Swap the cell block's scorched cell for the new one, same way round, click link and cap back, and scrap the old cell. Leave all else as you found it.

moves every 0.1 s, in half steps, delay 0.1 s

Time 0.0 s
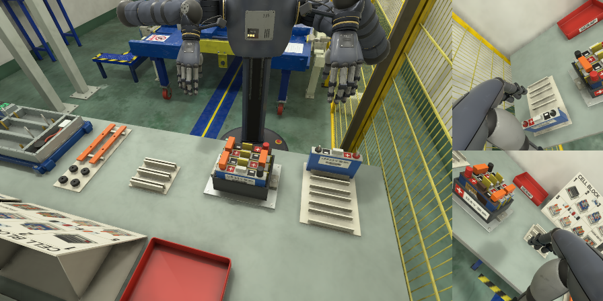C546 R470611439500600500489500401096t515488623i521606624m504606625r487607622l472604602e403572506 L567593396500600500511500599096t515512623i521394624m504394625r487393622l472396602e623595454

hold
Lm500502500
Li498500500m500519499r500511501l500502501
Li496500500m500544485r500542494l502524507
Li495500500m502555462r502563467l506554496
Lm502540457r503550448l507561468
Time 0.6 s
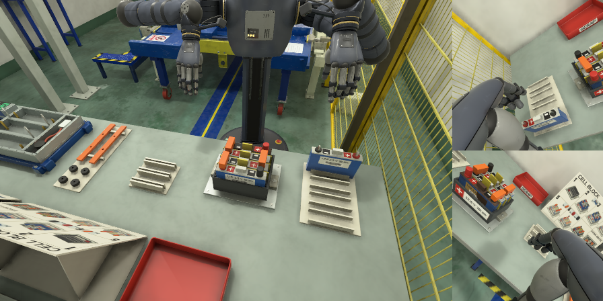C546 R470611439500600500489500401096t515488623i521606624m504606625r487607622l472604602e403572506 L567593396500600500511500599085t515512623i518395624m504429617r487424620l473411608e623595454

Li498500500m502517469l505538455
Ll501511465
Lm500501494l500500486
Lm500500496r500500495l501500495
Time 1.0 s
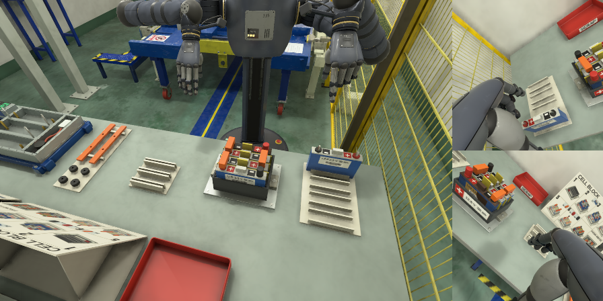C546 R470611439500600500489500401096t515488623i521606624m504606625r487607622l472604602e403572506 L567593396500600500511500599072t515512623i515395624m506456578r490460571l478462564e623595454

Rm500498500 Ll501499497
Ri498500500m500481499r500489501l500498501 Lr500500498l501500498
Ri496500500m500456485r500458494l502476507 Lr500500499l500499499
Ri495500500m502445462r502437467l506446496
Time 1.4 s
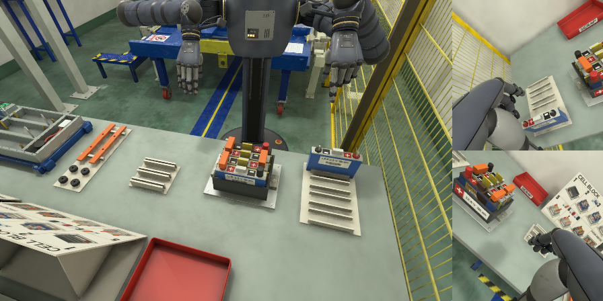C546 R470611439500600500489500401091t515488623i519605624m504583622r487589622l472597606e403572506 L567593396500600500511500599072t515512623i515394624m506456575r490460567l479462560e623595454

Rm502460456r503450448l507439468
Ri498500500l505462455
Rl501489465
Rm500499494l500500486
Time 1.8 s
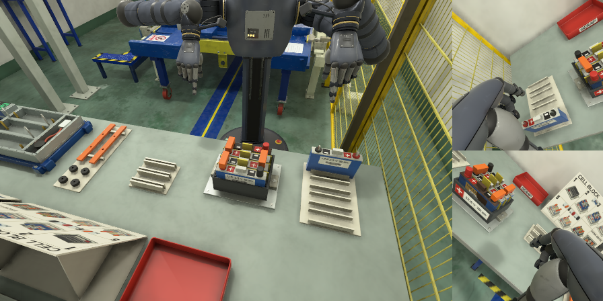C546 R470611439500600500489500401071t515488623i516605624m506544580r490540572l479537570e403572506 L567593396500600500511500599072t515512623i515394624m506456575r490460566l479461560e623595454

Rm500500495r500501495l501500495
R500494500l501501497 L500494500
R500480500l500501497e500482500 L500480500e500482500
R500464500l500501499e500464500 L500464500e500464500
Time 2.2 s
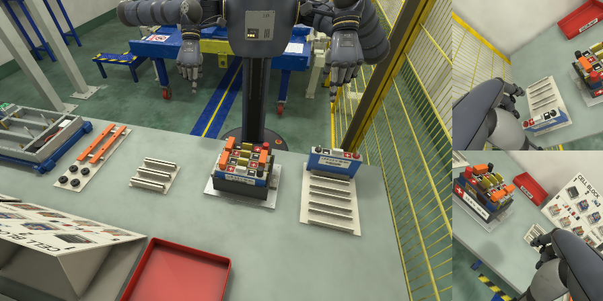C546 R470609439500600500489500401072t515488623i515605624m506544574r490540567l479539560e403571505 L567591396500600500511500599072t515512623i515394624m506456575r490460566l479461560e623593454

R501454502e500454500 L501452502e500454500
R501454502e500456500 L501454502e500454500
R500460500e500458500 L500460500e500460500
R500474500e500470500 L500476500e501472502
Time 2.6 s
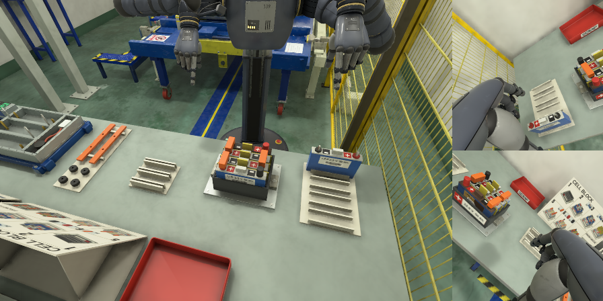C546 R470600439500600500489500401072t515488623i515605624m506544574r490541566l479539560e403561505 L567582396500600500511500599072t515512623i515394624m506456575r490460566l479461560e623583454

hold
R500500500
L500500500
hold
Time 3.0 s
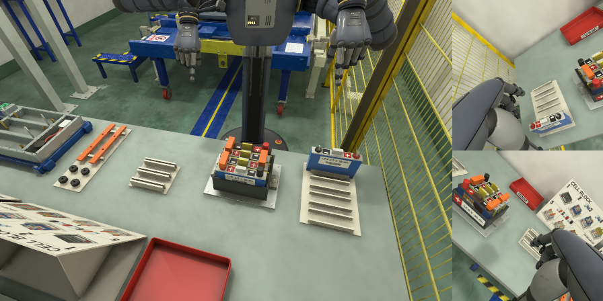C546 R470599439500600500489500401072t515488623i515606624m506544574r490541566l479539560e403560505 L567581396500600500511500599072t515512623i515394624m506456575r490460566l479461560e624582454

hold
B500500497
B500500485
B500500468
R497500502 L496500500 B500500452
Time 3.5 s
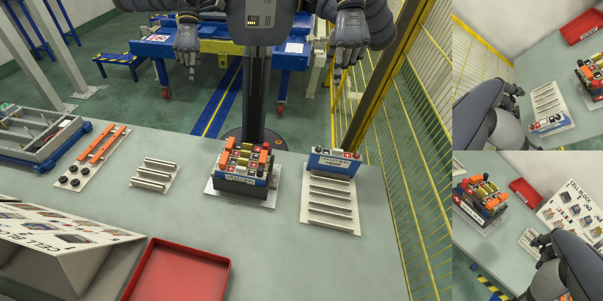C546 R468598440500600500487500401072t515488623i515606624m506544574r490541566l479539560e402560507 L565581395500600500512500599072t515512623i515394624m506456575r490460566l479461560e622582453

R492500502 L491498500 B500500440
B500500433
B500500432
L501500502 B500500436
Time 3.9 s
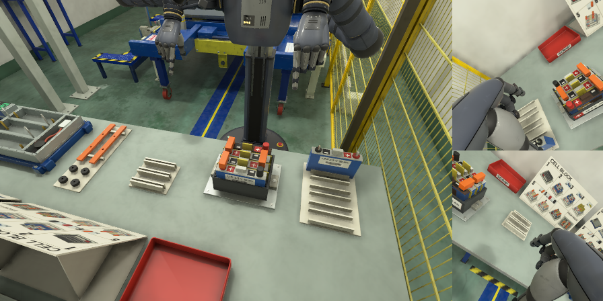C546 R447599455500600500469500405072t515488623i515606624m506544574r490541566l479539560e396560537 L534581393500600500531500595072t515512623i515394624m506456575r490460566l479461560e598582436

B500500445
R503500501 B500500459
B500500476
R503500498 L506500499 B503500491
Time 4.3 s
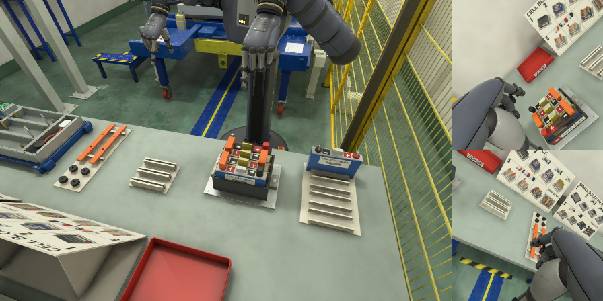C546 R435599468500600500456500410072t515488623i515606624m506544574r490541566l479539560e395560553 L512581395500600500544500590072t515512623i515394624m506456575r490460566l479461560e585582430

R505498497 L508500498 B513500499
B527500502
B542500501
B551500501
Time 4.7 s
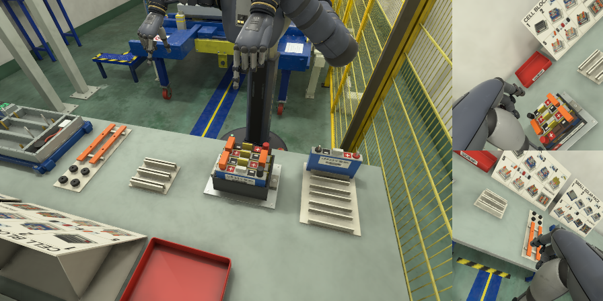C546 R432598466500600499454499411072t515488623i515606624m506544574r490541566l479539560e393560550 L509580391500600499545501589072t515512623i515394624m506456575r490460566l479461560e581582424

B554500500
B551500500
B542500500
B527500500
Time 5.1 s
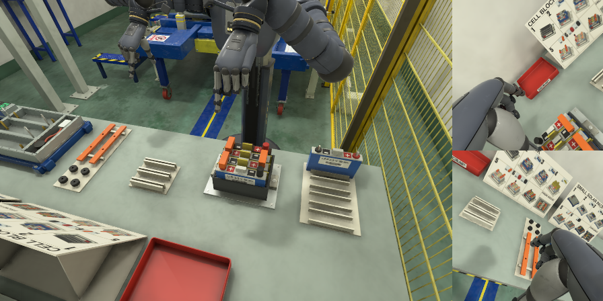C546 R421599444500600500454500411072t515488623i515606624m506544574r490541566l479539560e383560531 L497581369500600500545500589072t515512623i515394624m506456575r490460566l479461560e571582405

B511500501
B502500509
B499500524
R504498500 L505498502 B499500540
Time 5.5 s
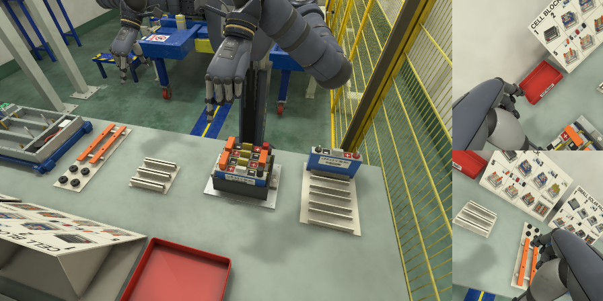C546 R419599438500600500455500411072t515488623i515606624m506544574r490541566l479539560e379560523 L495581364500600500545500589072t515512623i515394624m506456575r490460566l479461560e568582399

B500500553
L505504493 B500500563
B500500570
R502498503 B500500573
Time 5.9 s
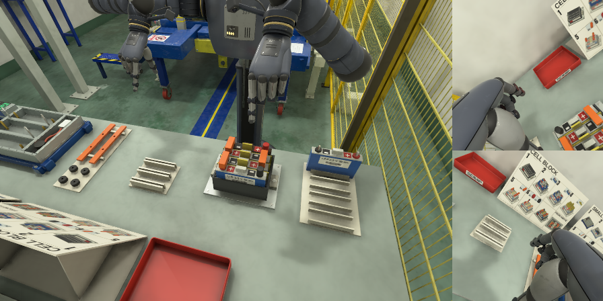C546 R432599424500600500469500405072t515488623i515606624m506544574r490541566l479539560e381560503 L519581362500600500531500595072t515512623i515394624m506456575r490460566l479461560e586582407

L503496505 B500500571
B500500565
B500500556
B500500545
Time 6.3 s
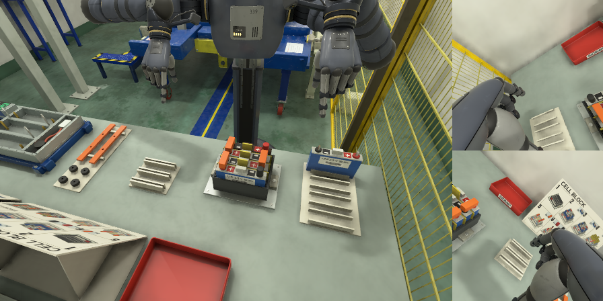C546 R455598408500600500489500401072t515488623i515606624m506544574r490541566l479539560e388560474 L553580366500600500511500599072t515512623i515394624m506456575r490460566l479461560e608582424

L496500500 B500500531
B500500514
R495500503 L493498499
hold
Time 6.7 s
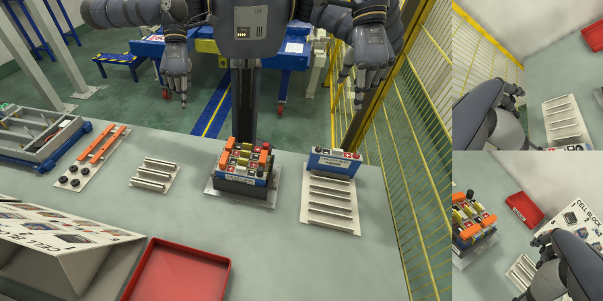C546 R466598402500600500499500400072t515488623i515606624m506544574r490541566l479539560e393560461 L568581369500600500501500600072t515512623i515394624m506456575r490460566l479461560e617582433

hold
L501500502
hold
L503500501
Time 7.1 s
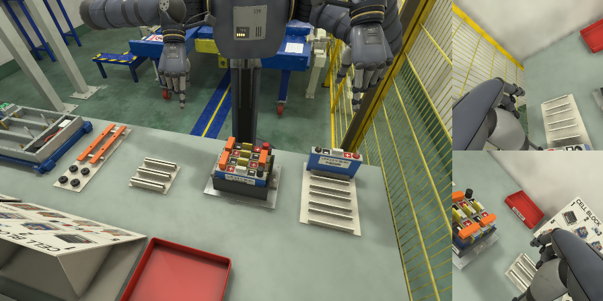C546 R465599402500600500499500400072t515488623i515606624m506544574r490541566l479539560e392560462 L566580369500600500501500600072t515512623i515394624m506456575r490460566l479461560e617582432

hold
hold
R503502498500496500500t500506502i500494502 L492506502500508500500t500494502i500506502
R510506494500490500500t500512501i500489501 L486514503500518500500t500488501i500511501
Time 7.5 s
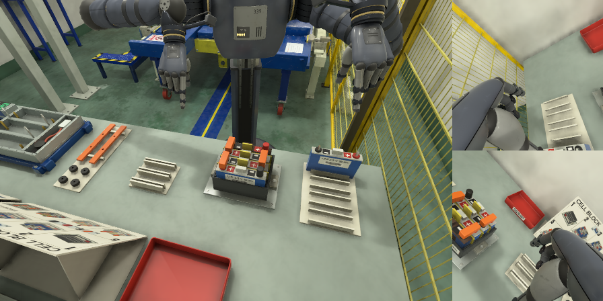C546 R465599402500600500499500400071t515488623i515605624m506544574r490541566l479539560e393560462 L566581369500600500502500600072t515512623i515395624m506456575r490460566l479461560e617582433

R516510491500482500500i500488501 L480522505500528500500i500512501
R521514488500476500500t500511500i500489500 L473526506500536500500t500489500i500511500
R523514487500472500500t500511500i500488500 L470526508500538500500t500489500i500512500
R523514484500472500500t500512500i500488500 L470526508500538500500t500488500i500512500
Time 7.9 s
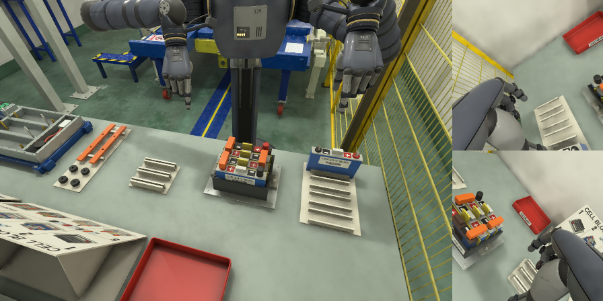C546 R468601401500600500511500401052t515501624i515592625m506544574r490541566l479539560e393561461 L562585370500600500520500598052t515499624i515408625m506456575r490460566l479461560e617585433

R523514484500474500500t500512500i500489500 L470526508500538500500t500488500i500511500
R524516486499474498500t500510500i500488500 L470528508501538502500t500490500i500512500
R524516486499472498500t500510500i500488500 L472528507501538502500t500490500i500512500
R523516487500472500500t500509500i500495500 L472528507498538501500t500491500i500505500
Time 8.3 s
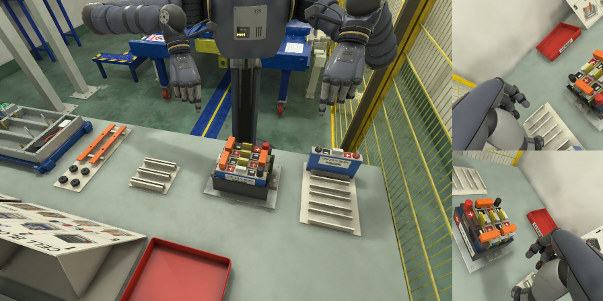C546 R473604397500600500530500405030t515515625i515577626m506543574r490541566l479539560e394563459 L556590372501600500547500588030t515485625i515423626m506456575r490460566l479461560e617589434

R522514485500472500500t500509500i500495500 L472526507498536501500t500491500i500505500
R522514485499472498500t500506499i500490498m500500499r500500499l500500499 L472526507501536502500t500494499i500510498m500500499r500499499l500500499
R521512488499474498500t500501500i500497500m501500500r500499500 L473524506501538502500t500499500i500503500m500500499r500499500
R519512489500474500500t500507498i500493498r500500499e507500489 L476524507500538500500t500493498i500507498r500500499
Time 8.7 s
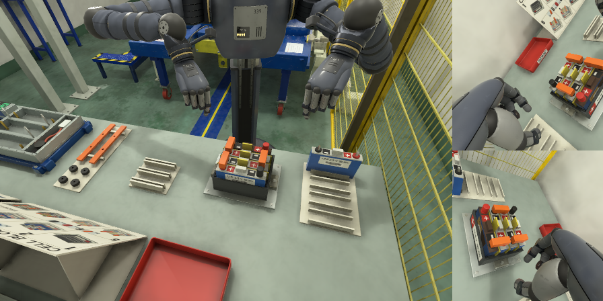C546 R478607394500600500550500413015t515525624i516567625m506543574r490541566l479539560e396565456 L550596373500600500569500572015t515475624i516433625m506456574r490460566l479461560e615593434

R519512489500472500500t501517496i502486496m500500497r500500497l500500498 L476522507500538500500t501483496i502514496m500500497r500500497l500500498
R521512488500472500500t500500501i500503500m500500501r499500500l500500501 L476522507500538500500t500500501i500497500m500500501r499500500l500500501
R519512489500474500500t500494502i499508502r500500501l500500501 L476522507500538500500t500506502i499492502r500500501l500500501
R519514489500474500500m500500502 L473524506500538500500r500500502
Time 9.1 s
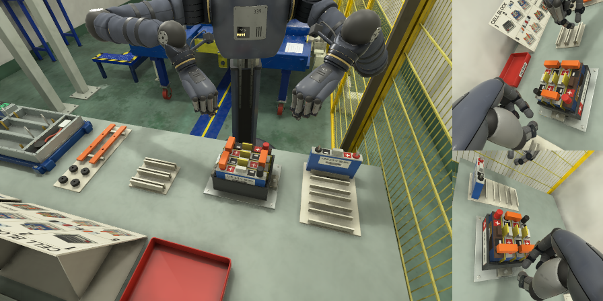C546 R483610392500600500566500425000t516536622i517557623m506543572r490540564l479539558e399566453 L545601374500600500587500550000t516464622i517443623m506457572r490460564l479461558e612595433

R523514484499472498500 L470528508500538500500
R527518482499472498500 L465532508500536500500
R530518483500472500500 L465534508500536500500
R530518483500474500500 L464532509500538500500
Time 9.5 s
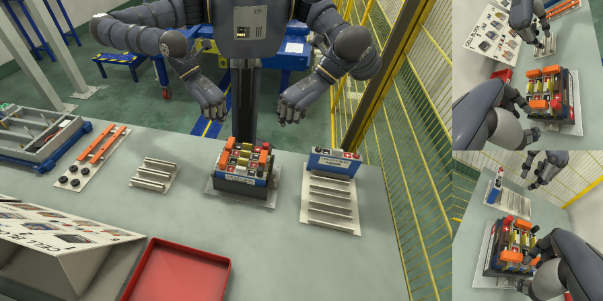C546 R487613389500600500580500440013t515527625i515567625m507543574r490540566l478539559e402568448 L538607376500600500597500524013t515473625i515433625m506456575r490460566l478461560e606597431

R528518484500474500500 L465530508500538500500
R525516483500472500500 L468530509500538500500
R523516484500474500500 L468530509500536500500
R523514487499476498500 L470528508500534500500
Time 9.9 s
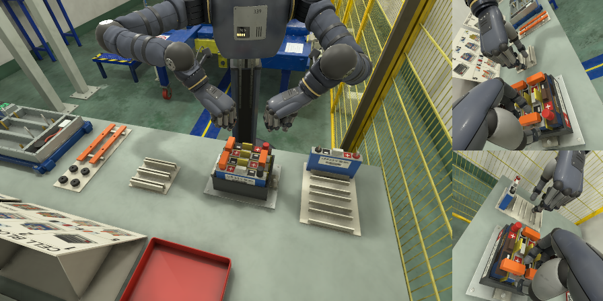C546 R493617385500600501591500458013t515527625i515567625m507543574r490540566l478539559e409572442 L531614378500600500600500496014t515473625i515433625m506456575r490460566l478461560e599598429

R517512490499480498500e521504484 L476522507500530500500
R512508493500486500500e515502489 L481514504500522500500
R507502496498492501500e511502491 L490506503500512500500
Re502504499
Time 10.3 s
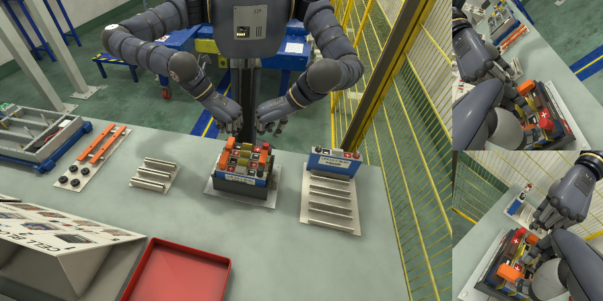C546 R497619383500600500596500471013t515527625i515567625m507543574r490540566l478539559e413573438 L525619379500600500597500474014t515473625i515433625m506456575r490460566l478461560e592598427

hold
L500500500
hold
hold
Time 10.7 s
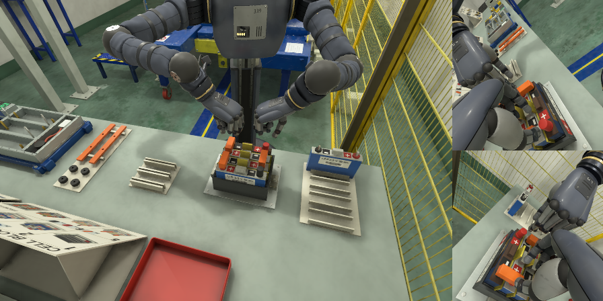C546 R498619383500600500596500473013t515527625i515567625m507543574r490540566l478539559e414574438 L525619379500600500596500472014t515473625i515433625m506456575r490460566l478461560e592598427

R500512500 L500512500
R498526501 L500526500
R498540501 L500538500
R498544501 L500544500
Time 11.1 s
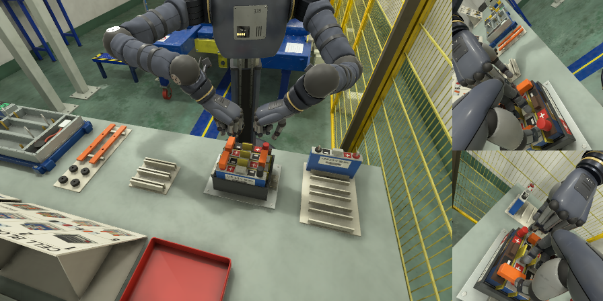C546 R497622383500600500596500473013t515527625i515567625m507543574r490540566l478539559e414575438 L525622379500600500596500473014t515473625i515433625m506456575r490460566l478461560e592599428

R501540502 L498540501
R501530502t500506500i500496500 L501530502t500494500i500504500
R500516500t500507500 L501518502t500493500
R500508500t500507500i500495500 Lt500493500i500505500
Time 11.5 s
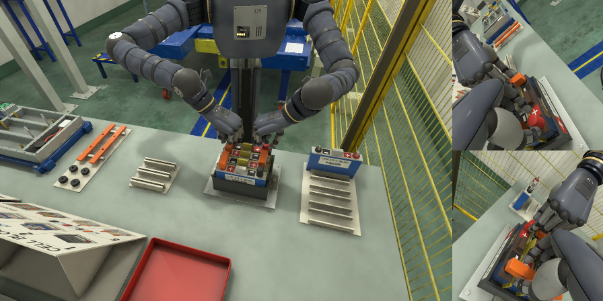C546 R497630383500600500596500473012t515528625i515566625m507543574r490540566l478539559e414579439 L525630379500600500596500473012t515472625i515434625m506456575r490460566l478461560e592603429

Rt500506500i500499500 Lt499499500i500505500
Rt500507497i501493498m500500499 Lt500495498i500504499
Rt501515495i502486496m500500497r500500497l501500498 Lt501487495i502511496m500500497r500500498l500500498
Rt502520492i503480493 Lt502479492i503517493r500500497l501500497
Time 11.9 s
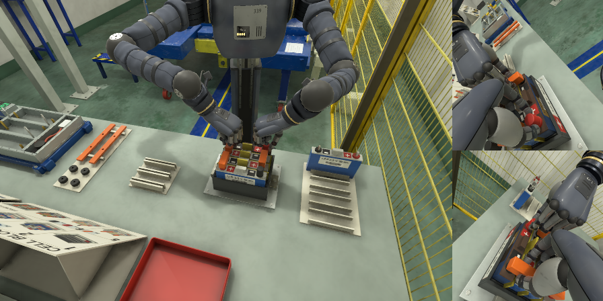C546 R497631383500600500596500473006t515532625i515564626m507543574r490540566l478539559e414580439 L525631379500600500596500473007t515469625i515438626m506456575r490460566l478461560e592603430

Rm500500497r500500497l501500497 Lt502478492i503518493m500500497r500500497
Rt502521492i503481493m500500497r500500497l501500497 L498492501m500500497r500500497l501499497
Rm500500497r500500497 L497484499m500500497r500500497
Rt502520493m500500497r500500497l500500498 L501470497t502480493m500500497r500500497l501499498
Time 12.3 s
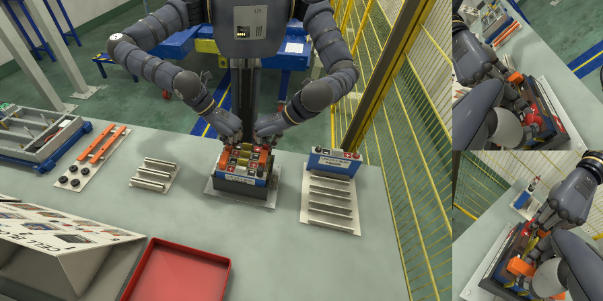C546 R497631383500600500596500473005t515533624i515562625m507543570r490540562l479539556e414580439 L525631379500600500596500473005t516467624i516439625m506456571r490460563l479461556e592603430

R500498500m500500497r500500497l500500498 L510466497t501486496i502511496m500500497r500500497l500500498
R500492500e499488498 L539474484t501492498i501507498m500500497l500500498
R500484500m500500497r500501498l500501498 L572490468m500500497r500499497l500500498
R501470502 L591510462m500500497l500499498
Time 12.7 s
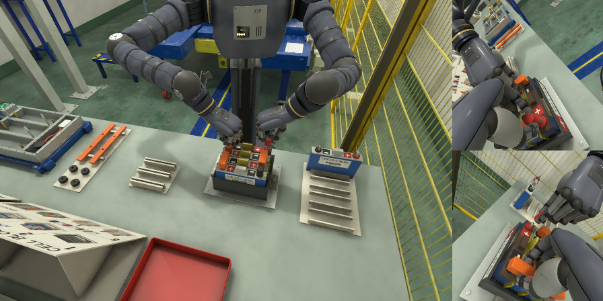C546 R497631383500600500596500473005t515533624i515563625m507544567r491540559l479539554e414579439 L528625378500600500596500473005t515467624i516438625m506456567r490460559l479460553e593601428

R504456511500502500500 L588528464m500500497
R512468546m500501498r499501499l500501499 L562560476m500499498r499499499e518504508
R522490579 L534588487t501490497i501509497l500499499
R526508598 L513606495t501491498i501508498m500499499r500499499
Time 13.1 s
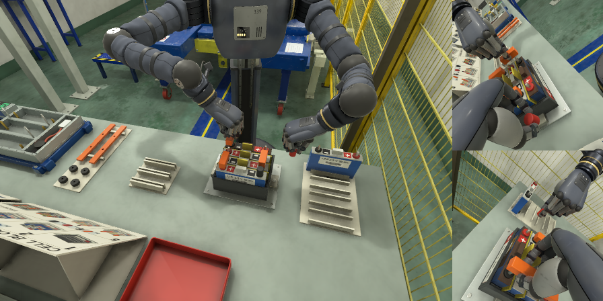C546 R499625387500600500596500472005t515533624i515563625m507544564r490541557l479540552e412575439 L545631370500600500596500473006t516467624i516438625m506456563r490459557l479459552e599599429

R528524597r500501499l500501499 L502604499r500499499
R520558571 L498586501t501490497i501509497
R512588541e498534505 L500564500t501489496i501512496r500499500
R505606518e504540502 L500542500t501487496i502514496
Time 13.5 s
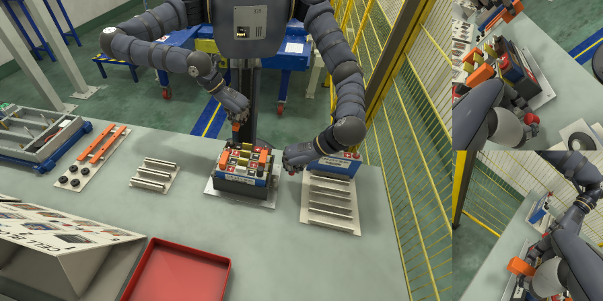C546 R504630405500600500596500472005t515533624i515563625m507545563r490542556l478542551e408577443 L547652370500600500596500473006t516467624i516437625m506455562r490458556l478458551e597606432

R500606504 L500528500t500492498i501508498
R498590501 L500514500t500497500i500502500
R501568502 L500506500500500500500t500501500i500499500
R501544502 Lt500502500i500498500
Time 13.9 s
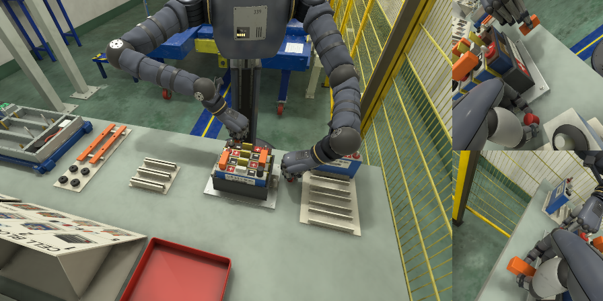C546 R504652407500600500596500472005t515533624i515563625m507545563r490542556l478542551e410586443 L547659370500600500596500473006t515467624i515437625m506455562r490457556l478458551e595609433

R500528500t501515495i502485495r500501500 Lt500503500i500497500
R500514500t501505499i501495499r500501500 Lt500504500i500496500r500501500
R500506500t500499500i500501500r500499500 Lt500509500i500492500m500501505r500502504l500502504
Rt500498500i500502500r500499500 Lt500508500i500494500m500501506l500501503
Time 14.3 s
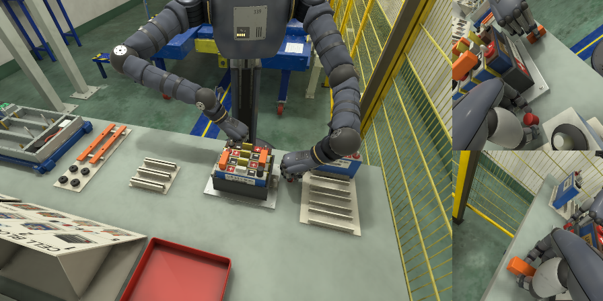C546 R505659408500600500596500472006t515533624i515563625m507545563r490543556l478542551e411590444 L547659370500600500596500473011t515471625i515434625m506455562r490457556l478458551e595609433

Rt500497500i500503500 Lt500506500m500500506r500503504l501502506
Rt500496500i500504500 Lm500500506r500501505
Rt500490500i500509500m500501503r500500503l500498504 Li500499500m500500505l500500503
Ri500506500m500498507r500499504l500499503 Lm500501504r500499503l500500502
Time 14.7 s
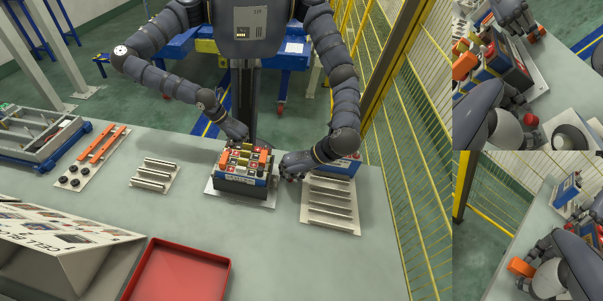C546 R505659408500600500596500472011t515529625i515566625m507545563r490542556l478542551e411590444 L547659370500600500596500473022t515478624i515428625m506456570r490461562l479461557e595609433

Ri500504500m499499508r500499507l501498506 Lm500500502r500500502l500500502
Rm499499507 Lm500500501r500500502
R500494500r500499504l500500503 L500494500
R500482500r500500502l500500502 L500480500
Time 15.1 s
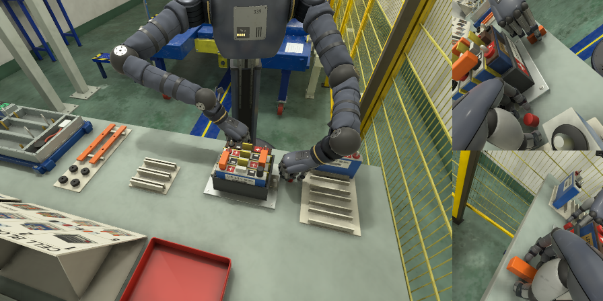C546 R505659408500600500596500472022t515521625i515573626m506543571r490541563l479539557e411590444 L547659370500600500596500473022t515479624i515427625m507456574r490460565l479461559e595609433

R500462500m500500502r500500502l500500502 L500456500
R500438500 L501428502
R500416500e489454497 L501406502
R501402502 L503394501
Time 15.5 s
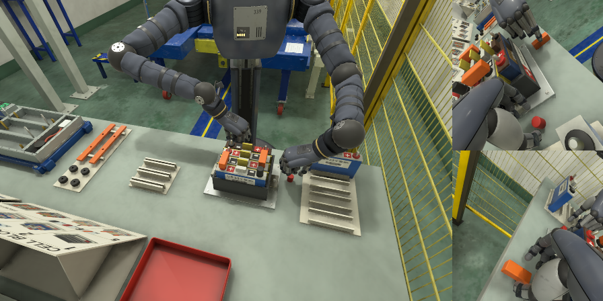C546 R504651407500600500596500472022t515520625i515573626m506543574r490540566l478539559e410587444 L547650370500600500596500473022t515479624i515427625m507456574r490460566l479461559e597606432

R502396496 L515394503e523456487
R505398484 L541406507
R511412464 L570430513
R521440435 L592462517
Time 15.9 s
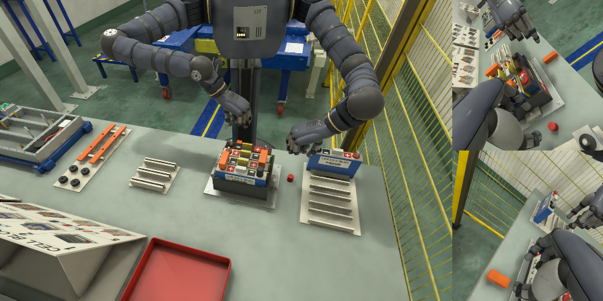C546 R505630406500600500596500472022t515520625i515573626m506543574r490541566l478539559e409577442 L551629370500600500596499473022t515479624i515427625m507456574r490460566l479461559e603598430

R526468416 L605488519
R528488412e553498463 L602500518
R522498425e550498467 L585502516
R513502449e536498478 L557500511
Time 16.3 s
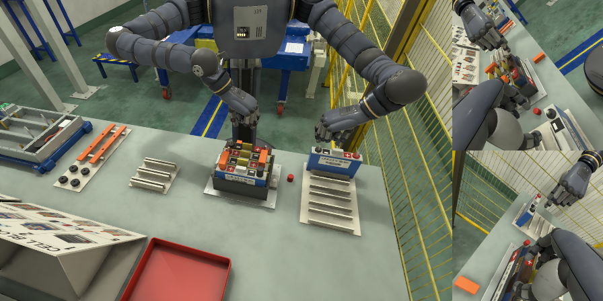C546 R511621388500600501596500472022t515520625i515573626m506543574r490541566l478539559e420574434 L574623375500600500596500473022t515479624i515427625m507456574r490460566l479461559e617596437

R505504472 L532500507
L513496502
hold
R501500502
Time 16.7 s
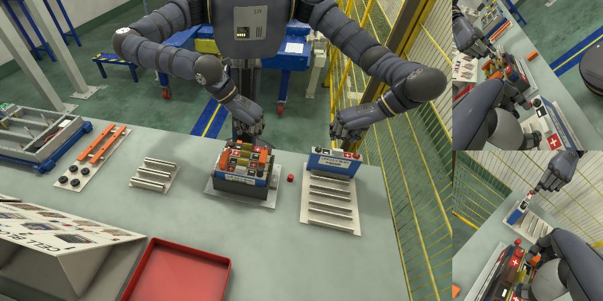C546 R512622383500600501596500472022t515520625i515573626m506543574r490541566l478539559e423574432 L580624376500600500596500472022t515479624i515427625m507456574r490460566l479461559e619596438

hold
R500506500 L500506500
R500518500 L499518498
R500532500 L499532498
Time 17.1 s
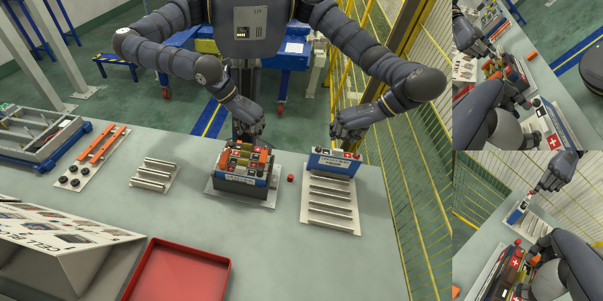C546 R512622383500600500596500472022t515520625i515573626m506543574r490541566l478539559e423574432 L580624376500600500596500472022t515479624i515427625m507456574r490460566l479461559e619597438

R500542500 L500544500
R500544500 L500546500
R500538500 L498538501
R500526500t500506500i500495500 L498524501t500495500i500505500
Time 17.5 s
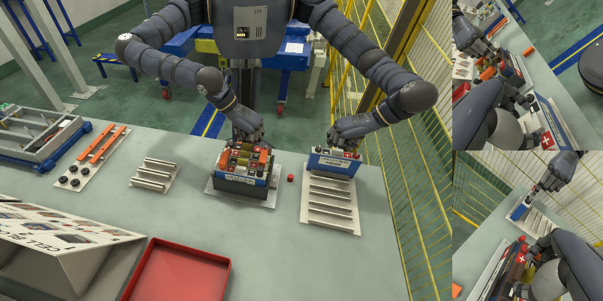C546 R512630383500600500596500472022t515520625i515573626m506543574r490541566l478539559e423578432 L580632376500600500596500473022t515479624i515427625m507456574r490460566l479461559e619600439

R500512500 L500512500
R500506500t500506500i500494500 L500506500t500495500i500505500
Rt500505500i500494500 Lt500495500i500505500
Rt500500499i500494500 L501502502t500501500i500505500
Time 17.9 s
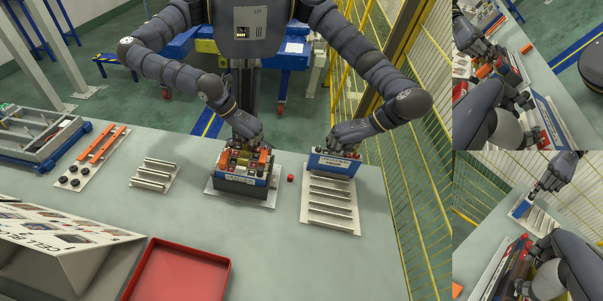C546 R512634383500600500596500472015t515525625i515569626m506543574r490541566l478539559e424580432 L580636376500600500596500473016t515475625i515431626m507456574r490460566l479461559e618601440

Rt501512497i501489497m500500499r500500499 Lt500494499i500506499
R500502500500498500500t502525491i503477491m500500497r500500497l501500497 L500502500t502480494i503518494m500500498r500499498l500500498
R498502501t504536485i506467484 Lt504468488i505530488m500500497r500500497
Rt504535486m500500497r500500497 Lt504465486i506533485m500500497l501500497
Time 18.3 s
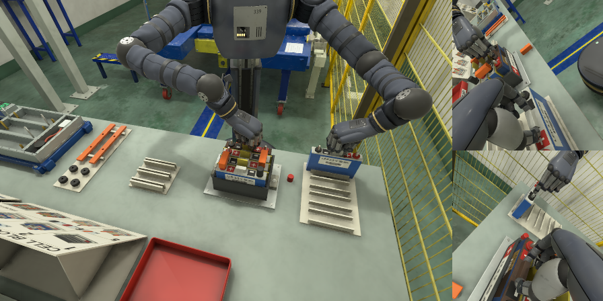C546 R512634383500600500596500473012t515527624i515566625m506543572r490541564l479539558e424581432 L580636376500600500596500473013t515473624i516434625m507456573r490460565l478461558e618602440

R500496500m500500497r500500497l500500498 L500494500t504465486i506534485m500500497r500500497
R500484500m500500497l500500498 L500484500m500500497r500500497l501499498
R500466500m500500497r500500497l500501498 L498464501m500500497r500500497l501499498
R501442502e496466498 L495434503t504465485m500500497r500500497l500500498
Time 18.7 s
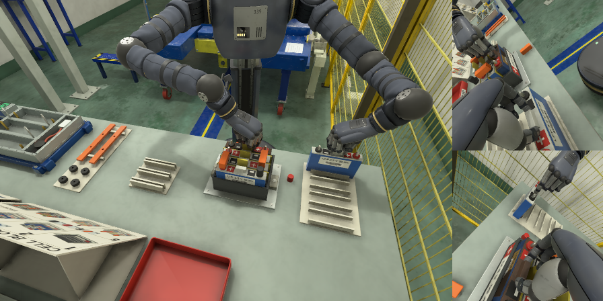C546 R512633383499600501596501473012t515527624i515566625m506543569r490540561l479539555e423580432 L580635375500600501596500472013t515473625i515434625m507456569r491460561l479460555e619601440

R500422504m500500497r500501497l500501498 L475420509m500500497l500500498e502468487
R498406505 L443418521m500500497r500499497l500500498
R486416515m500500497l500501498 L413434529
R456446539m500501498r499501498l500501498 L397452529m500499497r499499498l500499498
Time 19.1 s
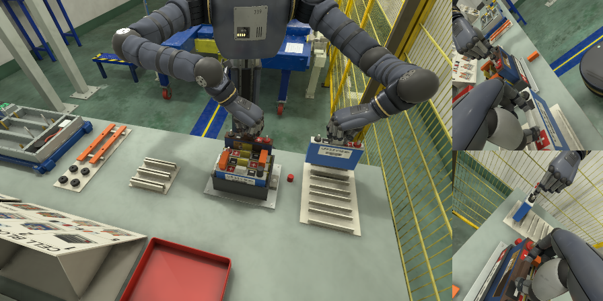C546 R512620383500600500596500473012t515527624i515566625m506543566r490541558l479541553e423573432 L575622377500600500596500473012t515472624i515434625m507456565r491460559l479460553e619597438

R426474556 L391466523
R411486562 L386476519
R407492562t503535485m500501499r500501499 L384486515r500498499l500499499
R406498561 L388492513
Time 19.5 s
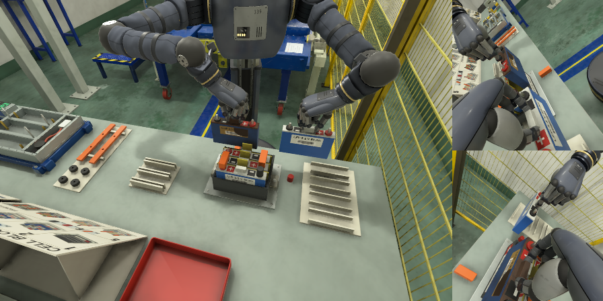C546 R499613392500600500596500473012t516527624i515566625m506544564r490542556l478542551e410571441 L552616381500600500596500472013t515472624i515434625m507455563r490459557l478459551e610598433

R406498558e429500582 L393496510
R405496556e433496589 L399496509
R405502556e439500595 L406496509
R410514556e448502594 L415494509
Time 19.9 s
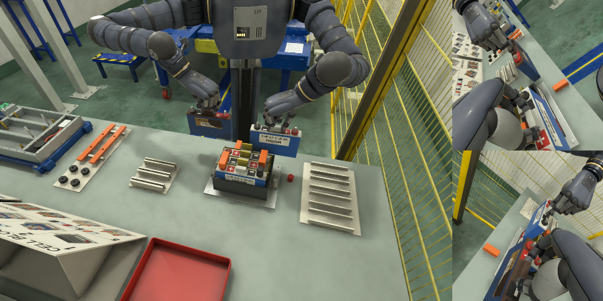C546 R479614404500600500596500473013t515527624i515566625m506545563r490543556l478542551e394571459 L529616383501600501596500472013t515472624i515434625m507455563r490457556l478458551e597598428

R424536548 L431494507
R452560532 L450496505
R478566517 L471496502
R494550506
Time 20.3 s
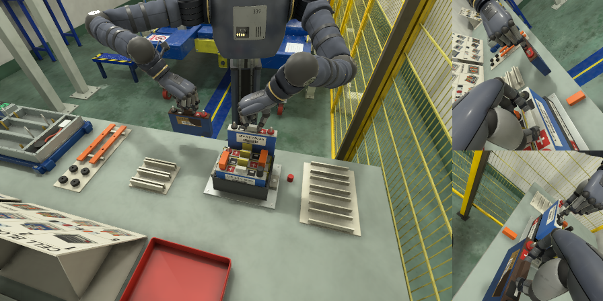C546 R462625414500600500596500473013t515527624i515566625m506545563r490543556l478542551e385574476 L513616384501600500596500472013t515472624i515434625m507455563r490457556l478458551e585597426

R501524502 L500494500
R502506503
hold
hold
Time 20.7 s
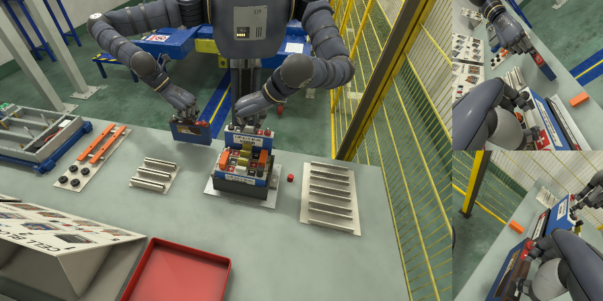C546 R462631413500600500596500473013t515527624i515566625m506545563r490543556l478542551e385575476 L512617383500600500596500473013t515472624i515434625m507455563r490457556l478458551e585597426

hold
hold
hold
R503490505 L504492507
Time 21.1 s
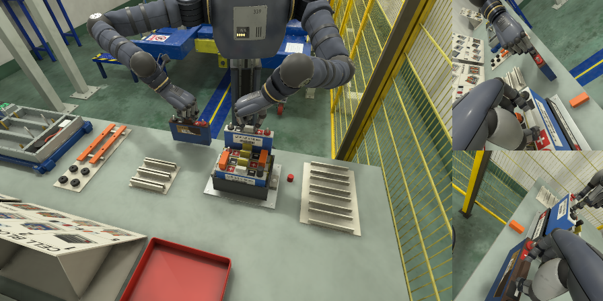C546 R461631413500600500596500473013t515527624i515566625m506545563r490543556l478542551e385575476 L512617383500600500596500473013t515472624i515434625m507455563r490457556l478458551e585597426

hold
hold
hold
hold
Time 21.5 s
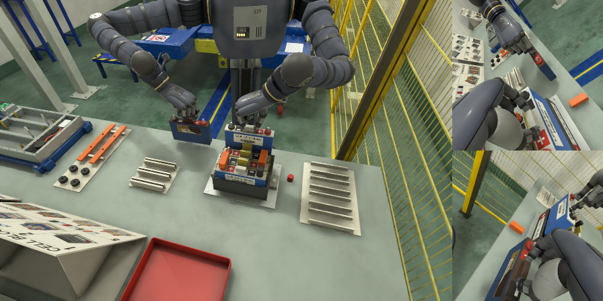C546 R462630414500600500596500473013t515527624i515566625m506545563r490543556l478542551e385575476 L512616384500600500596500473013t515472624i515434625m507455563r490457556l478458551e585598426

L499498498500502500500
L499506494501504502500
L500516496
L500524500t503466485i507534484
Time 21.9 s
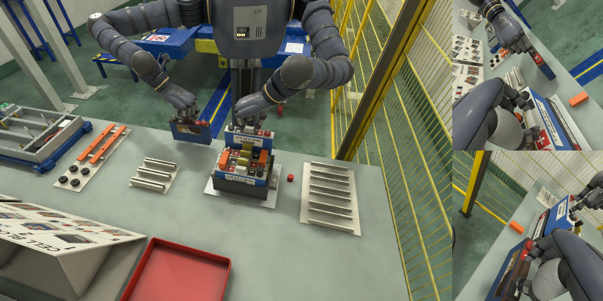C546 R462630414500600500596500473013t515527624i515566625m506545563r490543556l478542551e385575476 L512618383500600501596500471013t515472624i515434625m507455563r490457556l478458551e585597426

L499536503
L502546503
L502546503
L502540503
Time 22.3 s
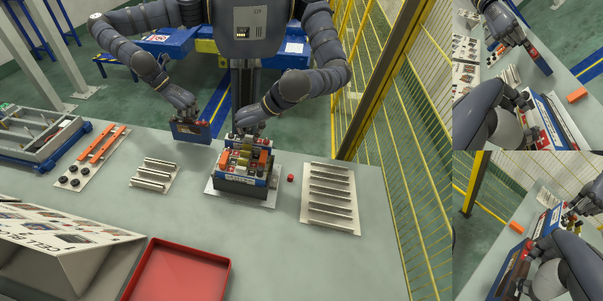C546 R462630414500600500596500473013t515527624i515566625m506545563r490543556l478542551e385575476 L512628383500600501596501471013t515472624i515434625m507455563r490457556l478458551e585603428

L499528503
L500518504
L500504504
hold
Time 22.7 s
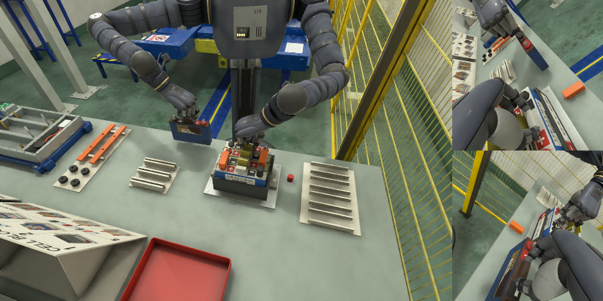C546 R462630414500600500596500473013t515527624i515566625m506545563r490543556l478542551e385575476 L512634383499600501596501471013t515472624i515434625m507455563r490457556l478458551e585605429

L501500502
hold
L501504502t502473491i505526490
Lt500491498i501509498
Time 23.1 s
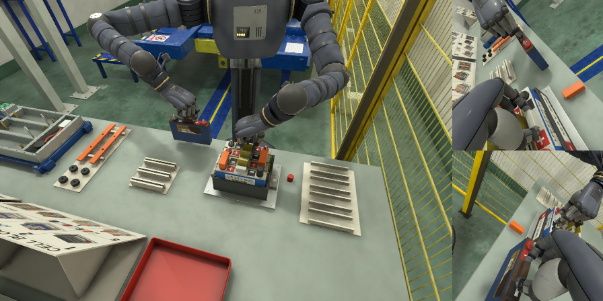C546 R462630414500600500596500473013t515527624i515566625m506545563r490543556l478542551e385575476 L512634383499600501596501471013t515472624i515434625m507455563r490457556l478458551e585605429

Lt500501500i500499500
Lt499502500i498498500
Lt500503500i500497500
Lt500504500i500496500
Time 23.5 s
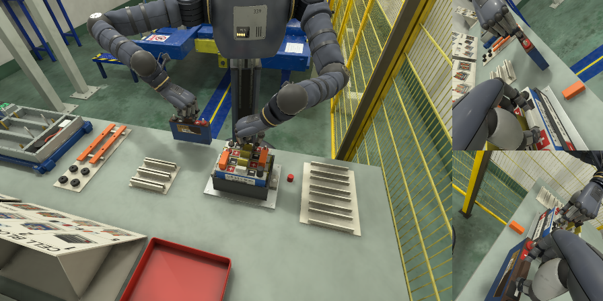C546 R462630414500600500596500473013t515527624i515566625m506545563r490543556l478542551e385575476 L512634383499600501596501471016t515475624i515432626m507455563r490457556l478458551e584605429

Lt500506500i500493500m500501505r500502504l500502504
Lt500506500m500501506r500501504l500501503
Lt500505500i500495500m500500506r500502507l501502506
Li500497500m499500506l500500503
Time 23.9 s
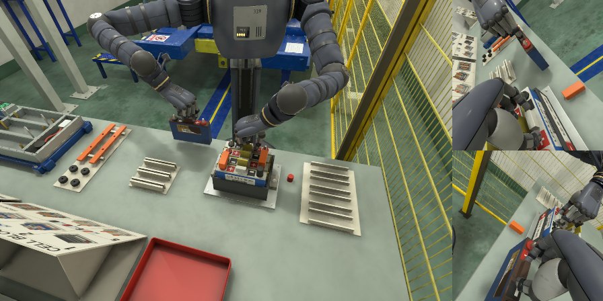C546 R462630414500600500596500473013t515527624i515566625m506545563r490543556l478542551e385575476 L512634383499600501596501471024t515480624i515426625m507456568r490459559l478459554e584605429

Lm499500505r500500504l500500503
L501492502m500501504r500500503l500501503
L502478503t501495499i501506499l501501502
L501454506t501487498i501513498m500500498r500500499l501500499e506478490
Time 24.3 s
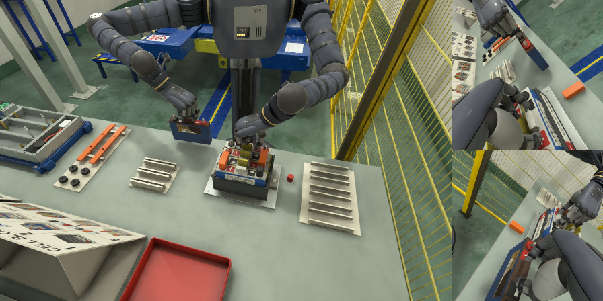C546 R462630414500600500596500473013t515527624i515566625m506545563r490543556l478542551e385575476 L512633383499600501596501471026t515481624i515424625m506457573r490460565l478461558e584605429

L498438517t502480496i502519496m500500497r500500497e507474489
L488452548t500502501i500499501m500500501r500500501l500500501e513496499
L478482579t500497500i500504500m500500501r500500501l500500501
L475508594t499509502i499492502m500500502r500500502l500500502
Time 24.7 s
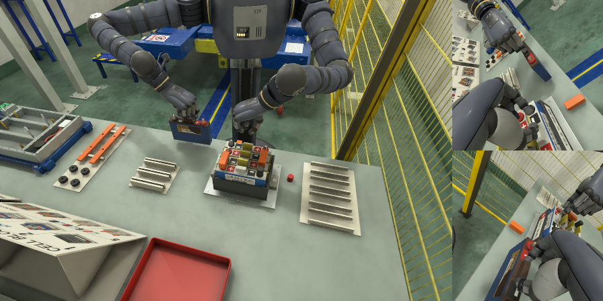C546 R462630414500600500596500473013t515527624i515566625m506545563r490543556l478542551e385575476 L510624390500600500596501471009t516470623i516435624m506457573r490460565l479461558e586602428

L477522589500498500500i499496501m500500501r500500501l500500501
L483552567t499505501
L489576545
L495586524
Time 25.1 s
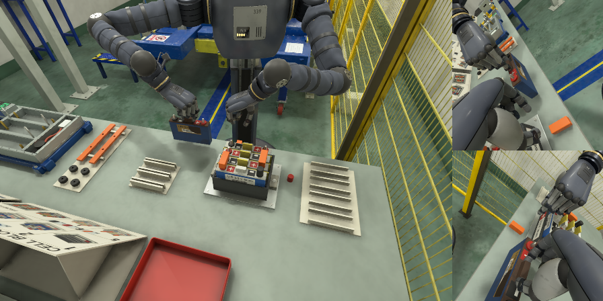C546 R462630414500600500596500473013t515527624i515566625m506545563r490543556l478542551e385575476 L505632406500600500596500472016t515475624i515431626m506457574r490460566l479461559e590611433

L499578507
L501558502
L501534502
L501516502
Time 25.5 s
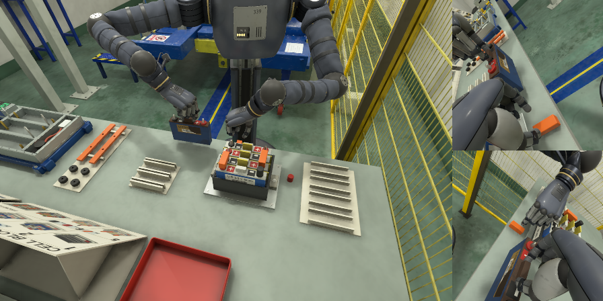C546 R462630414500600500596500473013t515527624i515566625m506545563r490543556l478542551e385575476 L505646408500600501596501472017t515476624i515431626m507457574r490460566l479461559e591618438

hold
hold
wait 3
L500498500
L499498498
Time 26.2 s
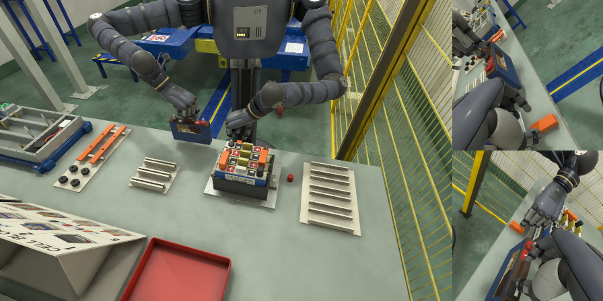C546 R462630414500600500596500473013t515527624i515566625m506545563r490543556l478542551e385575476 L505647408500600500596500472017t515476624i515431626m506457574r490460566l479461559e591619439

L500498500
hold
hold
L501512502
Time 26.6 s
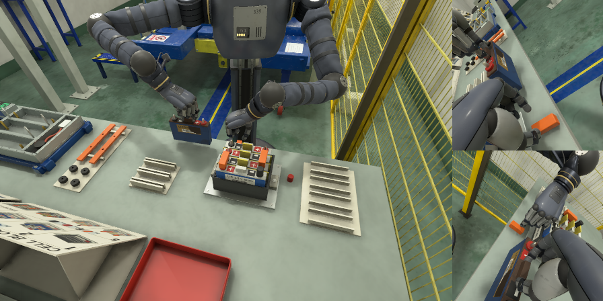C546 R462630414500600500596500473013t515527624i515566625m506545563r490543556l478542551e385575476 L505647407500600500596501472017t515476624i515431626m506457574r490460566l479461559e591619439

L501526502
L501538502499502498500
L501542502
L501538502
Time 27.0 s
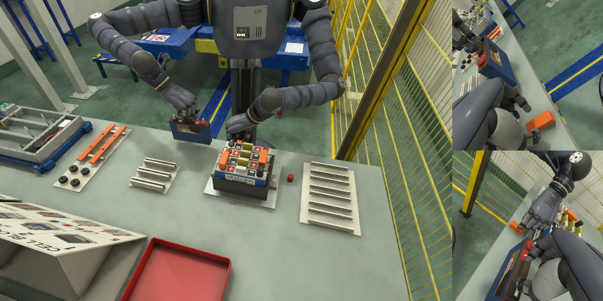C546 R462630414500600500596500473013t515527624i515566625m506545563r490543556l478542551e385575476 L505655407500600500596500471017t515476624i515431626m507457574r490460566l479461559e591621440

L501528502t500496500i500505500
L501516502t500495500
L501506502i500506500
Lt500496500i500506500
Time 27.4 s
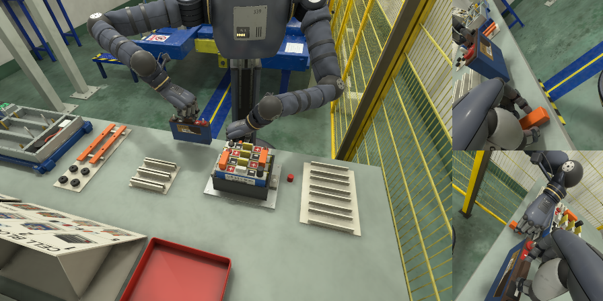C546 R462630414500600500596500473013t515527624i515566625m506545563r490543556l478542551e385575476 L505659407500600500596500471011t515472624i515435626m507457574r490460566l479461559e590623442

Lt500497500i500506500
Lt500497500i500502499
L501500502t500496499i501506498
Lt501489497i502513496m500500498r500500498l500500498
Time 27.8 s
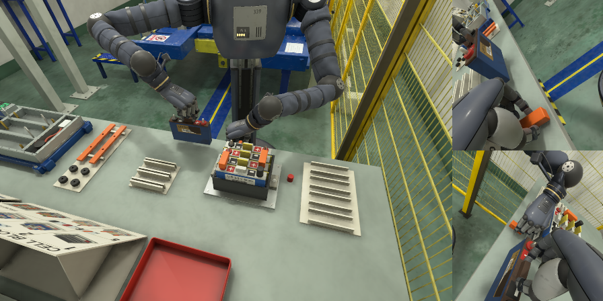C546 R462630414500600500596500473013t515527624i515566625m506545563r490543556l478542551e385575476 L505659407500600500596500471008t515470625i515438626m506457574r490460566l479461559e590623442

Lt502482494i504520493m500500497r500500497l501500497
L501500502t502481493i504520492m500500497
Lt502480493i503520492m500500497r500500497l501499498
Lm500500497r500500497l500500498
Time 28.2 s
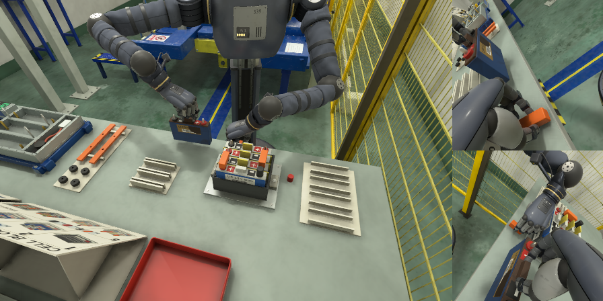C546 R462630414500600500596500473013t515527624i515566625m506545563r490543556l478542551e385575476 L505659408500600500596500471006t515469624i518440625m507457571r490460563l479461557e590623442

L501500502m500500497l500500498
Lm500500497r500500497l500500498
hold
L501494502m500500497r500499497l500499498
L501482502
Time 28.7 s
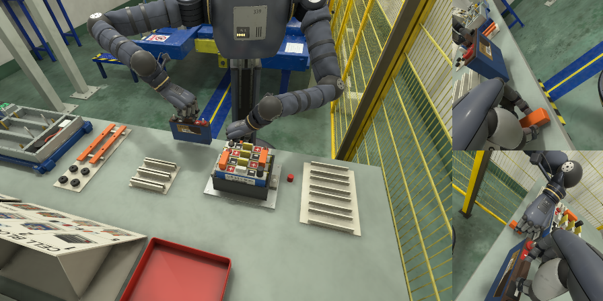C546 R462630414500600500596500473013t515527624i515566625m506545563r490543556l478542551e385575476 L505659408500600500596500471006t515469624i516440625m507456567r490460559l479460554e590623442

L500462500
L500438500t503480494m500499498r499499499l500499498
L501416502
L501402502
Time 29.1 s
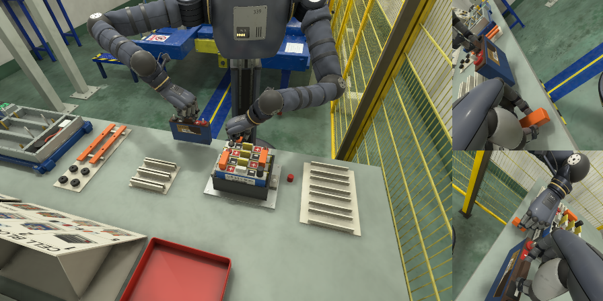C546 R462630414500600500596500473013t515527624i515566625m506545563r490543556l478542551e385575476 L505652408500600500596500471006t515469624i516440625m507456564r490459557l478459552e591621440

L499402494t503480493i503519493r500499499
L495404482
L488424459
L479454431
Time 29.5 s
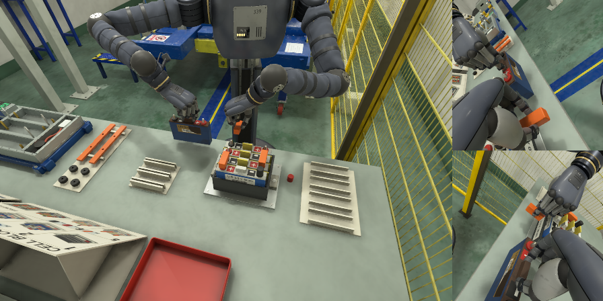C546 R462630414500600500596500473013t515527624i515566625m506545563r490543556l478542551e385575476 L504629405500600500596500471006t515469624i515440626m507455563r490458556l478458551e587609431

L475482415500498500500
L476496417
L481502435
L487502457
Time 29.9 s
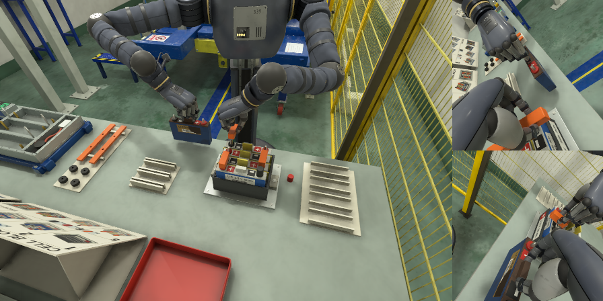C546 R461630414500600500596500473013t515527624i515566625m506545563r490543556l478542551e385575476 L499625390500600501596500472006t515469624i515440626m507455563r490458556l478458551e578602427

L493500476498498501500
hold
L502500499
hold
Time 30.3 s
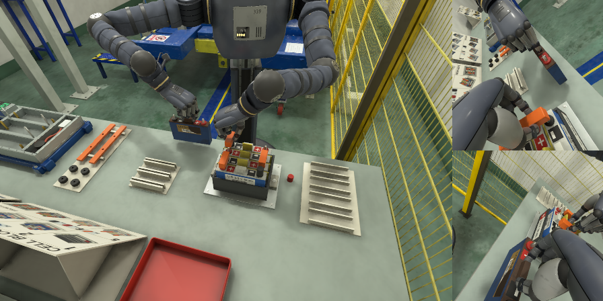C546 R462630414500600500596500473013t515527624i515566625m506545563r490543556l478542551e385575476 L497625383500600500596500472006t515469624i515440626m507455563r490458556l478458551e573599426

hold
L500504500
L500510500499500503500
L500514500
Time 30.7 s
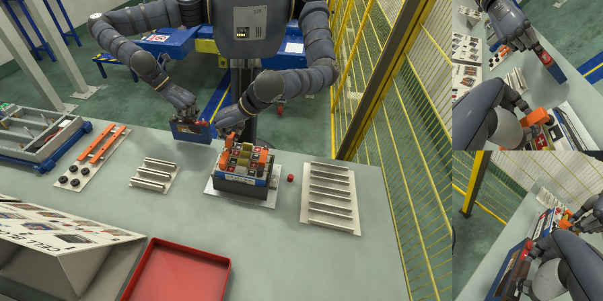C546 R462630414500600500596500473013t515527624i515566625m506545563r490543556l478542551e385575476 L497626383500600500596500472006t515469624i515440626m507455563r490458556l478458551e573599426

L502514499
L501514502
L501512502
L501508502
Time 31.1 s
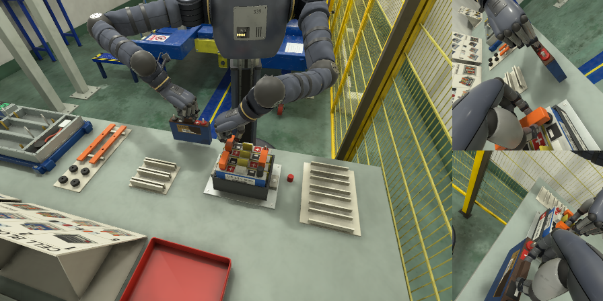C546 R462630414500600500596500473013t515527624i515566625m506545563r490543556l478542551e385575476 L497629383499600500596501472006t515469624i515440626m507455563r490458556l478458551e574601426

hold
hold
hold
Lt501490497i502511497
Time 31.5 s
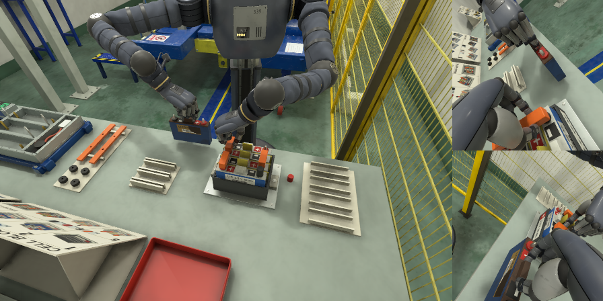C546 R462630414500600500596500473013t515527624i515566625m506545563r490543556l478542551e385575476 L497631383499600500596501472006t515469624i515440626m507455563r490458556l478458551e574601427

Lt501500500i500501500
Lt500502500i500499500
Lt500503500i500498500
Lt500503500i500496500
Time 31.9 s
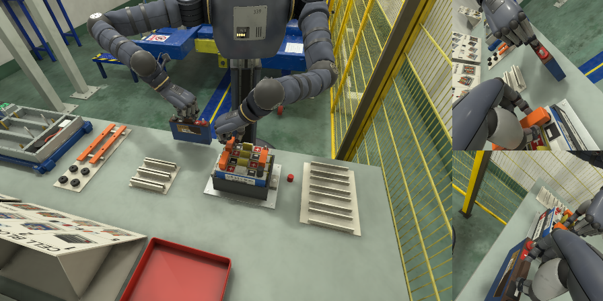C546 R462630414500600500596500473013t515527624i515566625m506545563r490543556l478542551e385575476 L497630383499600500596501472010t516471624i515438626m507455563r490458556l478458551e574601427

Lt500504500i500494499m500500502r500501502l500501501
Lt500502500i500496499m500501505r500503503l501502505
Lm500501504r500501506l500501504
L501494502t500499500m500501507r500501504l501502504
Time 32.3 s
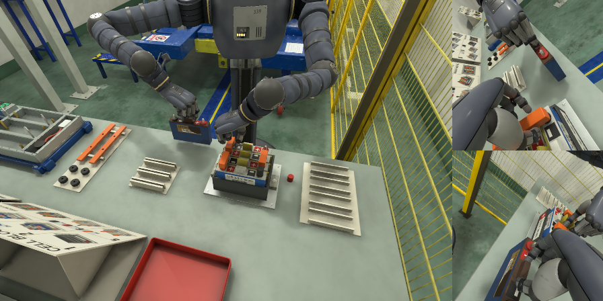C546 R462630414500600500596500473013t515527624i515566625m506545563r490543556l478542551e385575476 L497630383499600500596501472015t515474624i515433625m507456567r490460559l479460554e574601427

L501482502r500500503l500501504
Rt502534485i506467485 L493474504m499500505r500500502l501501504
L478476510r500500502
L472486511501500497500r500500502
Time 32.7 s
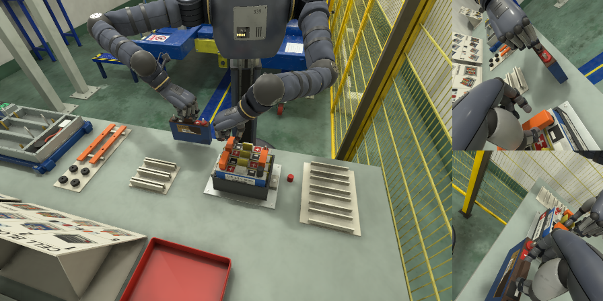C546 R462630414500600500596500473013t514528624i516566625m506545563r490543556l478542551e385575476 L496627383499600500596501472014t515474624i515432625m506457573r490460563l479461558e573600426

L479504507m500500501r500500502
Rt507534486 L491516505r500500502
L499520503
L503516501
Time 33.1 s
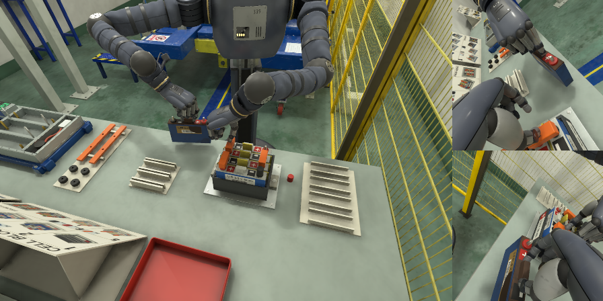C546 R461630414500600500596500473012t511528624i517566625m506545563r490543556l478542551e385575476 L492627384500600500596500473014t515474624i516432625m506457574r490460566l479461559e570599426

hold
Rt508534486 Lt500501501
hold
hold
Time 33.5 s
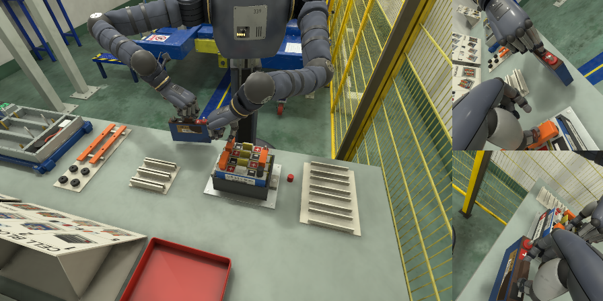C546 R462630414500600500596500473012t512528624i517566625m506545563r490543556l478542551e385575476 L492628384501600500596499473014t515473624i516432625m506457574r490460566l479461559e569599426

L503502501
L506488499t499503500i499499500
L522468494t500504500e521484493
L544454489t500502500
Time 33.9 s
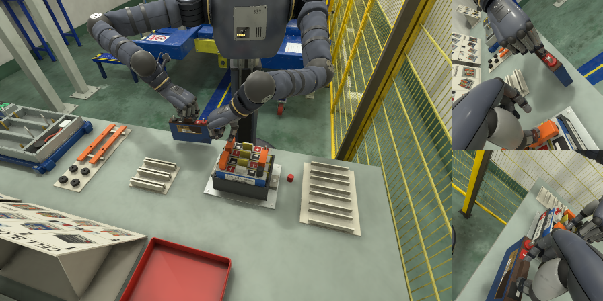C546 R461630414500600500596500473013t514528624i517566625m506545563r490543556l478542551e385575476 L493626384501600500596500472015t515475624i515432625m506457574r490460566l479461559e570599426

Rt507535485i504468485 L573466484
L597486477
L609498473
L608500471
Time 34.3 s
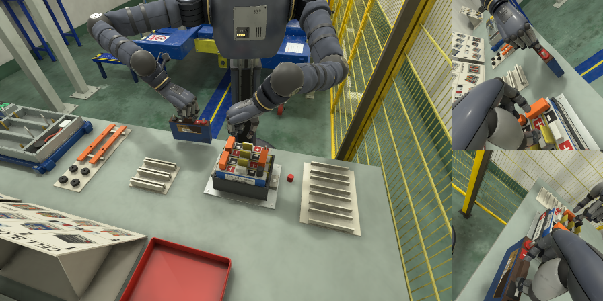C546 R462630414500600500596500473013t516528624i517566625m506545563r490543556l478542551e385575477 L509620380500600500596500473017t515476625i515431625m506457574r490460566l479461559e580597425

L606500472
L607502474
L605508475
L600522473
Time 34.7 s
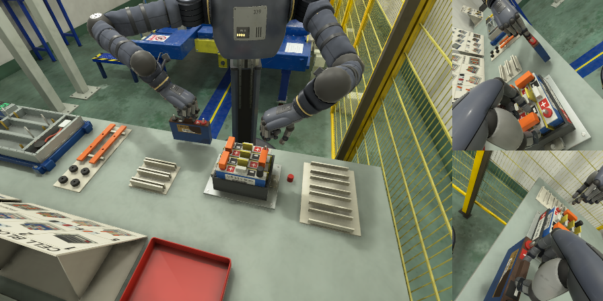C546 R461630414500600500596500473013t516528624i517566625m506545563r490543556l478542551e385575477 L532621374500600500596500473017t515476625i515431625m506457574r490460566l479461559e592597427

L578554479
L550584487e521522516
L523598496
L509590500
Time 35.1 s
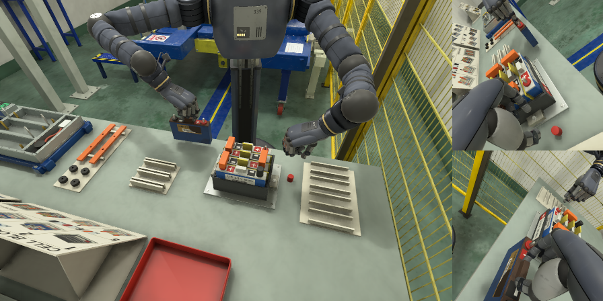C546 R462630414500600500596500473013t516528624i517566625m506545563r490543556l478542551e385575477 L547634369500600501596500473017t515476625i515431625m506457574r490460566l479461559e599599429

L499568503
L498542501
L500518500
hold
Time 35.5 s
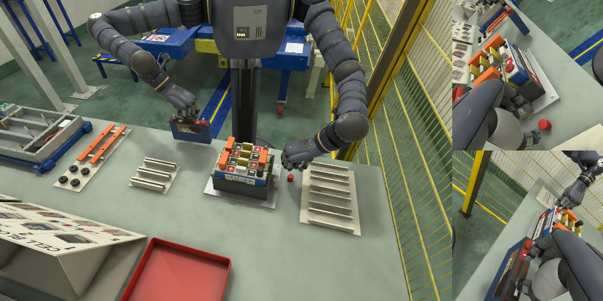C546 R462630414500600500596500473013t516528624i517566625m506545563r490543556l478542551e385575476 L547647369500600500596500472017t515476625i515431625m506457574r490460566l479461559e598604431

L501498502
hold
L501502502
L501512502
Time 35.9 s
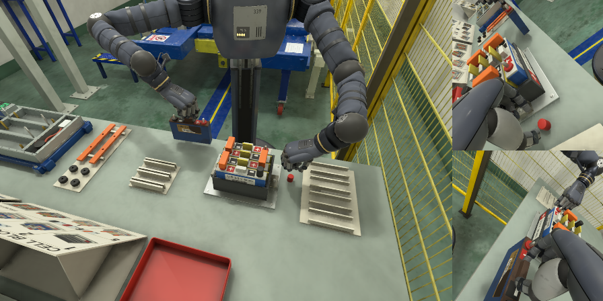C546 R462630414500600500596500473013t516528624i517566625m506545563r490543556l478542551e385575476 L547647369500600500596500473017t515476625i515431625m506457574r490460566l479461559e598604431

L499524503
L499534503
L499540503498500501500
L501536502
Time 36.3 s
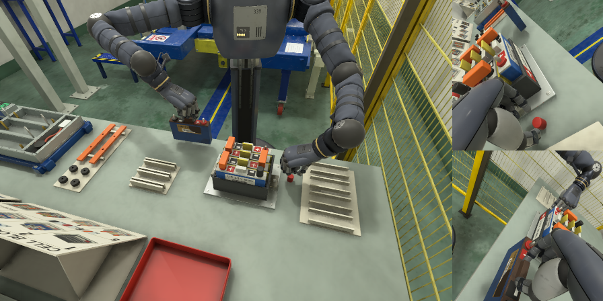C546 R462630414500600500596500473013t516528624i517566625m506545563r490543556l478542551e385575476 L547654370500600500596500472017t515476625i515431625m506457574r490460566l479461559e596607432

L501528502t500495500i500503500
L500516500t500494500i500504500
Lt500494500i500504500
Rt506535485 Lt500495500i500504500
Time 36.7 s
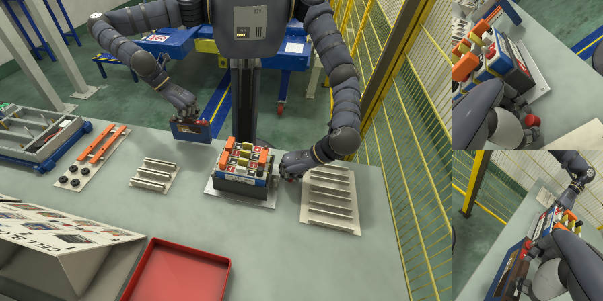C546 R462630414500600500596500473013t516528624i517566625m506545563r490543556l478542551e385575476 L547659369500600500596500472011t515471625i515434625m506457574r490460566l479461559e595608433

Lt500495500i500504500
Lt500495500i500505500
L501500502t500497499i500503499
L501498502t501492497i501508497m500500498r500500498l500499499
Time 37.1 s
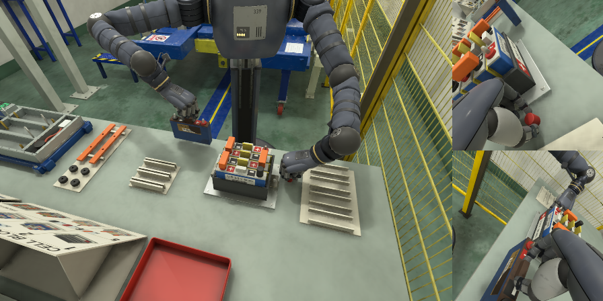C546 R462630414500600500596500473013t519528624i517566625m506545563r490543556l478542551e385575476 L547659370500600500596500472007t515468625i515436626m506457574r490460566l479461559e595608433

L501490502t501487495i502513495m500500497r500500497l500500497
Rt502534485 L501474502t501486495i502513496m500500497r500500497l501500497
L501450502m500500497r500500497l501500497
L500430500m500500497r500500497
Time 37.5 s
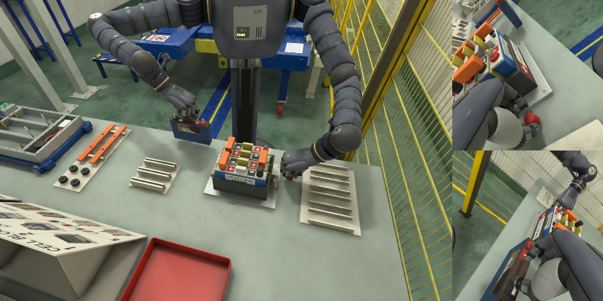C546 R462630414500600500596500473013t519528624i517566625m506545563r490543556l478542551e385575476 L547655370500600500596500473005t515467624i515437625m506457571r490460563l479461556e596608433

L500414500i502513496m500500497r500500497l500500498
L499406503m500500497r500500497l500500498
L492402507e512460484
L479410512m500500497r500499497l500499498
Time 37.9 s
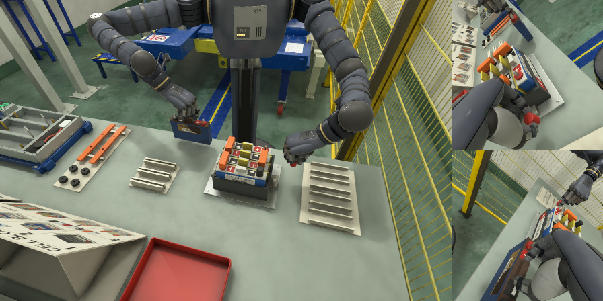C546 R462630414500600500596500473013t518528624i517566625m506545563r490543556l478542551e385575476 L546637370500600499596500473005t515467624i515437625m506457567r490460559l479461554e599603431

L452436525
L427464534m500500497
L421486536
Rt501534486 L429498533m500499498r499499499l500499499
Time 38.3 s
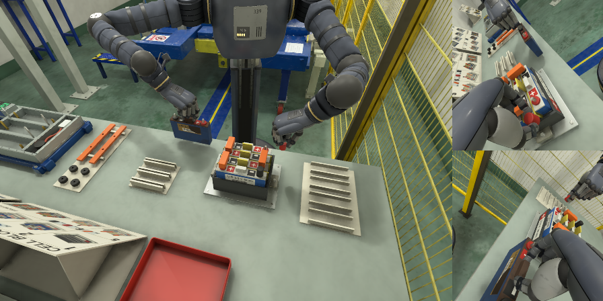C546 R462630414500600500596500473013t518528624i517566625m506545563r490543556l478542551e385575476 L535625375500600499596500472005t515467624i515437625m506457564r490459557l479460552e597599429

L450502526
L470502517
L488500507m500499500r500498499l500499499
hold
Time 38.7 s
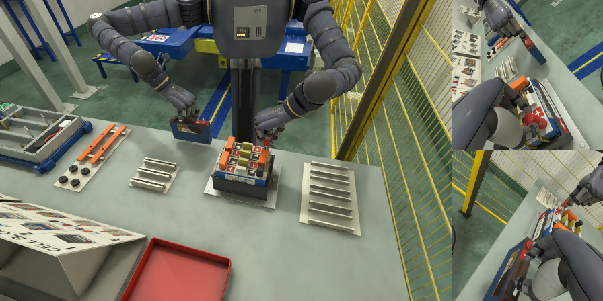C546 R462630414500600500596500473013t517528624i517566625m506545563r490543556l478542551e385575476 L525625379500600500596500472005t515467624i515437625m506456563r490458556l478459551e593601429

hold
hold
L501498502
hold
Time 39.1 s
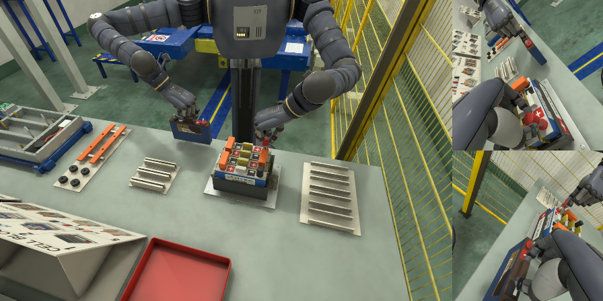C546 R462630414500600500596500473013t517528624i517566625m506545563r490543556l478542551e385575476 L525625379500600500596500472006t515466624i515437625m506455563r490457556l478458550e593601429

hold
L503504501
L504510500
L504516500
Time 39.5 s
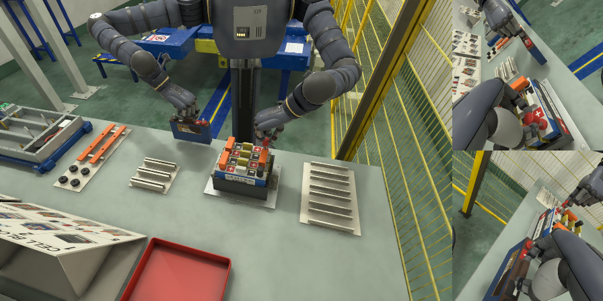C546 R462630414500600500596500473013t517528624i517566625m506545563r490543556l478542551e385575476 L525626379500600500596500472006t515466624i515437625m506455563r490457556l478458550e593601429

L503516501
L501516502
L501514502
hold
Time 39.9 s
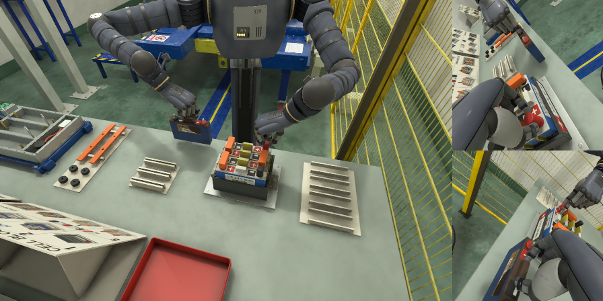C546 R462630414500600500596500473013t517528624i517566625m506545563r490543556l478542551e385575476 L525629379500600500596500472006t515466624i515437625m506455563r490457556l478458550e593603429

hold
hold
Lt500494498i501507498
Lt499500500i500501500
Lt500501500i500498500
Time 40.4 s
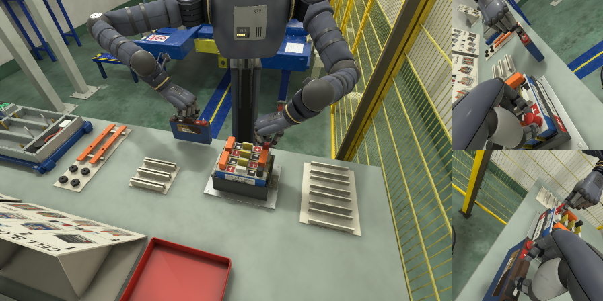C546 R462630414500600500596500473013t517528624i517566625m506545563r490543556l478542551e385575476 L525630379500600500596500472007t515468624i515437625m506455563r490457556l478458550e593603429

Lt500502500i500497500
Lt500502500i500497500
hold
Lt500503500i500499500m500501504r500501502l500501501
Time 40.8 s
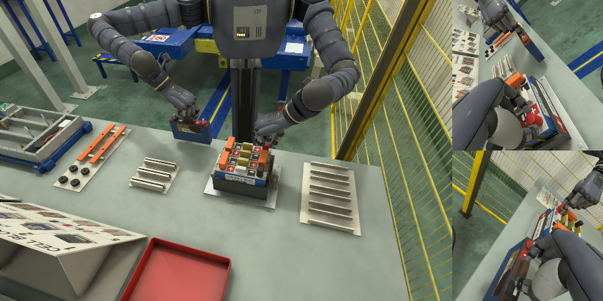C546 R462630414500600500596500473013t517528624i517566625m506545563r490543556l478542551e385575476 L525630379500600500596500473010t515470624i515434625m506455563r490457556l478458550e593603429

Lt501503500m500502507r500502506l501502505
L501494502m500502507r500501504l500502504
L501484502t500502500m500500504r500503504l501501506
L509476500m500499504r500502504
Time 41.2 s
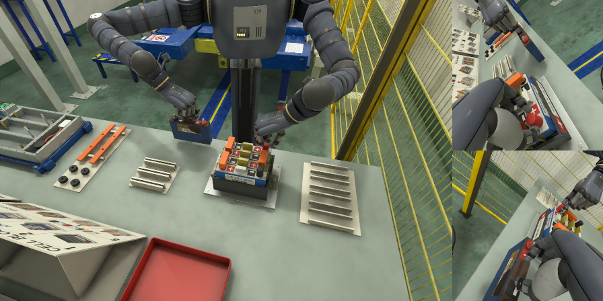C546 R462630414500600500596500473013t517528624i517566625m506545563r490543556l478542551e385575476 L526629379500600500596500473013t515472624i515433625m507457570r490459560l478460555e593603429

L522474494l501501504
L526484492l500500502
L520502495m500500502r500500502
L511516499l500500501
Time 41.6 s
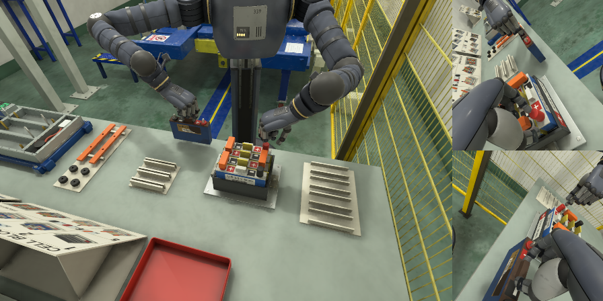C546 R462630414500600500596500473013t517528624i517566625m506545563r490543556l478542551e385575476 L529625378500600500596500473014t515473624i515433625m507456573r490461564l479461559e594601429

L506518499r500499501
L503514501r500499501
hold
hold
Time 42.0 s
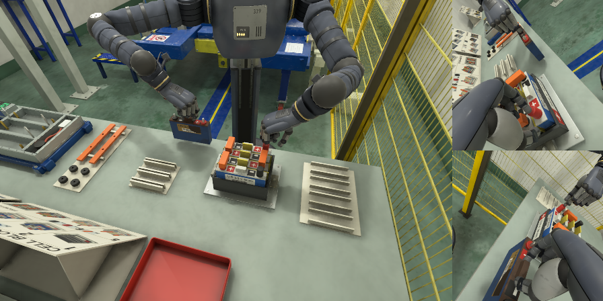C546 R461630414500600500596500473013t517528624i517566625m506545563r490543556l478542551e385575476 L530627378499600499596501472013t515473624i515433625m507456574r490460566l479461560e595601429

Li500499501
hold
R502490499 L504504500
R502480499 L504490500
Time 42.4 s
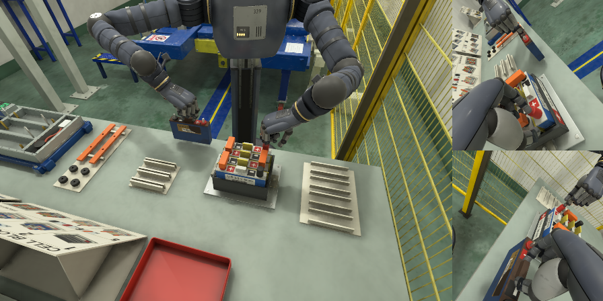C546 R462630414500600500596500473013t517528624i517566625m506545563r490543556l478542551e385575476 L530627377499600500596501472014t515473624i515433625m507456574r490460566l479461560e595602429

R502460499 L504466507
R501436502 L505436520
R503416501 L510424542
R506404494 L516430565e538488506
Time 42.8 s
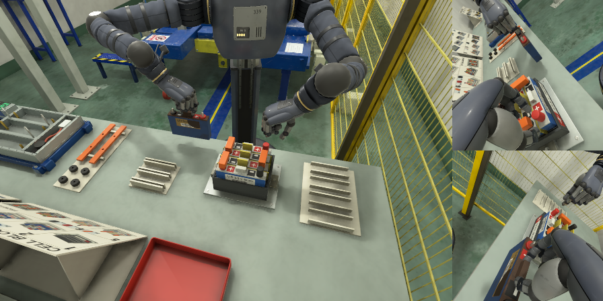C546 R462621414500600500596500473013t517528624i517566625m506545563r490543556l478542551e385573477 L531618380500600499596500473014t515473624i515432626m507456574r490460566l479461560e596599429

R513404479e508474470 L517448566
R521412460e520476454 L516466548
R526426448e526478441 L509482527
R528442445e529478442
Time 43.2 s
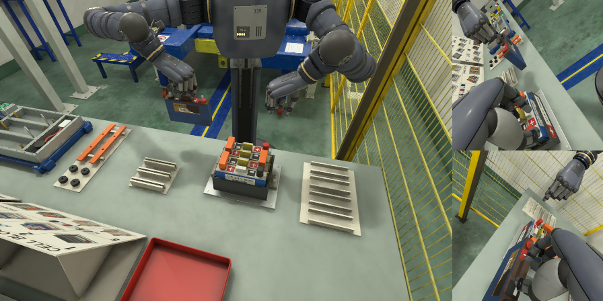C546 R465603408500600500596500473013t517528624i517566625m506545563r490543556l478542551e387569471 L534608392500600499596500473014t515473624i515432626m507456574r490460566l479461560e604598431

R524456454
R515470471
R508480486
hold
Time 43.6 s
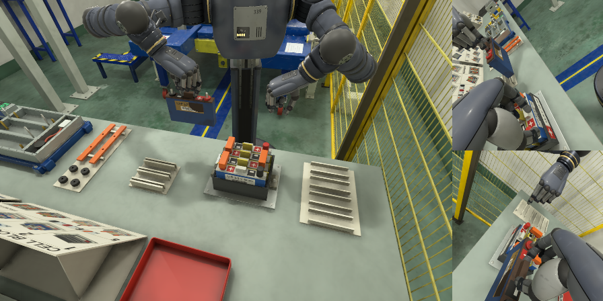C546 R469595399500600500596500473013t516528624i517566625m506545563r490543556l478542551e393565460 L534608392500600500596500473014t515473624i515432626m507456574r490460566l479461560e604598431

R501494502
hold
hold
hold
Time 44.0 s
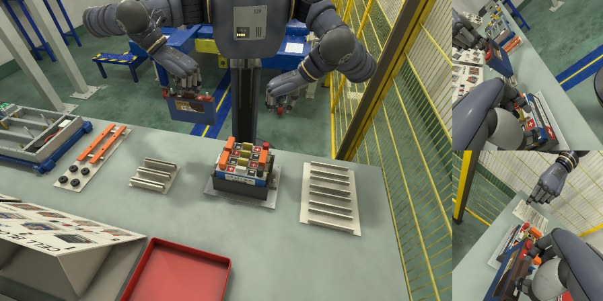C546 R469595399500600500596500473013t516528624i517566625m506545563r490543556l478542551e394565460 L534608392500600500596500473014t515473624i515432626m507456574r490460566l479461560e604598431

B501500501
B509500506
B523500515
R503496494 B538501525
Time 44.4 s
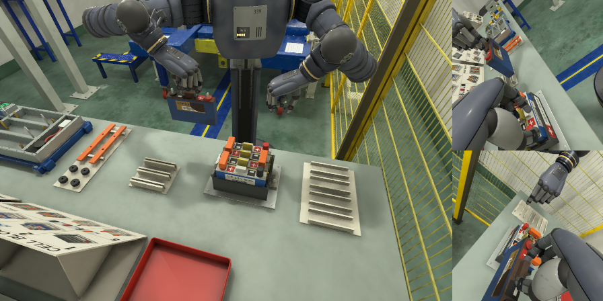C546 R470595397500600500597500474013t516528624i517566625m506545563r490543556l478542551e394565458 L535607391500600499596500474014t515473624i515432626m507456574r490460566l479461560e605598430

L505506488 B549501533
L507506489 B555502537
B556502537
B550502533
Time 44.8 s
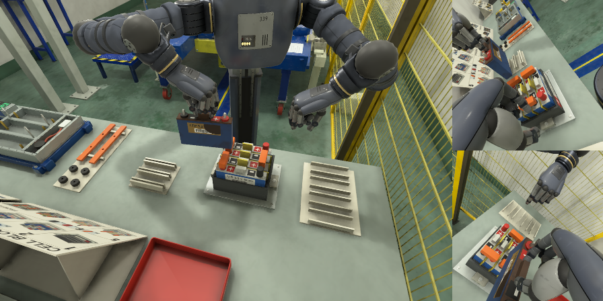C546 R484596370500600500599500483013t516528624i517566625m506545563r490543556l478542551e401565427 L549608370500600500599500483014t515473624i515432626m507456574r490460566l479461560e613598419

B538501524
B523500514
L494494510
hold
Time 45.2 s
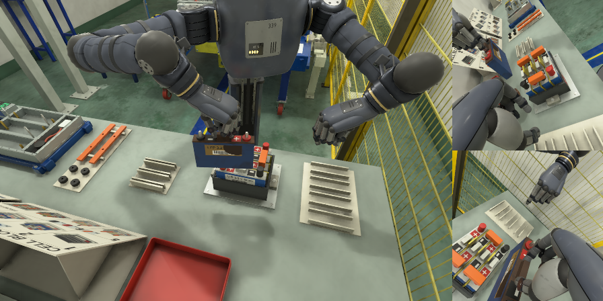C546 R494596353500600501599500490013t516528624i517566625m506545563r490543556l478542551e409565402 L560609358500600500599500489014t515473624i515432626m507456574r490460566l479461560e621598410

hold
hold
hold
hold
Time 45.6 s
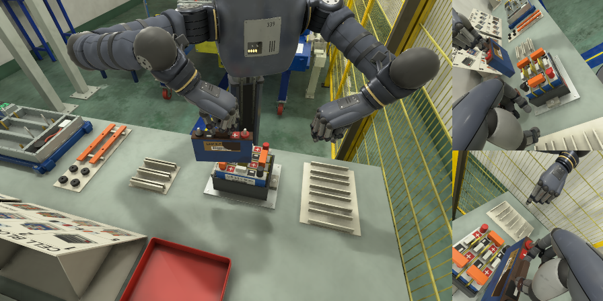C546 R493595355500600500599500490013t516528624i517566625m506545563r490543556l478542551e409565402 L558608360500600499599500489014t515473624i515432626m507456574r490460566l479461560e621598409

L501500502
hold
hold
hold
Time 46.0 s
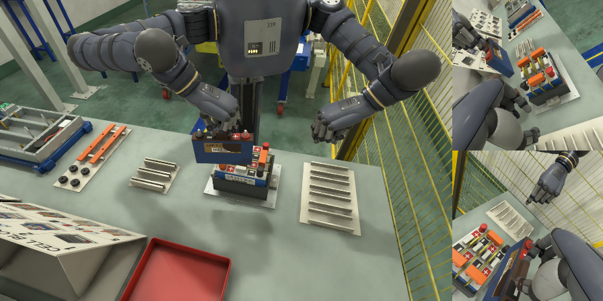C546 R493595355500600500599500490013t516528624i517566625m506545563r490543556l478542551e409565402 L559608359500600500599500489014t515473624i515432626m507456574r490460566l479461560e621598410

R497496490500502500500
R489498476
R480498456500506500500
R473500437500510500500
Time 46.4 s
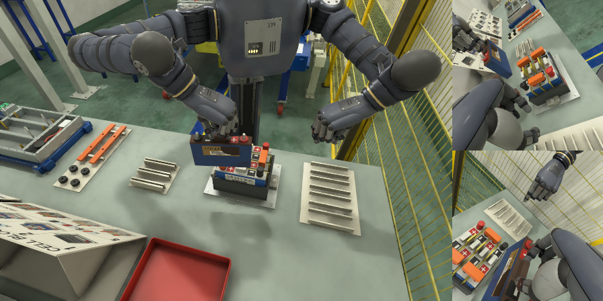C546 R492596351500600500599500488013t516528624i517566625m506545563r490543556l478542551e409565401 L559608359500600500599500489014t515473624i515432626m507456574r490460566l479461560e621598410

R466500420500510500500
R464502412500512500500
R462502409498512501500e529498474
R461504412498512501500e533496472
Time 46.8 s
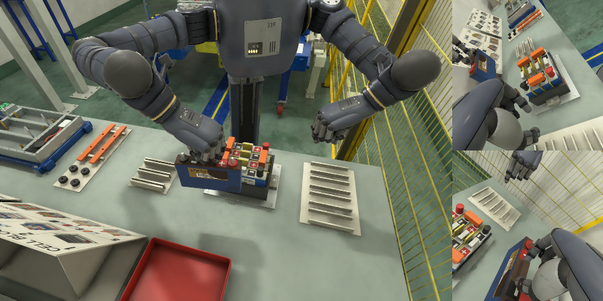C546 R485597334500600501598500480013t516528624i517566625m506545563r490543556l478542551e413566397 L559608359500600500599500489014t515473624i515432626m507456574r490460566l479461560e621598410

R462512413498512501500e538500469
R464524417498510501500e541508470
R468544424498506501500e543514471
R476558433e547518469
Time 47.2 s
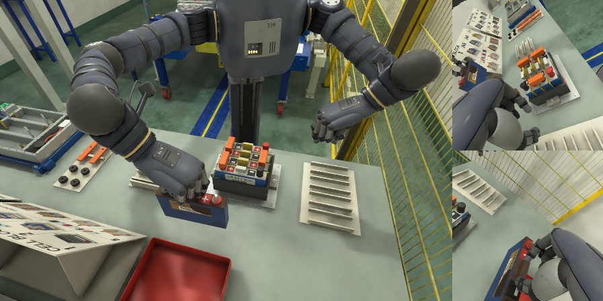C546 R476602315500600501596500473013t516528624i517566625m506545563r490543556l478542551e421567390 L559608359500600500599500489014t515473624i515432626m507456574r490460566l479461560e621598409

R482564444e549520472
R486558455
R489538469
R495520482
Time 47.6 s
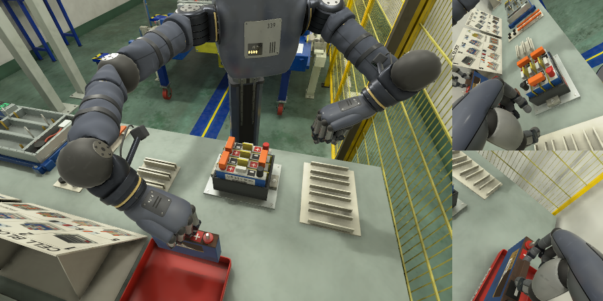C546 R472617303500600501596500472013t516528624i517566625m506545563r490543556l478542551e432572384 L559608359500600500599500489014t515473624i515432626m507456574r490460566l479461560e621598409

R499504494
hold
R499492503
hold
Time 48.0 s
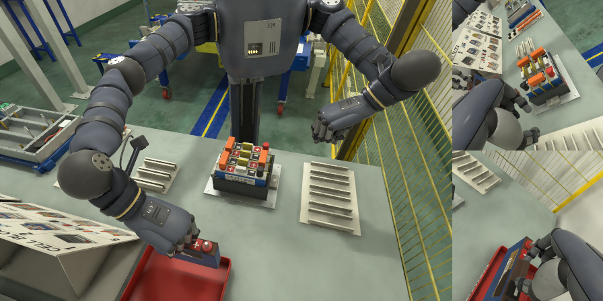C546 R472619302500600500596500472013t516528624i517566625m506545563r490543556l478542551e436573382 L559608359500600500599500489014t515473624i515432626m507456574r490460566l479461560e621598409

R499494503
R501506502498500501500
R501520502
R501542502496500500500
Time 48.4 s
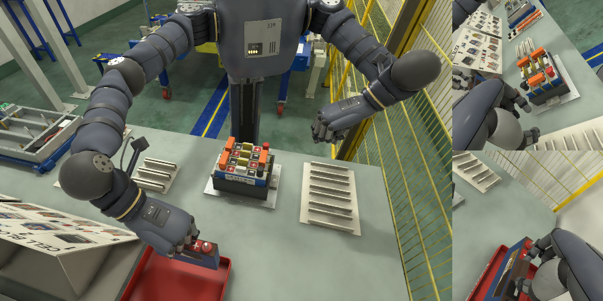C546 R472621301499600500596501472013t516528624i517566625m506545563r490543556l478542551e435574382 L559608359500600500599500489014t515473624i515432626m507456574r490460566l479461560e621598409

R500558500
R498558501
R501542502
R502526503
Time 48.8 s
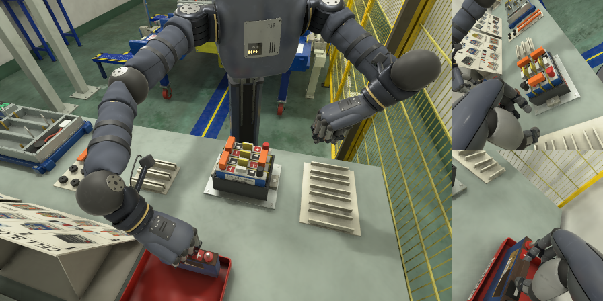C546 R471633301499600498596500472013t516528624i517566625m506545563r490543556l478542551e436580383 L559608359500600500599500489014t515473624i515432626m507456574r490460566l479461560e621598409

R500514504
R499504503
hold
R501500502
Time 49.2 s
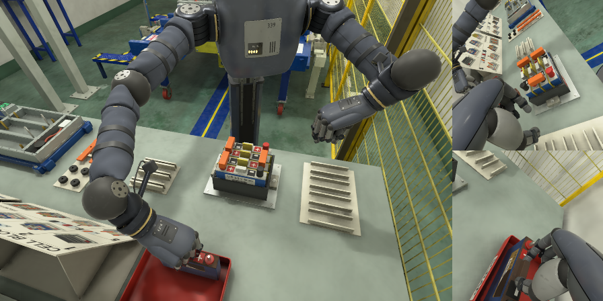C546 R471636301500600498596500472012t516528624i517566625m506545563r490543556l478542551e436582383 L559608359500600500599500489014t515473624i515432626m507456574r490460566l479461560e621598409

hold
R501504502t504526491i503474490
Rt501509498i500491498
Rt500499500i500501500
Rt500498500i500502500
Rt500497500i500503500
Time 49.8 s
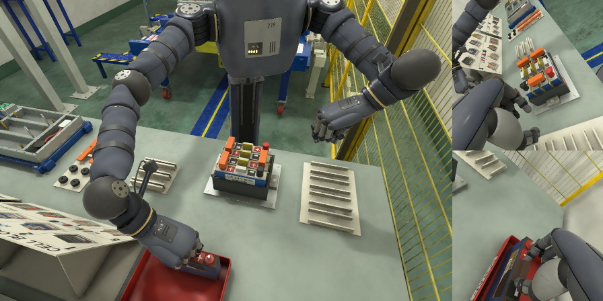C546 R472636301499600498596500472015t515526624i516567626m506545563r490543556l478542551e436582383 L559608360500600499599500489014t515473624i515432626m507456574r490460566l479461560e621598409

Rt500497500i500504500
Rt500493500i499507500m500499505r500500503l500498504
Ri499508500m500500506r500499503l500499503
Ri499508500m500500506r500498507l501498506
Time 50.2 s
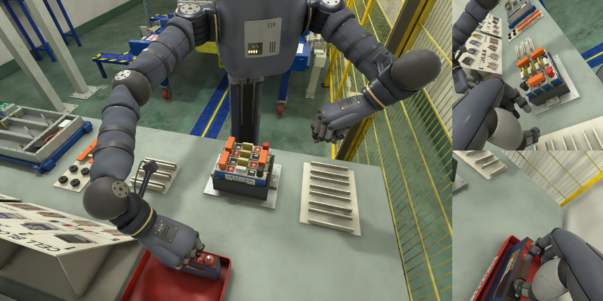C546 R472637301500600498596500472020t515522624i516571625m506545564r490542556l478541552e436582383 L559608360500600500599500489014t515473624i515432626m507456574r490460566l479461560e621598409

Ri499506500m500500506r500499504l501499504
R500500500t499500500i499501500m500499506r500499506l501499505
R500490500t500506500i500495500m500499503l500500502
R499474498t501510499i501491499r500500502e497482499
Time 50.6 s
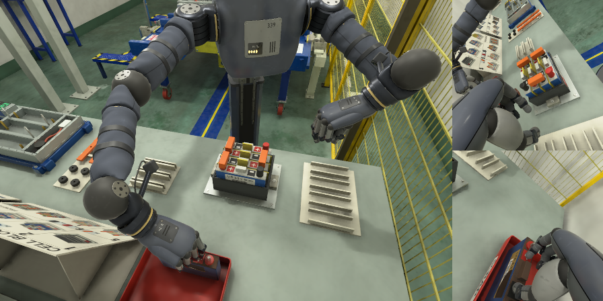C546 R472637302499600498596500472027t515518624i515577625m506544573r490541563l479539558e436582383 L559608359500600500599500489014t515473624i515432626m507456574r490460566l479461560e621598409

R500448500t501506499i501494499e491468500
R498426505t500496500i500502500
R499416526t499490501i499508501m500500501r500500501l500500501
R498420549t499490501
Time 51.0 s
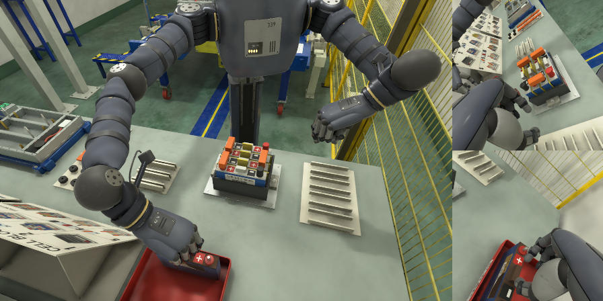C546 R472625302499600498596500472020t516523624i516572625m506543573r490541565l478539559e431575384 L559608359500600500599500489014t515473624i515432626m507456574r490460566l479461560e621598410

R498434573
R499446588
R499454588e427480558
R499460579
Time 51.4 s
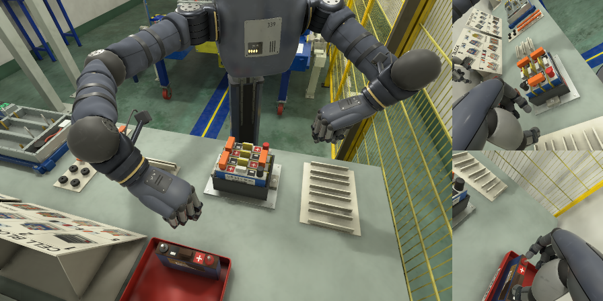C546 R471612316499600497596500472030t515515625i515578625m506543574r490541566l478539560e418572393 L559608359500600500599500489014t515473624i515432626m507456574r490460566l479461560e621598410

R500472557
R501484534
R500494516
R500498504
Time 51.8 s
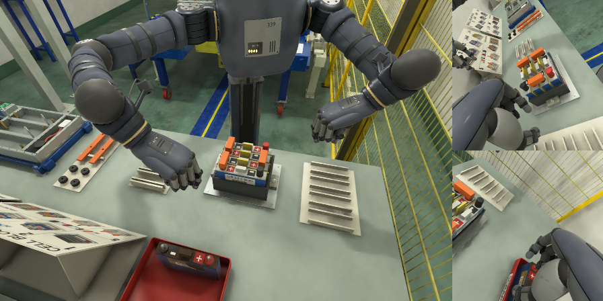C546 R471606329499600497596500472030t515515625i515578625m506543574r490541566l478539560e409569401 L559608360500600500599500489014t515473624i515432626m507456574r490460566l479461560e621598410

hold
hold
hold
hold
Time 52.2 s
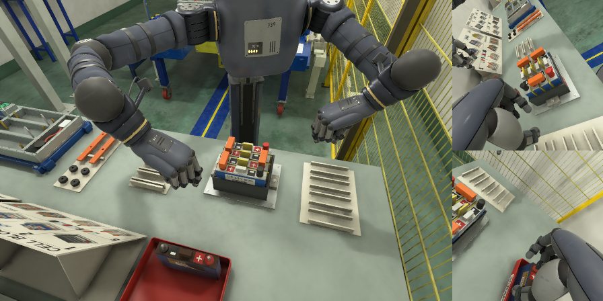C546 R471606329499600498596500472030t515515625i515578625m506543574r490541566l478539560e409569401 L559608359500600500599500489014t515473624i515432626m507456574r490460566l479461560e621598410

R499502498
hold
hold
hold
hold
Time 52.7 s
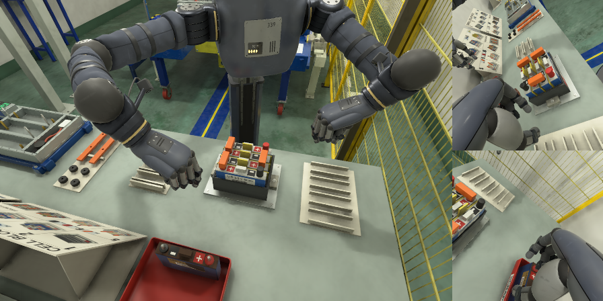C546 R471606329499600498596500472030t515515625i515578625m506543574r490541566l478539560e409570401 L559608359500600500599500489014t515473624i515432626m507456574r490460566l479461560e621598410

hold
hold
hold
hold
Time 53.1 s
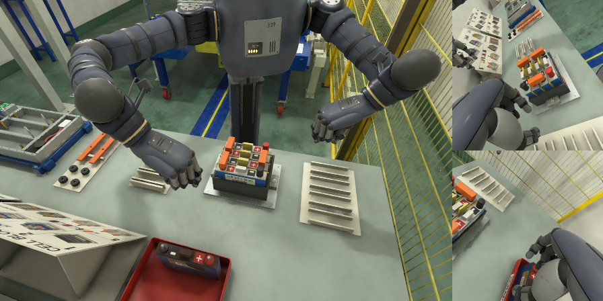C546 R471606329499600498596500472030t515515625i515578625m506543574r490541566l478539560e409570401 L559608359500600500599500489014t515473624i515432626m507456574r490460566l479461560e621598410

hold
hold
hold
hold
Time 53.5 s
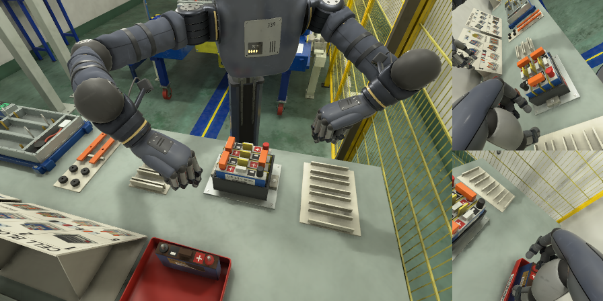C546 R471606329499600498596500472030t515515625i515578625m506543574r490541566l478539560e409570401 L559608359500600500599500489014t515473624i515432626m507456574r490460566l479461560e621598410

done
